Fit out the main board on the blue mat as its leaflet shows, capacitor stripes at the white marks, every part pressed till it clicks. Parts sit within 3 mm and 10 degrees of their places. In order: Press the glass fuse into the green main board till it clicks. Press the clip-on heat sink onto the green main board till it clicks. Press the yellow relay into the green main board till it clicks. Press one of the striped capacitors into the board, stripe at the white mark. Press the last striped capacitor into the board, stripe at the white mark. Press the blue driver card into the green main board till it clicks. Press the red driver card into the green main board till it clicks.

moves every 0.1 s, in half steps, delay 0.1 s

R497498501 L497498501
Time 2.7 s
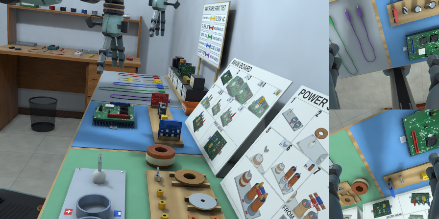C516 R463540484500600500519500598126t500425646i512574647m488574647e385492497 L492517581500600500481500402126t500575645i512426647m488426647e417484597

B502497499
B506491495
B511481490
B517471485
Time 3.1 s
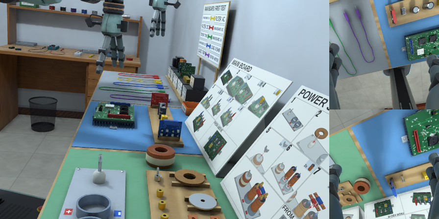C516 R463540480500600499520501598126t500425646i512574647m488574647e385492492 L493517577500600499479499402126t500575645i512426647m488426647e419484592

B522461481
B527454477
B530449474
B532444471
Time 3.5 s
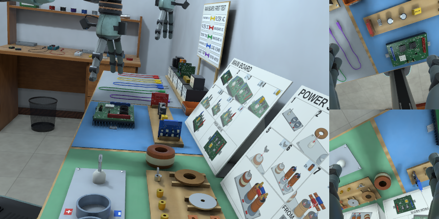C516 R465540450500600500527500596126t500425646i512574647m488574647e388492469 L501517545500600500473500404126t500575645i512426647m488426647e428483566

B534440470
B535438469
B533441470
B532442470
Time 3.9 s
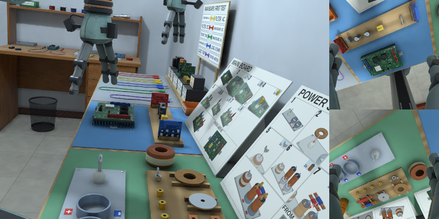C516 R464540413500600500535500594126t500425646i512574647m488574647e389492438 L509517504500600500465500406126t500575645i512426647m488426647e437484531

B531446472
B528453476
B524459479
B519467483
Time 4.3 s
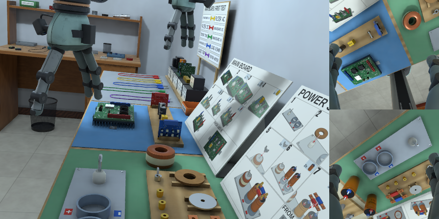C516 R460541381500600500542500591126t500425646i512574647m488574647e387492412 L511517468500600500458500409126t500575645i512426647m488426647e443484501

B514477488
B508487493
hold
hold
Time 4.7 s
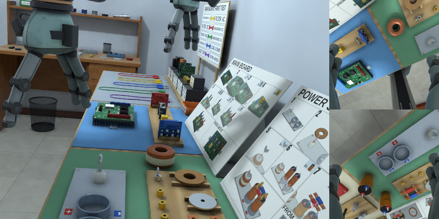C516 R459541370500600500544500590126t500425646i512574647m488574647e386492404 L512517456500600501456500410126t500575645i512426647m488426647e444484492

hold
hold
hold
hold
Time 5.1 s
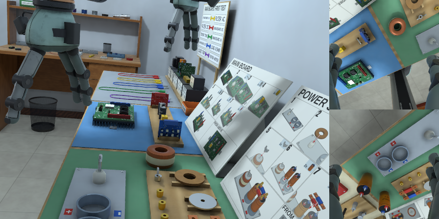C516 R459540372500600500544500590126t500425646i512574647m488574647e386492404 L512517458500600500456500410126t500575645i512426647m488426647e444484492

hold
hold
hold
L505508525501500491500t500497500i500503500m500503500
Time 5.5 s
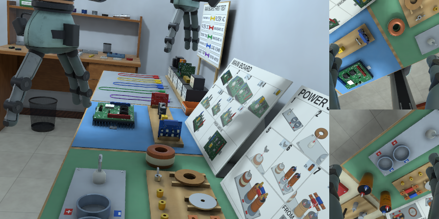C516 R459540371500600500544500590126t500425646i512574647m488574647e386492404 L512517457500600500456500410126t500575645i512426647m488426647e444484492

L514520545500500481500t500489500i500511500m500511500
L513532556501498477500t500488500i500512500m500512500
L510536557501498477500t500489500i500511500m500511500
L504540555504500476500t500492500i500511500m500511500
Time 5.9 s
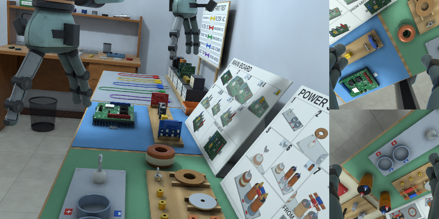C516 R459540372500600500544500590126t500425646i512574647m488574647e386492404 L515524469516599501457508410105t500562646i512439647m488439647e438490501

L500542550502500475500t500494500i500511500m500511500
L497548548501498477500t500495500i500511500m500511500
L494550546501498477500t500494500i500511500m500511500
L489552543503500478500t500493500i500511500m500511500
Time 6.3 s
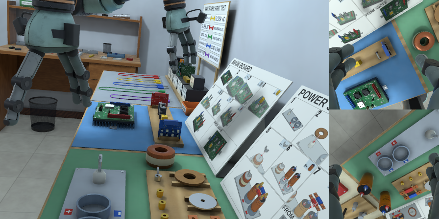C516 R459540372500600500544500590126t500425646i512574647m488574647e386492404 L516533478530595502460515410088t500556646i512451647m488451647e428497511

L485556538501500477500t500492500i500511500m500511500
L485556533501498477500t500492500i500511500m500511500
L482560531502498475500t500491500i500512500m500512500
L482560527502500475500t500491500i500512500m500512500
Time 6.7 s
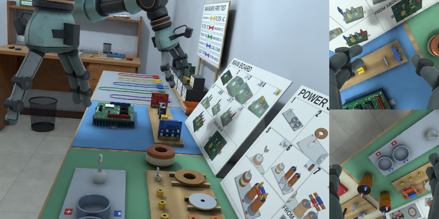C516 R459540372500600500544500590126t500425646i512574647m488574647e386492404 L514545485546589503463522410066t500547646i512463647m488463647e415501518

L482562524501500477500t500491500i500512500m500512500
L481564521501498477500t500490500i500513500m500513500
L484566518502498475500t500489500i500513500m500513500
L486566515502500475500t500488500i500513500m500513500
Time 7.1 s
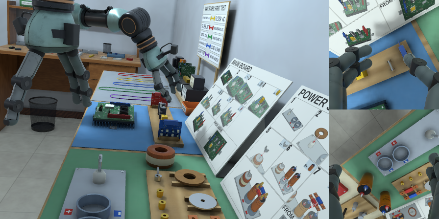C516 R459540372500600500544500590126t500425646i512574647m488574647e387492404 L511561490562579505469530410037t500534646i512479647m488479647e404503522

L486566510501500477500t500487499i500506499m500506499
L487566508501498477500t500487499i500506499m500506499
L488568507501498477500t500487500i500504500m500504500
L493560503500500481500t500493500i500501500m500501500
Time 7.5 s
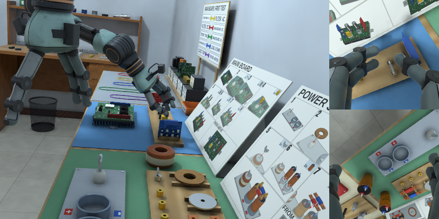C516 R459540372500600500544500590126t500425646i512574647m488574647e387492404 L509575492573568506475535410015t500519646i512486647m488486647e400503520

L496552499500502486500t500494498i500507498m500507498
L497538501t500497500i500501500m500501500
L497522501t500493497i500505498m500505498
L500508500t500485494i500510496m500510496
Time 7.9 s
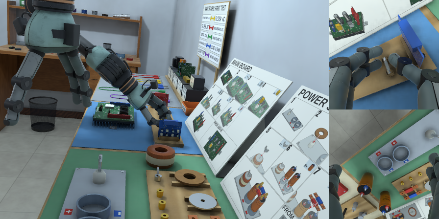C516 R459540372500600500544500590126t500425646i512574647m488574647e387492404 L509582492577564505476536410007t500514645i512489646m488489646e402503518

L497502501t500499500i500501500m500501500
Lt500494498i500505498m500505498
Lt500507504i500493503m500493503
hold
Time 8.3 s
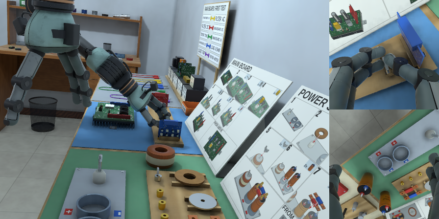C516 R459540372500600500544500590126t500425646i512574647m488574647e387492404 L509582492577564505476536410000t500508643i512494644m488494644e403503518

hold
hold
L499496502
hold
hold
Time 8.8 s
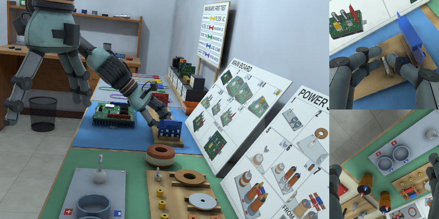C516 R459540372500600500544500590126t500425646i512574647m488574647e387492404 L509582492577564505476536410007t500513645i512488647m488488647e403503518

L497498501
hold
L497506501
L498520503
L499526504
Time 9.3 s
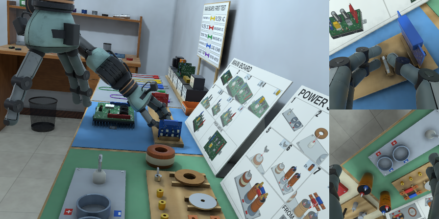C516 R459540372500600500544500590126t500425646i512574647m488574647e387492404 L509585492576564505476536410007t500513645i512488647m488488647e403503518

L499522504
L498514503t500495500i500505500m500505500
L499508502
L500502500i500505500m500505500
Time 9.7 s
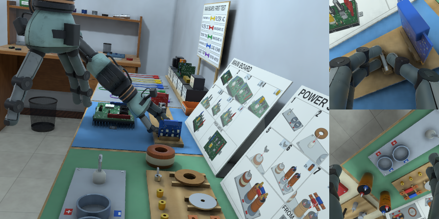C516 R459540372500600500544500590126t500425646i512574647m488574647e387492404 L509588493577564505476536410002t500510645i512491647m488490647e406502517

Lt500495500i500505500m500505500
Lt500496498i500503498m500504498
Lt500491495i500506497m500509496
R500498500 Lt500487492i500509495m500513493
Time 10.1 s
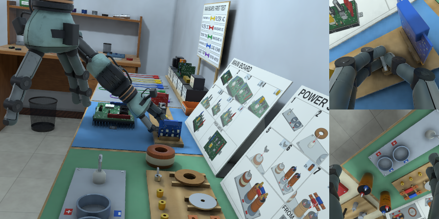C516 R459540372500600500544500590126t500425646i512574647m488574647e387492404 L509588492577564505476536410000t500507644i512496645m488491647e406502517

Li500507496m500512494
Lt500488494i500507497m500513494
L496492502t500489495
L496476502
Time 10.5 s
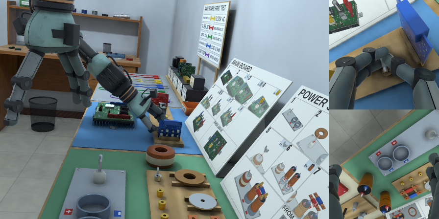C516 R459540371500600500544500590126t500425646i512574647m488574647e387492404 L509587492577564505476536410000t500506644i512498644m488491647e406503517

L490460508502506504500
L475454517506516509500t500494497i500502499m500509496
L459462526510526514500t500497499i500499500m500506497
L446474532513536516500m500507497
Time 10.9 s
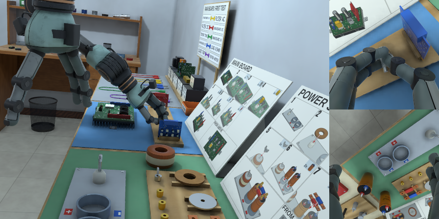C516 R459540371500600500544500590126t500425646i512574647m488574647e387492404 L504580495573569501465538414000t500506644i512498644m488492646e397503525

L440484537513542516500t500494498i500502500m500508497
L440490537512542515500t500492497i500503499m500509497
L440492537510544514500t500491496i500505498m500510496
L437492538508544513500t500490495i500505497m500512495
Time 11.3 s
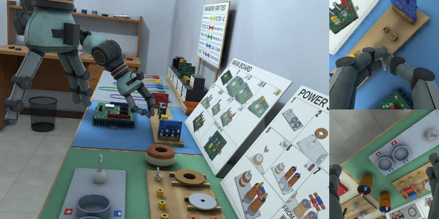C516 R459540372500600500544500590126t500425646i512574647m488574647e387492404 L490577504561577485434539436000t500506645i512498645m488492647e389499541

L437492538507546512500t500492496i500504498m500511495
L438494536506546509500t500491495i500505497m500512494
L437496538505546508500t500490495m500513494
L437496538504548505500t500491496m500512495
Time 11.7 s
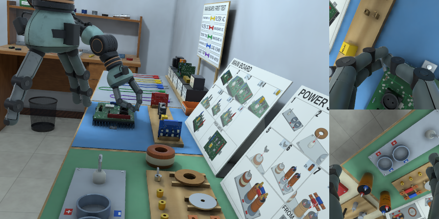C516 R459540372500600500544500590126t500425646i512574647m488574647e387492404 L479577510551582472417537458000t500506644i512498644m488492646e386491558

L437496538501548503500t500490494m500513494
L440498537499546502500t500490495i500505498
L437500538497546501500
L437502538497548498500t500495498i500501500m500509496
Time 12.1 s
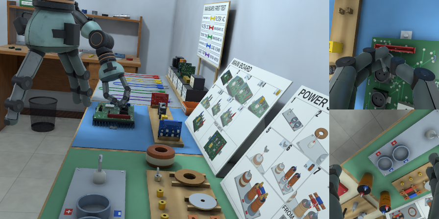C516 R459540372500600500544500590126t500425646i512574647m488574647e387492404 L464577519535582455407536493000t500505644i512498644m488492646e387481572

L438502536495546497500t500498499i500500501m500507497
L442502534493544496500t500497499
L446504532490544493500
L454508527489544491500
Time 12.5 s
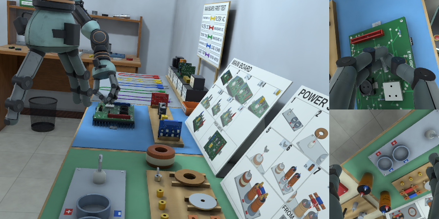C516 R459540372500600500544500590126t500425646i512574647m488574647e387492404 L454578526524579444409539517000t500507645i512498645m488492646e388474579

L465512520490538489500t500495498i500501499
L482512510493526493500
L492512502495514497500
hold
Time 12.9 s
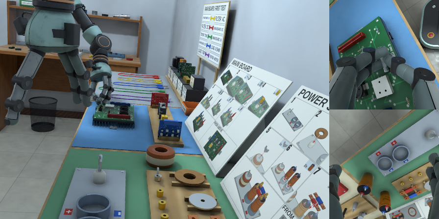C516 R459540372500600500544500590126t500425646i512574647m488574647e387492404 L449580528516575435416545532000t500507645i512498645m488492646e390476578

hold
hold
hold
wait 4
L498504499
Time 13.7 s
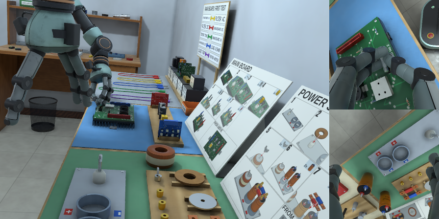C516 R459540372500600500544500590126t500425646i512574647m488574647e387492404 L449581528515575435416545532000t500507645i512498645m488492646e390476577

L498510499500502500500
L497510501
L498508499
L498506496
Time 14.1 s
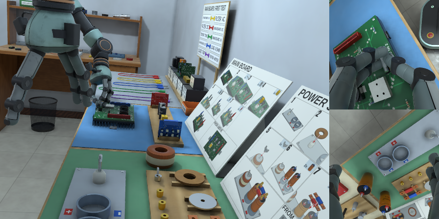C516 R459540372500600500544500590126t500425646i512574647m488574647e387492404 L449583528515575435417545533000t500507645i512498645m488492646e390478576

L498504492
L497504493488500500500
L498506496476500496500t500496499m500506498
L498502499476500496500t500499500m500502500
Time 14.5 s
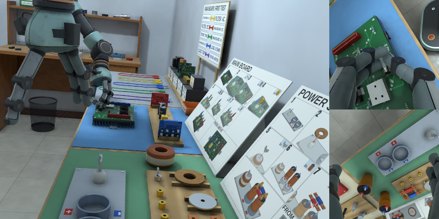C516 R459540372500600500544500590126t500425646i512574647m488574647e387492404 L449584528515569429417548529000t500506645i512497645m488492646e391481573

L498498499485500497500t500501500i500499500m500499500
L498490499494498498500t500502500i500498500m500497500
L498482499t500501500i500496502m500499500
L497482501t500494498i500501500m500505499
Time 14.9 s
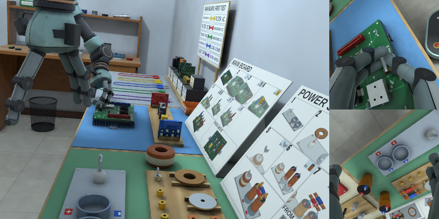C516 R459540372500600500544500590126t500425646i512574647m488574647e387492403 L449582528516564425417550525000t500509645i512496645m488490646e392481573

L498488503t500490496i500504499m500508498
L499498502t500490495i500506497m500508497
L498506499t500491496i500507497m500507497
L498514499t500491496i500508497m500507497
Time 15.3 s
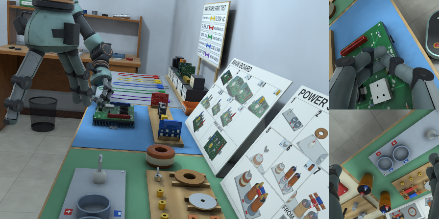C516 R459540372500600500544500590126t500425646i512574647m488574647e387492404 L449582528516564425417551525000t500503643i512496645m488495645e392481573

L497516501t500490495i500509496m500507497
L497514501m500508497
L497508501t500493496i500507497m500506497
L497498501t500498499i500502499m500503499
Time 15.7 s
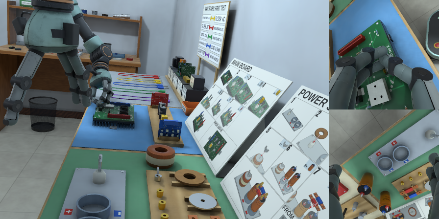C516 R459540371500600500544500590126t500425646i512574647m488574647e387492404 L449583528517564425418551525000t500502643i512497645m488494645e392482572

L497488501t500502501i500499500m500501500
L491476499t500503500i500498500m500499500
L483468496t500504500i500497500m500497500
L483476496t500508501i500493500m500493501
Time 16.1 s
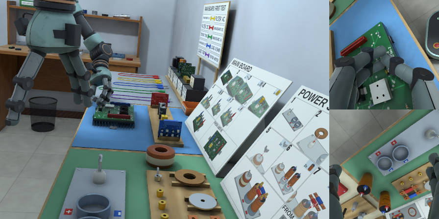C516 R459540372500600500544500590126t500425646i512574647m488574647e387492404 L448579528516564425417550525000t500505643i512495646m488494645e390478576

Lt500509501i500492500
Lt500507502i500493501m500495502
L500498500t500504501m500497501
L502496504501498503500t500506501i500495501m500495501
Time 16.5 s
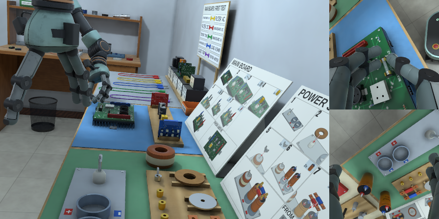C516 R459540372500600500544500590126t500425646i512574647m488574647e387492404 L447578528516564425417550525009t500514645i512487646m488487647e390477577

L516484520511492509500t500513500i500488500m500487500
L532470535522486517500i500488500
L556464546529484521500t500509500
L577468550530482520500
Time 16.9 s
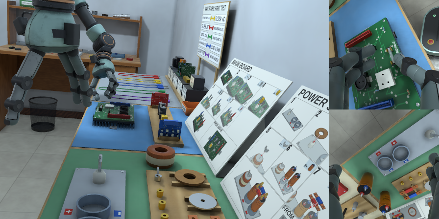C516 R459540372500600500544500590126t500425646i512574647m488574647e387492404 L454574534515575435411538524032t500525645i512476646m488476647e395470584

L593474551528480519500
L598480547530478517500
L599486546531476518500
L599492546532476516500
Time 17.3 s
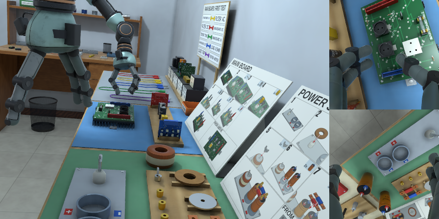C516 R459540372500600500544500590126t500425646i512574647m488574647e387492404 L477570546512590458403520515035t500527645i512474646m488475647e408466585

L600496544532476514500
L598502540530476513500
L596510536531474511500
L589518532534474510500
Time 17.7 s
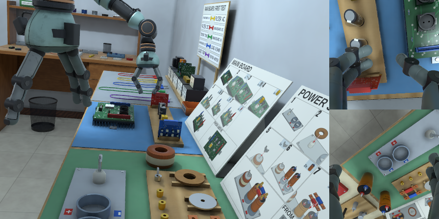C516 R459540372500600500544500590126t500425646i512574647m488574647e387492404 L495571554509597477401510503035t500527645i512474646m488475647e420476575

L565524521532476509500
L541528510531476508500
L518526502523482505500
L502518497513492502500
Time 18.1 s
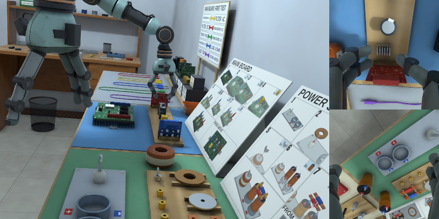C516 R459540372500600500544500590126t500425646i512574647m488574647e387492404 L506577558506600498401505489035t500527645i512474646m488475647e431484560

L495510497507498500500
hold
hold
hold
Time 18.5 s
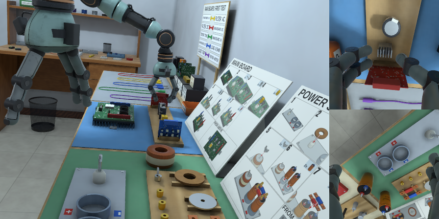C516 R459540372500600500544500590126t500425646i512574647m488574647e387492404 L506578558505600501401505488035t500527645i512474646m488475647e431485558

L498510499
L498520499
L496522499
L496516499t500496500i500504500m500504500
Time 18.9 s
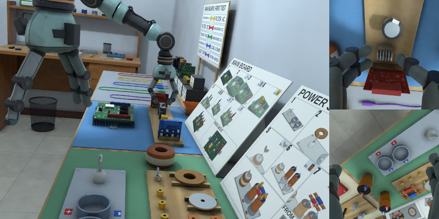C516 R459540372500600500544500590126t500425646i512574647m488574647e387492404 L506582558505600501401505488035t500527645i512474646m488475647e432486555

L497510501t500495500i500505500m500505500
L498504499t500495500m500505500
L498500499t500495500i500505500m500505500
Lt500495500i500505500m500505500
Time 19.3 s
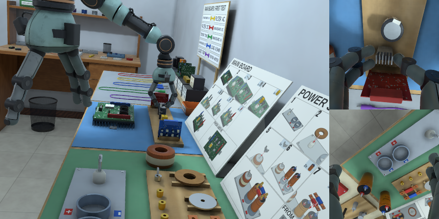C516 R459540372500600500544500590126t500425646i512574647m488574647e387492404 L506584558505600501401505488024t500521645i512479646m488480647e433486554

Lt500495500i500505500m500505500
Lt500495500i500505500m500505500
Lt500501500i500499500m500505500
Lt500498499i500502499m500501499
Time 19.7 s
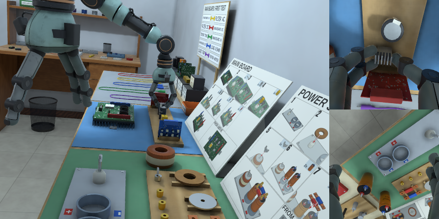C516 R459540372500600500544500590126t500425646i512574647m488574647e387492404 L506584558505600501401506488018t500519646i512481647m488484647e433486554

L497494498t500487495i500510497m500508497
L497482498500508500500t500477489i500518493m500514494
L494464498500518500500t500479490m500514494
L486444493497534501500t500481491i500522491
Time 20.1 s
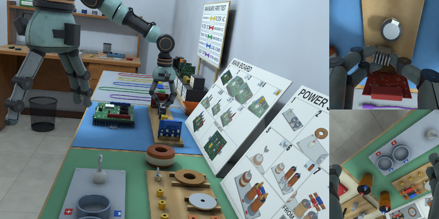C516 R459540372500600500544500590126t500425646i512574647m488574647e387492404 L506579558505600500400505497008t500513643i512479647m488496642e431485557

L475432484496546502500i500525490m500504499
L454434465496552502500t500482492i500527489
L436444448496554502500t500479490i500529487m500504499
L423462438496554502500t500477488i500531486m500506497
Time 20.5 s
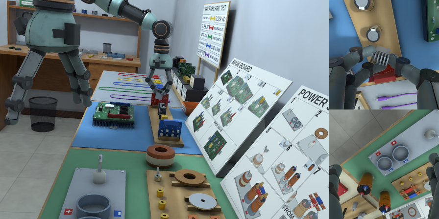C516 R459540372500600500544500590126t500425646i512574647m488574647e387492404 L497568551504600497404505529007t500512644i512479647m488496642e422480569

L420478433496554502500
L416492431497556501500i500533485
L415500432496554499500
L417508434494554501500m500504499
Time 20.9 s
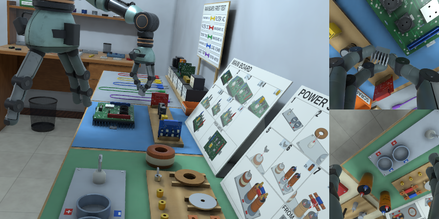C516 R459540372500600500544500590126t500425646i512574647m488574647e387492404 L480566537502600494423505564006t500512644i512479647m488498642e412480573

L418514435494554501500
L423520438494554498500
L431522445494552498500
L446522458494552498500
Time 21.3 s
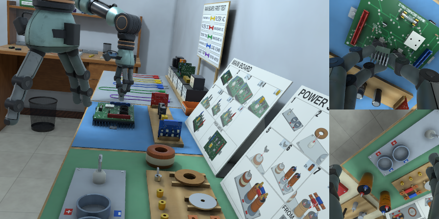C516 R459540372500600500544500590126t500425646i512574647m488574647e387492404 L463571524499599489457509590006t500512644i512479647m488498642e400485569

L462522470494552498500
L481520485495536497500
L493516496497518498500i500534484m500502499
hold
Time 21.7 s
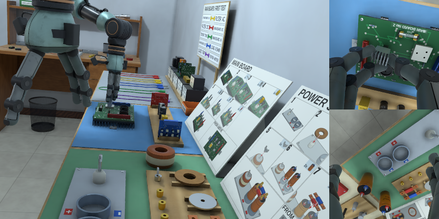C516 R459540372500600500544500590126t500425646i512574647m488574647e387492404 L460575521497599487478512597006t500512644i512479647m488498642e396488565

L498500499500502500500
hold
hold
L498500503498490499500
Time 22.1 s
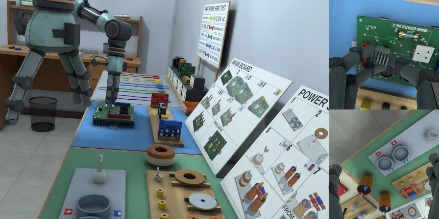C516 R459540372500600500544500590126t500425646i512574647m488574647e387492404 L460575521497599487479512597006t500512644i512479647m488498642e396488564

L496502507496482499500
L496504507497486501500
L496504502
L498506499i500534483m500501500
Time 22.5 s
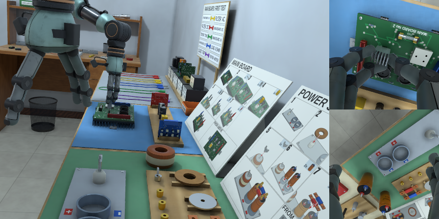C516 R459540372500600500544500590126t500425646i512574647m488574647e387492404 L460576522498599485471514595006t500512644i512479647m488498642e396487566

L497508498
L498510499
L498514499
L498518499
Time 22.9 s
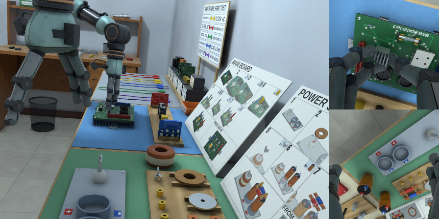C516 R459540372500600500544500590126t500425646i512574647m488574647e387492404 L460578522498599485471514595006t500512644i512479647m488498643e396489564

L498522499
L497524501
L497522501i500535482
L496522499
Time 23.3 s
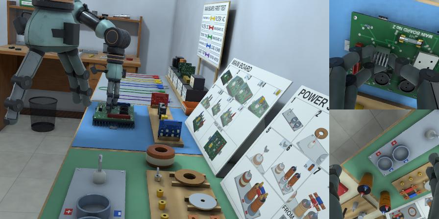C516 R458540372500600500544500590126t500425646i512574647m488574647e387492404 L460582522499599485471514595005t500511643i512479647m488498643e396490562

Lt500477487i500528489m500509494
L497512498500498500500
hold
hold
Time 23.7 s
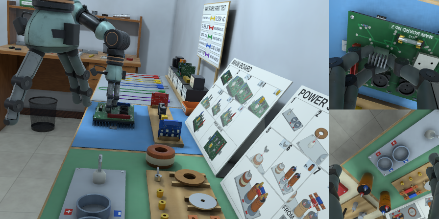C516 R459540372500600500544500590126t500425646i512574647m488574647e387492404 L460583522499599485470514594003t500510642i512478647m488500640e396490561

L498516496t500479489m500506497
L498520496
L498520496
hold
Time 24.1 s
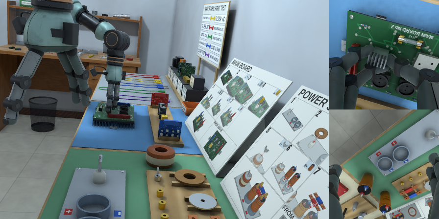C516 R458540372500600500544500590126t500425646i512574647m488574647e387492403 L460583522499599485470514594003t500509642i512477647m488501640e396491561

hold
hold
L496510495t500489495i500516496m500502499
L496504495t500499500i500501500m500499500
L496500495t500501500i500499500m500498500
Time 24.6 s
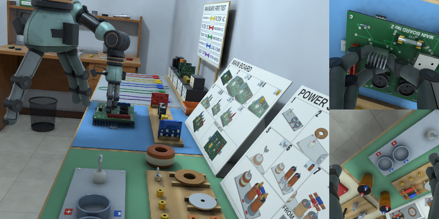C516 R459540372500600500544500590126t500425646i512574647m488574647e387492403 L460583522499599485470514594004t500510642i512477648m488501640e396491561

L496496495t500502500i500498500m500497500
L496480495t500503500i500497500m500496501
L498464496500496500500t500509501i500493499m500484503
L512444496503476502500t500513502i500496499m500476505
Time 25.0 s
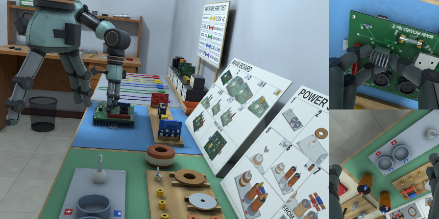C516 R459540372500600500544500590126t500425646i512574647m488574647e387492404 L460580522499599485469514594014t500516643i512473648m488496641e395489563

L533434498505454503500i500501499m500479505
L563444496507444504500t500505502i500505500m500488504
L588462493507440504500
L605480492508438503500i500503500
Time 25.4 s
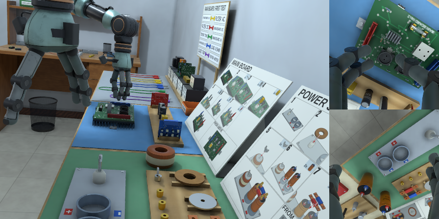C516 R459540372500600500544500590126t500425646i512574647m488574647e387492404 L475569521501599490433508573032t500525645i512475647m488476647e404489563

L603494493506438502500
L605504492506436502500
L598512493506438502500
L594520492506438499500
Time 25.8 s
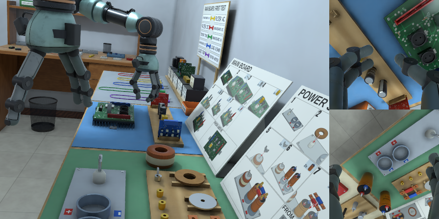C516 R459540372500600500544500590126t500425646i512574647m488574647e387492404 L494570519502600494409504541031t500525645i512476647m488476647e420494550

L583530494507440497500
L563534496505438496500
L538532496505440496500
L513526499504458498500
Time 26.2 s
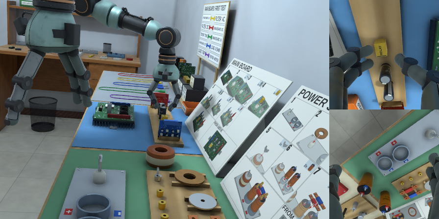C516 R459540372500600500544500590126t500425646i512574647m488574647e387492404 L509578518505600500400505495031t500525645i512476647m488476647e432493537

L500518500502478497500
L496508502
hold
L498498499
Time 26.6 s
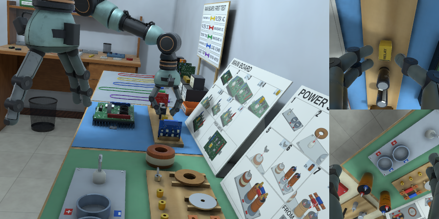C516 R459540372500600500544500590126t500425646i512574647m488574647e386492404 L509579519506600501401506489031t500525645i512476647m488476647e432494536

L498498499500500500500
L498500499
L497510498
L496520499
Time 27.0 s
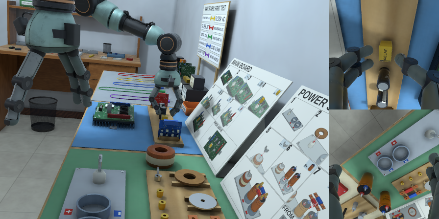C516 R459540372500600500544500590126t500425646i512574647m488574647e387492404 L509581518506600501401506489031t500525645i512476647m488476647e433494535

L496522499
L498516499t500496500i500505500m500504500
L498510499m500505500
L497504501t500495500i500505500m500505500
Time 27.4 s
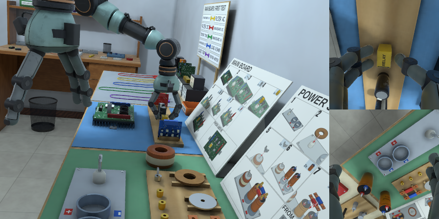C516 R459540372500600500544500590126t500425646i512574647m488574647e387492404 L509585518506600501401506489026t500522645i512479647m488479647e434493533

L497500501t500496500i500506500m500505500
Lt500496500i500505500m500505500
Lt500496500i500505500m500505500
Lt500501500i500501500m500506500
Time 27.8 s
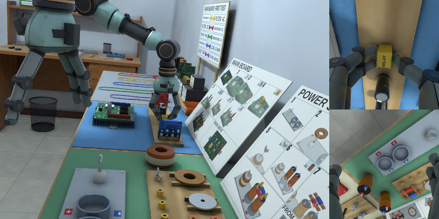C516 R459540372500600500544500590126t500425646i512574647m488574647e387492404 L509585518506600501401506489018t500519646i512483647m488483647e434493533

Lt500490496i500509497m500508497
Lt500479490i500517493m500515493
L497496501t500470484i500523489m500521489
L497480501
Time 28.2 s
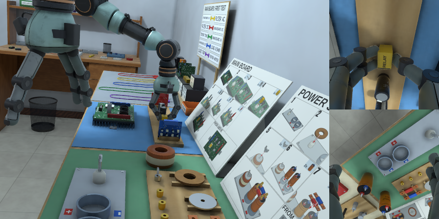C516 R459540372500600500544500590126t500425646i512574647m488574647e387492404 L509585518506600501401506489015t500517645i512485646m488485646e434493533

L492464502
L470458509t500473486
L444458520
L416462529
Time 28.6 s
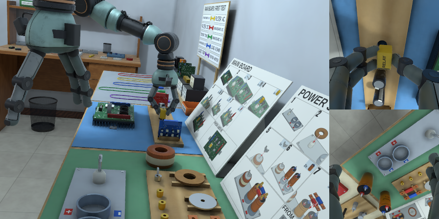C516 R459540372500600500544500590126t500425646i512574647m488574647e387492404 L504577520506600501401506489014t500517644i512485646m488485646e426495541

L403466535
L398474536
L395480536
L398486536
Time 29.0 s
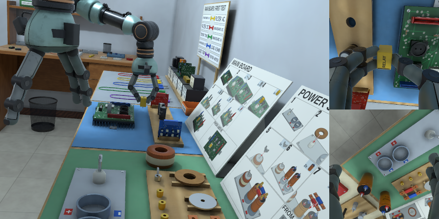C516 R459540372500600500544500590126t500425646i512574647m488574647e387492404 L483572528506600501401506489014t500517644i512485646m488485646e409491559

L398490536
L400496535499498502500
L407504532
L431514524
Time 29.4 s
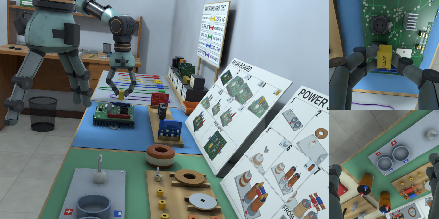C516 R459540372500600500544500590126t500425646i512574647m488574647e387492404 L461572536506600501401506488014t500517644i512485646m488485646e397481573

L453520517
L477520506
L490516501
L498510499
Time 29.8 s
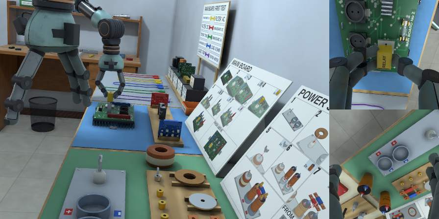C516 R459540372500600500544500590126t500425646i512574647m488574647e387492404 L457576538505600500401506488014t500517644i512485646m488485646e393480574

hold
L497498501
hold
hold
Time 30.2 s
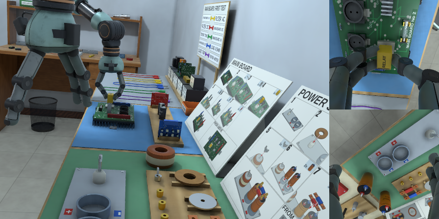C516 R459540372500600500544500590126t500425646i512574647m488574647e387492404 L457576538506600500401506488014t500517644i512485646m488485646e393481573

hold
L498500499501502498500
L497504501501504498500
L497508501
L497508501
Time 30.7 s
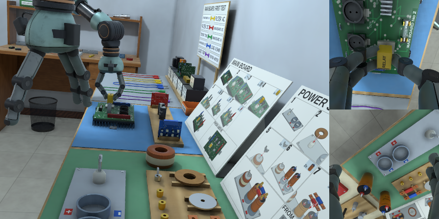C516 R459540372500600500544500590126t500425646i512574647m488574647e387492404 L457577538506600501401506490014t500517644i512485646m488485646e392481573

L498510499
L498512499
L498518499
L497524501
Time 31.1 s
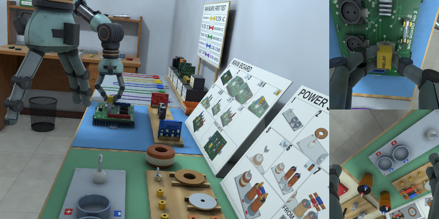C516 R459540372500600500544500590126t500425646i512574647m488574647e387492404 L457579538506600501401506490014t500517644i512485646m488485646e392483571

hold
hold
hold
L498508499t500486494i500512496m500511496
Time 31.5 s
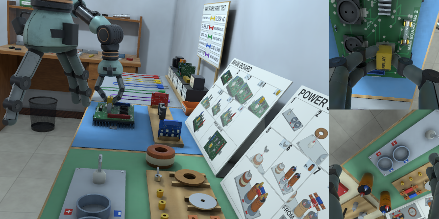C516 R459540372500600500544500590126t500425646i512574647m488574647e387492404 L457580538507600501401507490014t500516644i512485646m488485645e392483570

L498504499t500499500i500500501m500501500
L498500499t500502500i500499500m500499500
L498496499t500502500i500497500m500497500
L498482499t500503500i500497500m500496500
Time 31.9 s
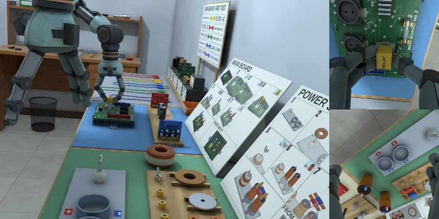C516 R459540372500600500544500590126t500425646i512574647m488574647e387492403 L457580538506600501401506490018t500519644i512483647m488483646e392483571

L500464500t500505500i500494500m500494500
L512444503500502500500t500506500
L532434506500506500500t500506501i500495500m500495501
L561446513500508500500t500503501
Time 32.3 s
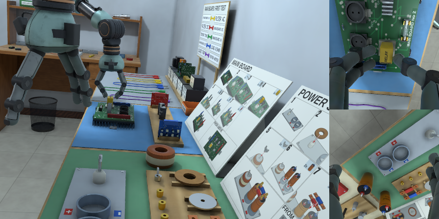C516 R459540372500600500544500590126t500425646i512574647m488574647e387492404 L459571538506600501401506491029t500524644i512478646m488478646e397476578

L586464518500508500500i500498500
L599480520500506500500
L602492519500506500500i500499500m500499500
L602506519501508498500
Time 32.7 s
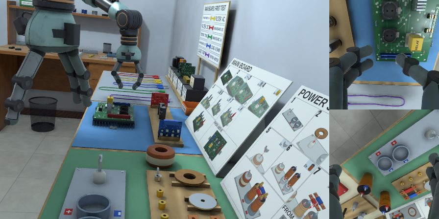C516 R459540372500600500544500590126t500425646i512574647m488574647e387492404 L481565542506600500400506497033t500526645i512476646m488476647e411477576

L597514520501508498500
L592524520499508497500
L580530517501506498500
L557534511501506498500
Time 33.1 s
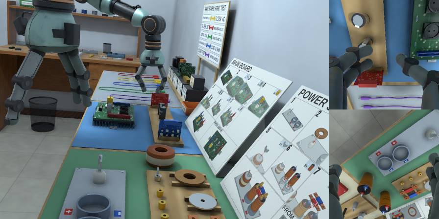C516 R459540372500600500544500590126t500425646i512574647m488574647e387492404 L498569546506600499400506502034t500526645i512475646m488475647e423484564

L536532507501508498500
L512526503
L500516500
L496508499
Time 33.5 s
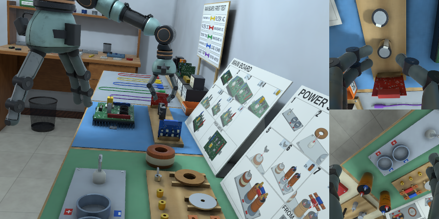C516 R459540372500600500544500590126t500425646i512574647m488574647e387492404 L505576547506600499400506506034t500526645i512475646m488475647e428487557

hold
L498498499
hold
L498500499
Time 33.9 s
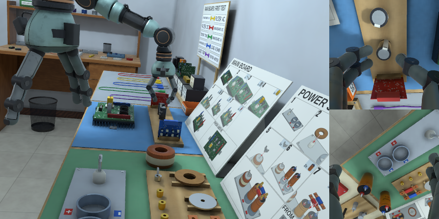C516 R459540372500600500544500590126t500425646i512574647m488574647e387492404 L505576547507600500400507506034t500526645i512475646m488475647e428487557

L498510499500502500500
L498520499t500496500i500504500m500505500
L497520501t500495500i500505500
L497516501m500505500
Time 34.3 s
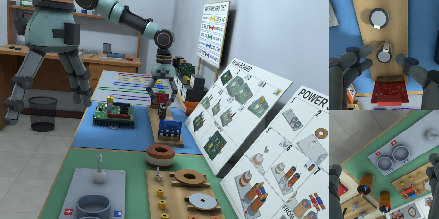C516 R459540372500600500544500590126t500425646i512574647m488574647e387492404 L505580547507600499400507507028t500524645i512478647m488478647e429488554

L498510499t500495500i500505500m500505500
L497504498t500495500i500505500m500505500
Li500505500m500505500
Lt500495500i500505500m500505500
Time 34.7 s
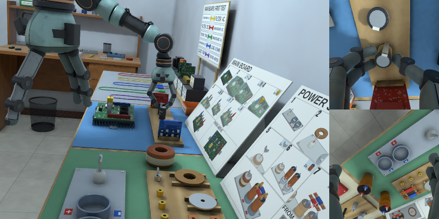C516 R459540372500600500544500590126t500425646i512574647m488574647e387492404 L505582547507600500400507507019t500519645i512482647m488482647e430488553

Lt500499500i500501500m500501500
Lt500488495i500508497m500509496
Lt500478489i500516493m500517492
Lt500471484i500522490m500522489
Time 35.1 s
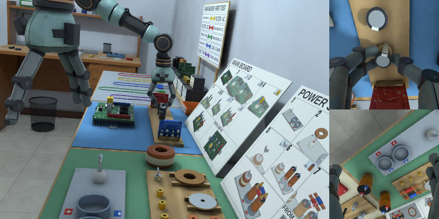C516 R459540372500600500544500590126t500425646i512574647m488574647e387492404 L505582547507600500400507507015t500517645i512484646m488485646e430488553

L498494499m500521490
L498480499t500473486m500521491
L494464498501504498500
L474452492500526500500
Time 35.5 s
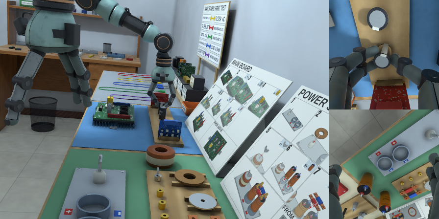C516 R459540372500600500544500590126t500425646i512574647m488574647e387492404 L505579547507600500401507507013t500516644i512485646m488485646e428488555

L449450486501548503500
L433456482501560503500
L423466478500564500500
L420476476500564500500
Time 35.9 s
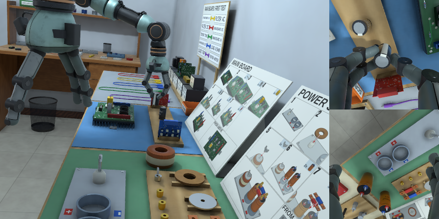C516 R459540372500600500544500590126t500425646i512574647m488574647e387492404 L495571544506600498408506540013t500516644i512485646m488485646e418484567

L417480474499566502500
L417488474499566502500
L423498476499564502500
L435512482499566502500
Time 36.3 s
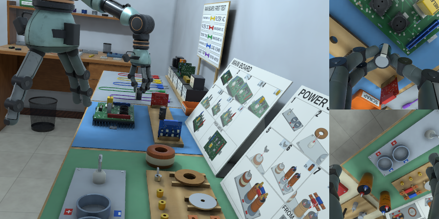C516 R459540372500600500544500590126t500425646i512574647m488574647e387492404 L476568539504600496441506580013t500516644i512485646m488485646e408479575

L454522487498562499500
L477522492498544499500
L491518496499524502500
hold
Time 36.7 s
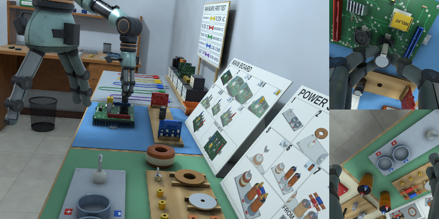C516 R459540372500600500544500590126t500425646i512574647m488574647e387492404 L470572537502600494469507595013t500516644i512485646m488485646e404481573

L498502499500502500500
hold
hold
L496500502498500499500
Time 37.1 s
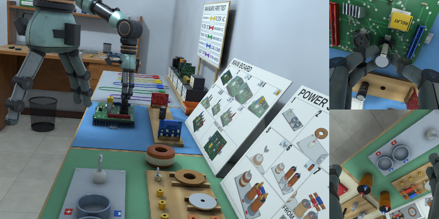C516 R459540372500600500544500590126t500425646i512574647m488574647e387492404 L471573537502600494471507596013t500516644i512485646m488485646e404482573

L498504503494500498500
L498508503i500522490m500522490
L497510501
L497510498
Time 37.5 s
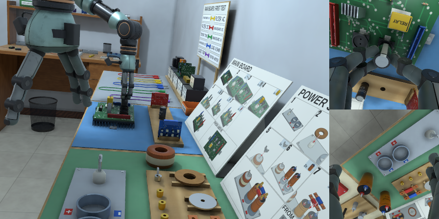C516 R459540372500600500544500590126t500425646i512574647m488574647e387492404 L470575538502600491471509595013t500516644i512485646m488485646e404481573

L496512499
L497520501
L497526501
L497522501
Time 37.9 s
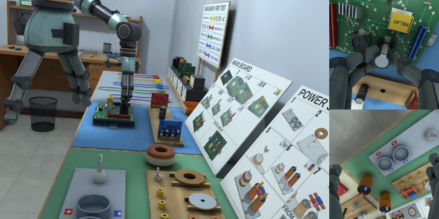C516 R458540372500600500544500590126t500425646i512574647m488574647e387492404 L471577537503600491472509595013t500516644i512485646m488485646e404483571

hold
hold
L497510501t500480491i500516494m500516494
L497504501t500493497i500506498m500506498
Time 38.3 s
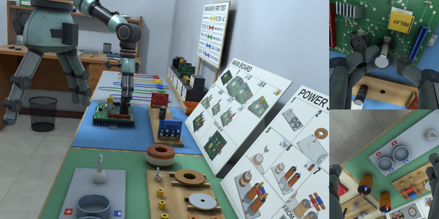C516 R459540372500600500544500590126t500425646i512574647m488574647e387492403 L471577537503600491472509595013t500516644i512485646m488485646e404483571

L497500501t500501500i500499500m500499500
L496496499t500502500i500498500m500498500
L496480499t500503500i500497500m500497500
L503464499t500503500i500496500m500496500
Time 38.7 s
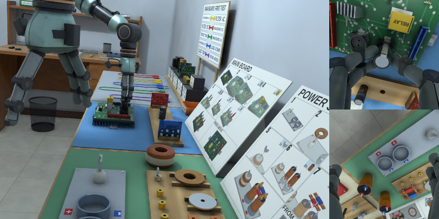C516 R459540372500600500544500590126t500425646i512574647m488574647e387492404 L471576537502600491471509595018t500518644i512483646m488483646e404482573

L533460498t500507500i500493500m500492500
L567470493t500506501i500493500m500493500
L596486489502500501500i500495500
L606500488
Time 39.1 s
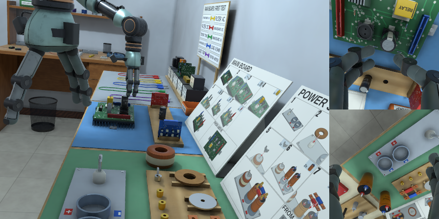C516 R459540372500600500544500590126t500425646i512574647m488574647e387492404 L480570537502600491471509595031t500525645i512476646m488476646e413483569

L606508488503500499500
L598512490t500501500
L575516492
L551518495504500498500
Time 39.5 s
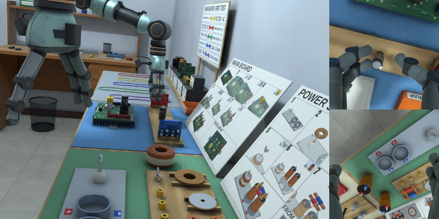C516 R459540372500600500544500590126t500425646i512574647m488574647e387492404 L502572534502600492471508595034t500526645i512475646m488475646e428489554

L524518496
L508516498
hold
hold
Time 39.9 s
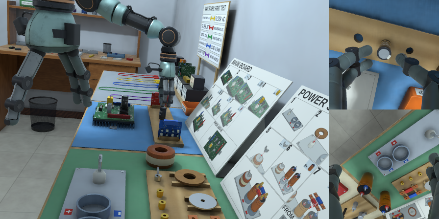C516 R459540372500600500544500590126t500425646i512574647m488574647e387492404 L507576534502600493471507596034t500526645i512475646m488475646e432489549

hold
hold
L498510499500498500500
L498522499t500496500i500503500m500503500
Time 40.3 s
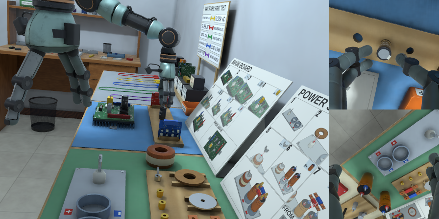C516 R459540372500600500544500590126t500425646i512574647m488574647e387492404 L507578534502600493471507595034t500526645i512475646m488475646e432489548

L497524498i500504500m500504500
L497516498t500496500
L498508499t500496500i500504500m500504500
L497504501t500496500i500504500m500504500
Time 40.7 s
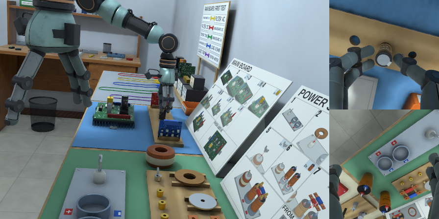C516 R459540372500600500544500590126t500425646i512574647m488574647e387492404 L507582534502600493471507595025t500521645i512479646m488479646e433490545

Lt500496500m500504500
Lt500496500i500504500m500504500
Lt500496500i500504500m500504500
Lt500501500m500504500
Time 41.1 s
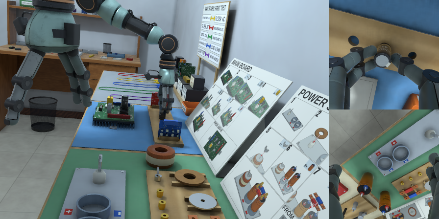C516 R459540372500600500544500590126t500425646i512574647m488574647e387492404 L507582534502600493471507595018t500518646i512482646m488483646e433490545

Lt500496498m500503499
Lt500484493i500510496m500510496
L498496499t500473487i500517493m500517493
L498480499t500472485i500521491m500520491
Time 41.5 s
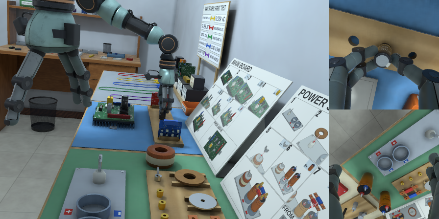C516 R459540372500600500544500590126t500425646i512574647m488574647e387492404 L507582534502600493471507595014t500515644i512483646m488484646e433490545

L496464499500496500500t500473486i500521491m500521491
L485458497502476501500i500522491
L471460493501454503500t500475487
L460468488501440503500
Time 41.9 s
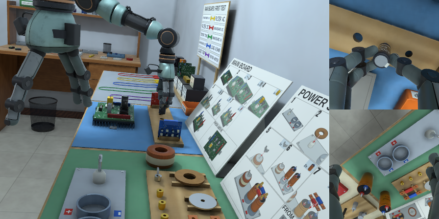C516 R459540372500600500544500590126t500425646i512574647m488574647e387492404 L504575533502600494455506589013t500515644i512483646m488484646e429490551

L457474489502436501500
L454478487502434501500
L454482487502434501500
L452484485502434501500
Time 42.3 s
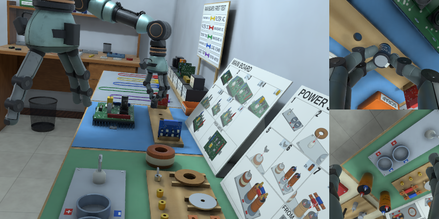C516 R459540372500600500544500590126t500425646i512574647m488574647e387492404 L496570531504600497420505559013t500515644i512483646m488484646e420490556

L452486485502436501500
L452486485500434500500
L452488485500434500500
L451492487500436500500
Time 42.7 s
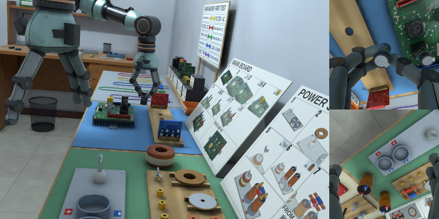C516 R459540372500600500544500590126t500425646i512574647m488574647e387492404 L486568528504600500401504516013t500515644i512483646m488484646e413490560

L449496486500436500500
L449498486501434498500
L452502485501434498500
L458512487499434497500
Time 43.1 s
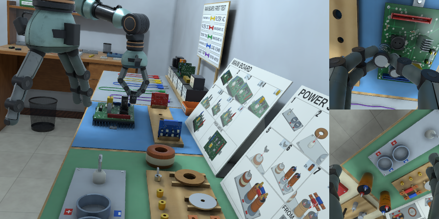C516 R459540372500600500544500590126t500425646i512574647m488574647e387492404 L476568525505600503405505470013t500515644i512483646m488484646e405491560

L466522490499438497500
L480522494501456498500
L492516497501476498500
L498508499
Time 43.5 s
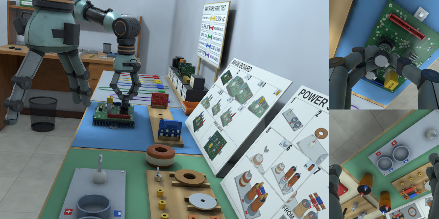C516 R459540372500600500544500590126t500425646i512574647m488574647e387492404 L472573524505600504420507440013t500515644i512483646m488484646e401493557

L497502501500498500500
hold
hold
L497502498502498497500i500522490
L493504496503496492500
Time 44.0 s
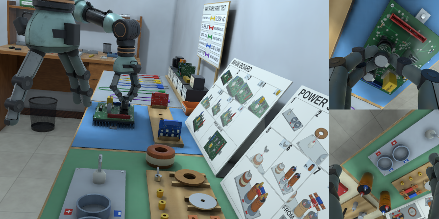C516 R459540372500600500544500590126t500425646i512574647m488574647e387492404 L472573524505600504420507440013t500515644i512483646m488484646e400493557

L493508496503496492500
L496508499
L497512501
L497514501
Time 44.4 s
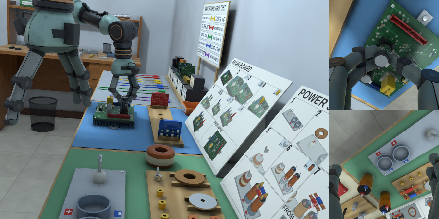C516 R459540372500600500544500590126t500425646i512574647m488574647e387492404 L471575524509599506422511439013t500515644i512483646m488484646e398494555

L497520501
L497526501
hold
L497518501t500475487i500521491
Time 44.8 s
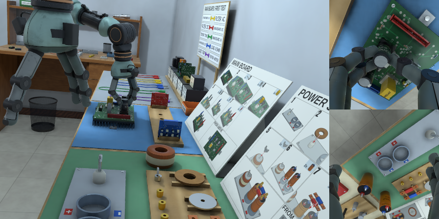C516 R458540371500600500544500590126t500425646i512574647m488574647e387492404 L471577524510599506422512439013t500514644i512483646m488484646e398495554

hold
hold
L497510501t500487494i500511496m500511496
L497504501t500501500i500501500m500501500
L499500502t500502500i500499500m500499500
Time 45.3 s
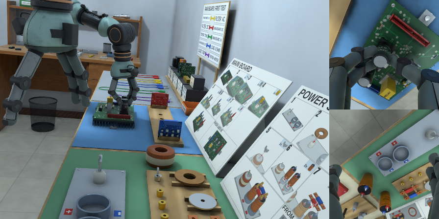C516 R459540371500600500544500590126t500425646i512574647m488574647e387492403 L471577524510599506422511439015t500515643i512482646m488483646e398495554

L497496501t500503500i500498500m500498500
L498480499t500503500i500497500m500497500
L499458497499496502500t500506501i500494500m500494500
L505434492499484502500t500508501i500494500m500493500
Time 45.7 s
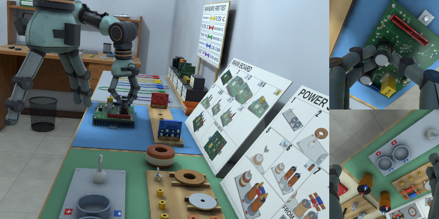C516 R459540372500600500544500590126t500425646i512574647m488574647e387492404 L472573523509599506422510438022t500519644i512479646m488480646e398493556

L515422481497470501500t500503501i500499500m500498500
L538422460497464501500t500495499i500506499m500506499
L557434442497462501500t500499501i500502501m500502501
L571452427499460502500t500498500i500502500m500502500
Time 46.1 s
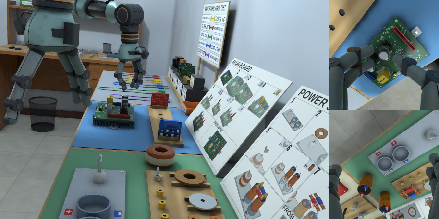C516 R459540372500600500544500590126t500425646i512574647m488574647e387492404 L479558516507600506439509421023t500520644i512480646m488480646e406495553

L576470421499460502500t500488496i500510497m500510497
L579486416499460502500t500497499i500503499m500503499
L578498417497462501500t500490497i500508498m500509498
L577512419497462501500t500507503i500496502m500496502
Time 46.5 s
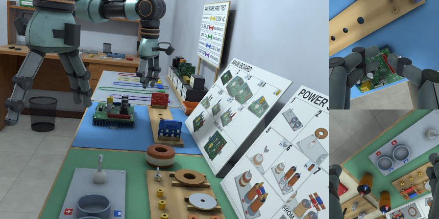C516 R459540371500600500544500590126t500425646i512574647m488574647e387492404 L497555497503600506467506406010t500513643i512485645m488486645e421499530

L573524426498462499500i500496502
L570536429500462500500t500508503m500494502
L562546438500462500500
L543550456498462499500
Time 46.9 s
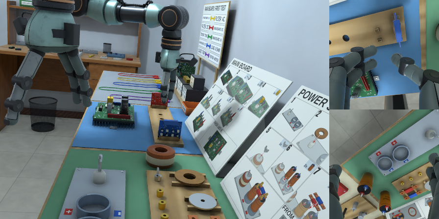C516 R459540371500600500544500590126t500425646i512574647m488574647e387492404 L511563483500600506494506400022t500520646i512481647m488481647e436493511

L524548475498462499500
L507536493500472500500
L500522500499484497500
L496510502499494497500
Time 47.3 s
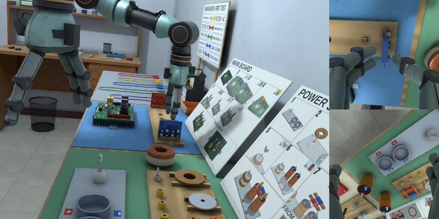C516 R459540371500600500544500590126t500425646i512574647m488574647e386492404 L513570481499600506511506401023t500521646i512481647m488480647e442489506

hold
hold
hold
L497510498
L494522498
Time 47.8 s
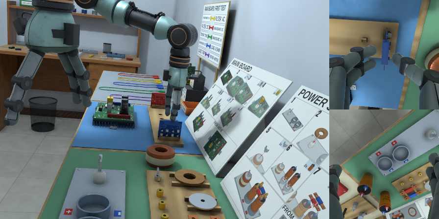C516 R459540372500600500544500590126t500425646i512574647m488574647e386492404 L513571481500600506512506401023t500521646i512481647m488480647e442489506

L496524499500498500500
L497518501t500496500i500504500m500504500
L497510501t500495500i500505500m500505500
L497504501t500495500i500505500m500505500
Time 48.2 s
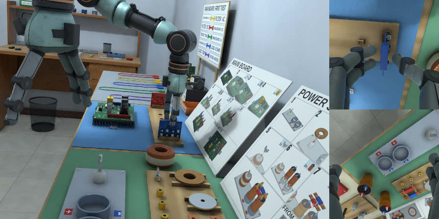C516 R459540372500600500544500590126t500425646i512574647m488574647e386492404 L513576481499600506512506401020t500519646i512482647m488481647e444488505

Lt500495500i500505500m500505500
Lt500495500i500505500m500505500
Lt500495500i500505500m500505500
Lt500499500i500501500m500506500
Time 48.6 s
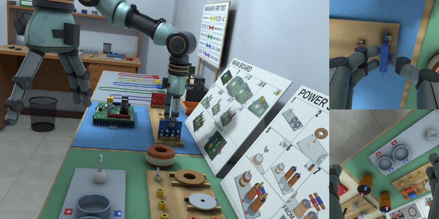C516 R459540372500600500544500590126t500425646i512574647m488574647e386492404 L513576481499600506512506401009t500514646i512487647m488487647e444487505

Lt500489495i500508496m500508496
Lt500479489i500516492m500516492
L497496501t500471482i500522488m500522488
L497480501t500472483i500521489m500521489
L496460502i500521490m500521489
L490440512t500473484
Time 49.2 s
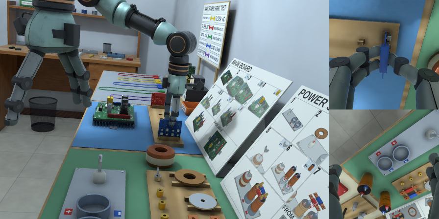C516 R459540371500600500544500590126t500425646i512574647m488574647e386492404 L513572481500600506512506401005t500511645i512489646m488489646e443489506

L477434528
L458442554
L444454578
L436466590
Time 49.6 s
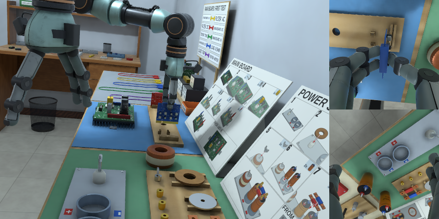C516 R459540371500600500544500590126t500425646i512574647m488574647e386492404 L506561491500600506512506401005t500511645i512489646m488489646e432496518

L435470592
L434474593499500502500
L435478592
L434482593
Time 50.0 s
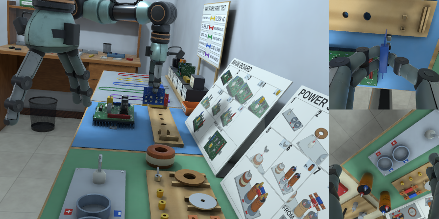C516 R459540372500600500544500590126t500425646i512574647m488574647e387492404 L493555510500600505512505401005t500511645i512489646m488489646e421496541

L433484592
L434488590
L433494592
L434504590
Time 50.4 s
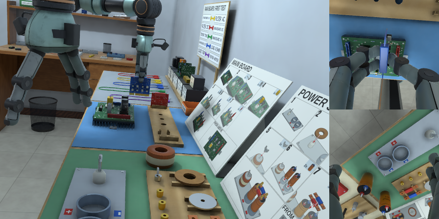C516 R459540372500600500544500590126t500425646i512574647m488574647e387492404 L481553527500600505512505401005t500511645i512489646m488489646e413483569

L436512587
L440528580
L448542569
L466548545498500499500
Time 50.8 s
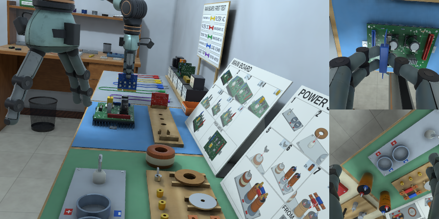C516 R459540372500600500544500590126t500425646i512574647m488574647e387492404 L468559546499600505512505401005t500511645i512489646m488489646e410465585

L480546523
L490536508
L496522499
hold
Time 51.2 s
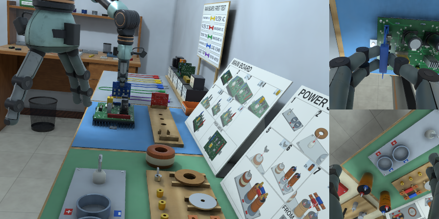C516 R459540372500600500544500590126t500425646i512574647m488574647e387492404 L465567549500600504512504401005t500511645i512489646m488489646e406470583

L498500499
hold
hold
L497502498502500501500
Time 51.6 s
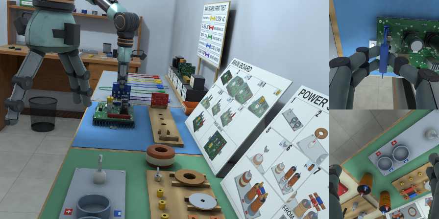C516 R459540372500600500544500590126t500425646i512574647m488574647e387492404 L465568549500600505512505401005t500511645i512489646m488489646e406470583

L497506498504500501500
L497510498
L497510501
L497514501
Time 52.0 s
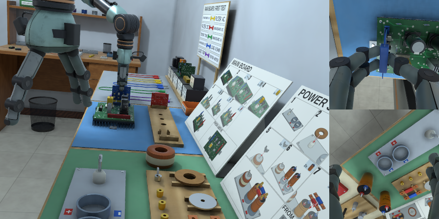C516 R459540372500600500544500590126t500425646i512574647m488574647e387492404 L465570549499600506512506401005t500511645i512489646m488489646e404474580

L498518499
L498520499t500474485i500522489m500522489
L496522499
hold
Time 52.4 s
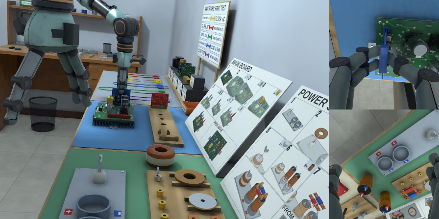C516 R458540371500600500544500590126t500425646i512574647m488574647e387492404 L465572549500600507512507401005t500511644i512489646m488488646e403477578

hold
hold
L496508502t500480490i500517493m500517493
L498504503t500493497i500506498m500506498
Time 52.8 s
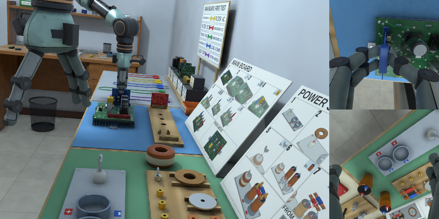C516 R459540371500600500544500590126t500425646i512574647m488574647e387492403 L465572549500600507512507401005t500511644i512489646m488488646e403477578

L498500503t500501500i500499500m500499500
L497496501t500502500i500498500m500498500
L497482501t500503500i500497500m500497500
L501468503t500503500i500496500m500496500
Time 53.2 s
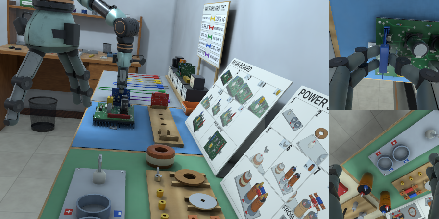C516 R459540372500600500544500590126t500425646i512574647m488574647e387492404 L466570549499600506512506401012t500515645i512486646m488486646e404475579

L522460514t500506500i500494500m500495500
L548460525t500506500m500495500
L573470538
L587480545
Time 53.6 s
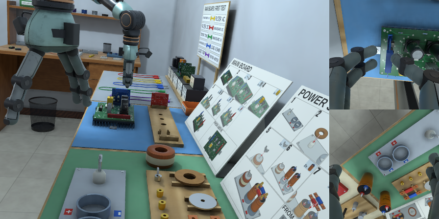C516 R459540372500600500544500590126t500425646i512574647m488574647e387492404 L475564554499600506512506401022t500520645i512481646m488481646e412469583

L592492549
L591498547
L586506547
L576514540
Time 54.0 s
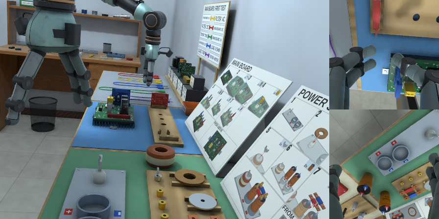C516 R459540372500600500544500590126t500425646i512574647m488574647e387492404 L496564565499600506512506401023t500521645i512480646m488480646e423474576

L555522529500502500500
L532526516
L513524509
L502518501
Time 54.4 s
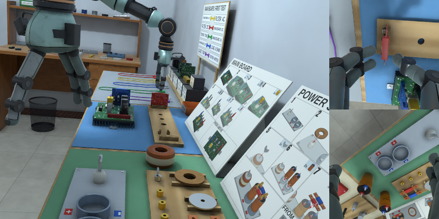C516 R459540372500600500544500590126t500425646i512574647m488574647e387492404 L503569569498600505512505401024t500521645i512480646m488480646e430479566

L496508499
hold
hold
hold
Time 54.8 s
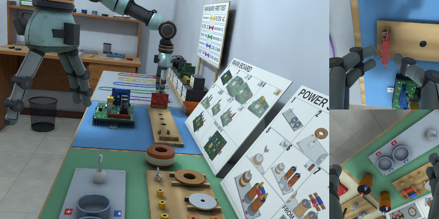C516 R459540372500600500544500590126t500425646i512574647m488574647e387492404 L503571569499600506512506401024t500521645i512480646m488480646e430480565

L497510498
L498522496
L498522496
L497516498t500497501i500503501m500503501
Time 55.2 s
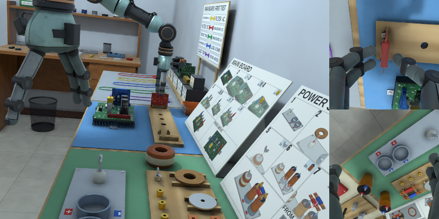C516 R459540372500600500544500590126t500425646i512574647m488574647e387492404 L503575568499600506512506401023t500521645i512480646m488480646e432481563

L497510501501500498500i500504501m500504501
Lt500496500i500504500m500504500
Lt500495500i500506500m500506500
L497498498t500495500i500506500m500506500
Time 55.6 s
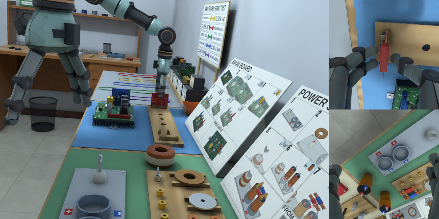C516 R459540372500600500544500590126t500425646i512574647m488574647e387492404 L503576568499600506512506401014t500517645i512485647m488485647e432482562

Lt500495500
Lt500495500i500506500m500506500
Lt500499499i500502499m500502499
L497498501t500489495i500509496m500510496
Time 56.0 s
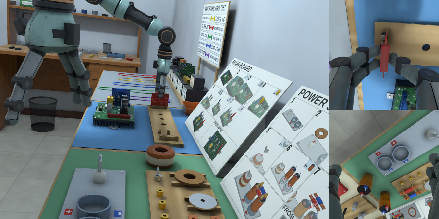C516 R459540372500600500544500590126t500425646i512574647m488574647e387492404 L503576568499600506512506401009t500514646i512488648m488488648e432482562

L497496501t500478488i500517491m500517491
L498480499t500471483i500522488m500522488
L497460498t500472484i500521489
L492438490
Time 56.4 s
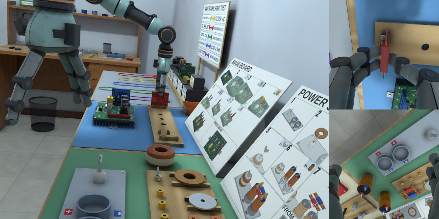C516 R459540372500600500544500590126t500425646i512574647m488574647e387492404 L503571568500600506512506401005t500513645i512490646m488490646e430481564

L483424475t500473485
L470422451
L457434431
L449448414
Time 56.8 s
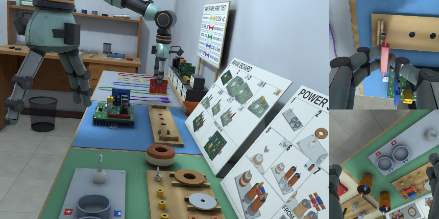C516 R459540372500600500544500590126t500425646i512574647m488574647e387492404 L498558559500600506511506401005t500513645i512490646m488490646e425474575

L446456407
L445468404
L445478404
L445486402
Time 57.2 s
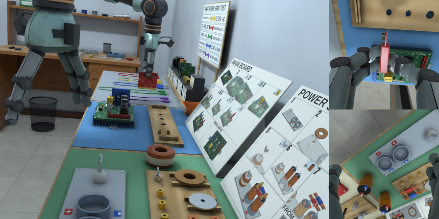C516 R459540372500600500544500590126t500425646i512574647m488574647e387492404 L485551537500600506512506401005t500513645i512490646m488490646e419476575

L444494403
L445508404
L444522406
L452542416502500501500
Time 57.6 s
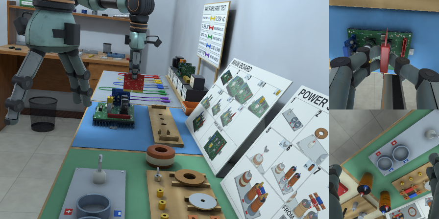C516 R459540372500600500544500590126t500425646i512574647m488574647e387492404 L474554518500600506512506401005t500513645i512490646m488490646e409491560

L461556432
L474558456
L486548481
L495536497
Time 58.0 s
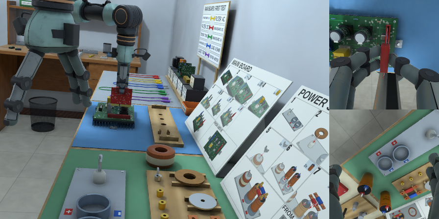C516 R459540371500600500544500590126t500425646i512574647m488574647e387492404 L470566510499600507512507401005t500513645i512490646m488490646e401499544

L497522501
L497510501
hold
hold
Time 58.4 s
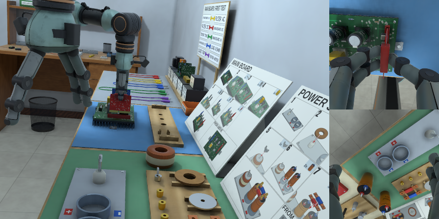C516 R459540372500600500544500590126t500425646i512574647m488574647e387492404 L470568511499600507512507401005t500513645i512490646m488490646e400499543

hold
L497502501
L498506503500502500500
L498508503
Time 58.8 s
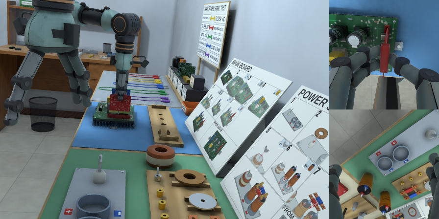C516 R459540372500600500544500590126t500425646i512574647m488574647e387492404 L470569511499600507511507401005t500513645i512490646m488490646e400499543

L497508501
L498514499
L498520499
L497520501
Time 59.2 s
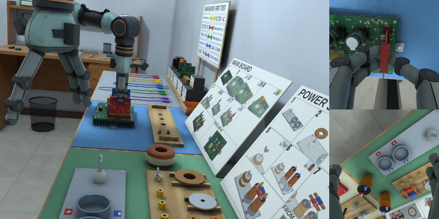C516 R459540372500600500544500590126t500425646i512574647m488574647e387492404 L470572510499600507511507401005t500513645i512490646m488490646e400499542

L496522502
hold
hold
hold
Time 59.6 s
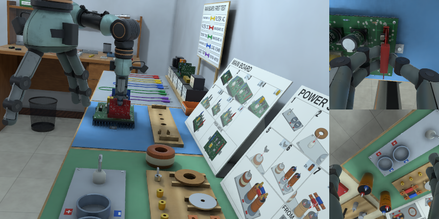C516 R458540371500600500544500590126t500425646i512574647m488574647e387492404 L470573510500600507511507401005t500512644i512490646m488490646e400499541

L498508503t500480490i500516493m500516493
L498504503t500493497i500506498m500506498
L498500503t500501500i500499500m500499500
L498496503t500502500i500498500m500498500
L498484503t500503500i500497500m500497500
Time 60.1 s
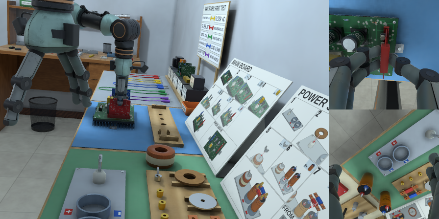C516 R459540371500600500544500590126t500425646i512574647m488574647e387492404 L470572510499600507511507401009t500515645i512488646m488488646e400499542

L498466503t500503500i500496500m500496500
L498444503t500506500i500494500m500494500
L496426507m500494500
L496416521t500512501i500487501m500487501
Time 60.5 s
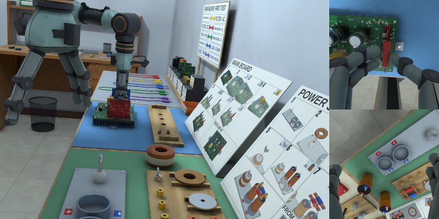C516 R459540372500600500544500590126t500425646i512574647m488574647e387492404 L470562511499600507511507401020t500520645i512483646m488483646e400498546

L496416536t500519501i500481501m500481501
L498428539t500525500i500474500m500475500
L498444537t500521500i500477500m500477500
L498458525
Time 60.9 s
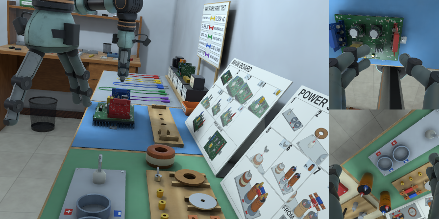C516 R459540372500600500544500590126t500425646i512574647m488574647e387492404 L469547519500600507511507401066t500543646i512460647m488460647e406489562

L497468512t500506500
L498482503
hold
hold
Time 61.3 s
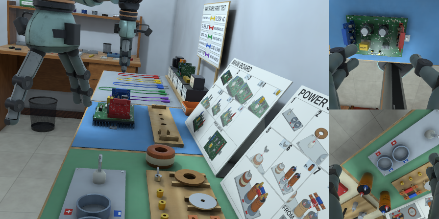C516 R459540372500600500544500590126t500425646i512574647m488574647e387492404 L469543520499600507511507401079t500549646i512452647m488452647e408486567

hold
hold
hold
hold
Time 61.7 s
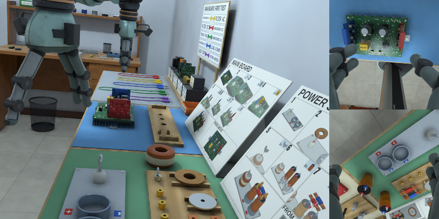C516 R459540372500600500544500590126t500425646i512574647m488574647e387492404 L470543521499600507511507401079t500549646i512452647m488452647e408486567

hold
hold
hold
hold
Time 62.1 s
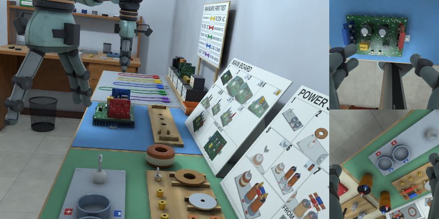C516 R459540372500600500544500590126t500425646i512574647m488574647e387492404 L470543520499600507511507401079t500549646i512452647m488452647e408486567

done
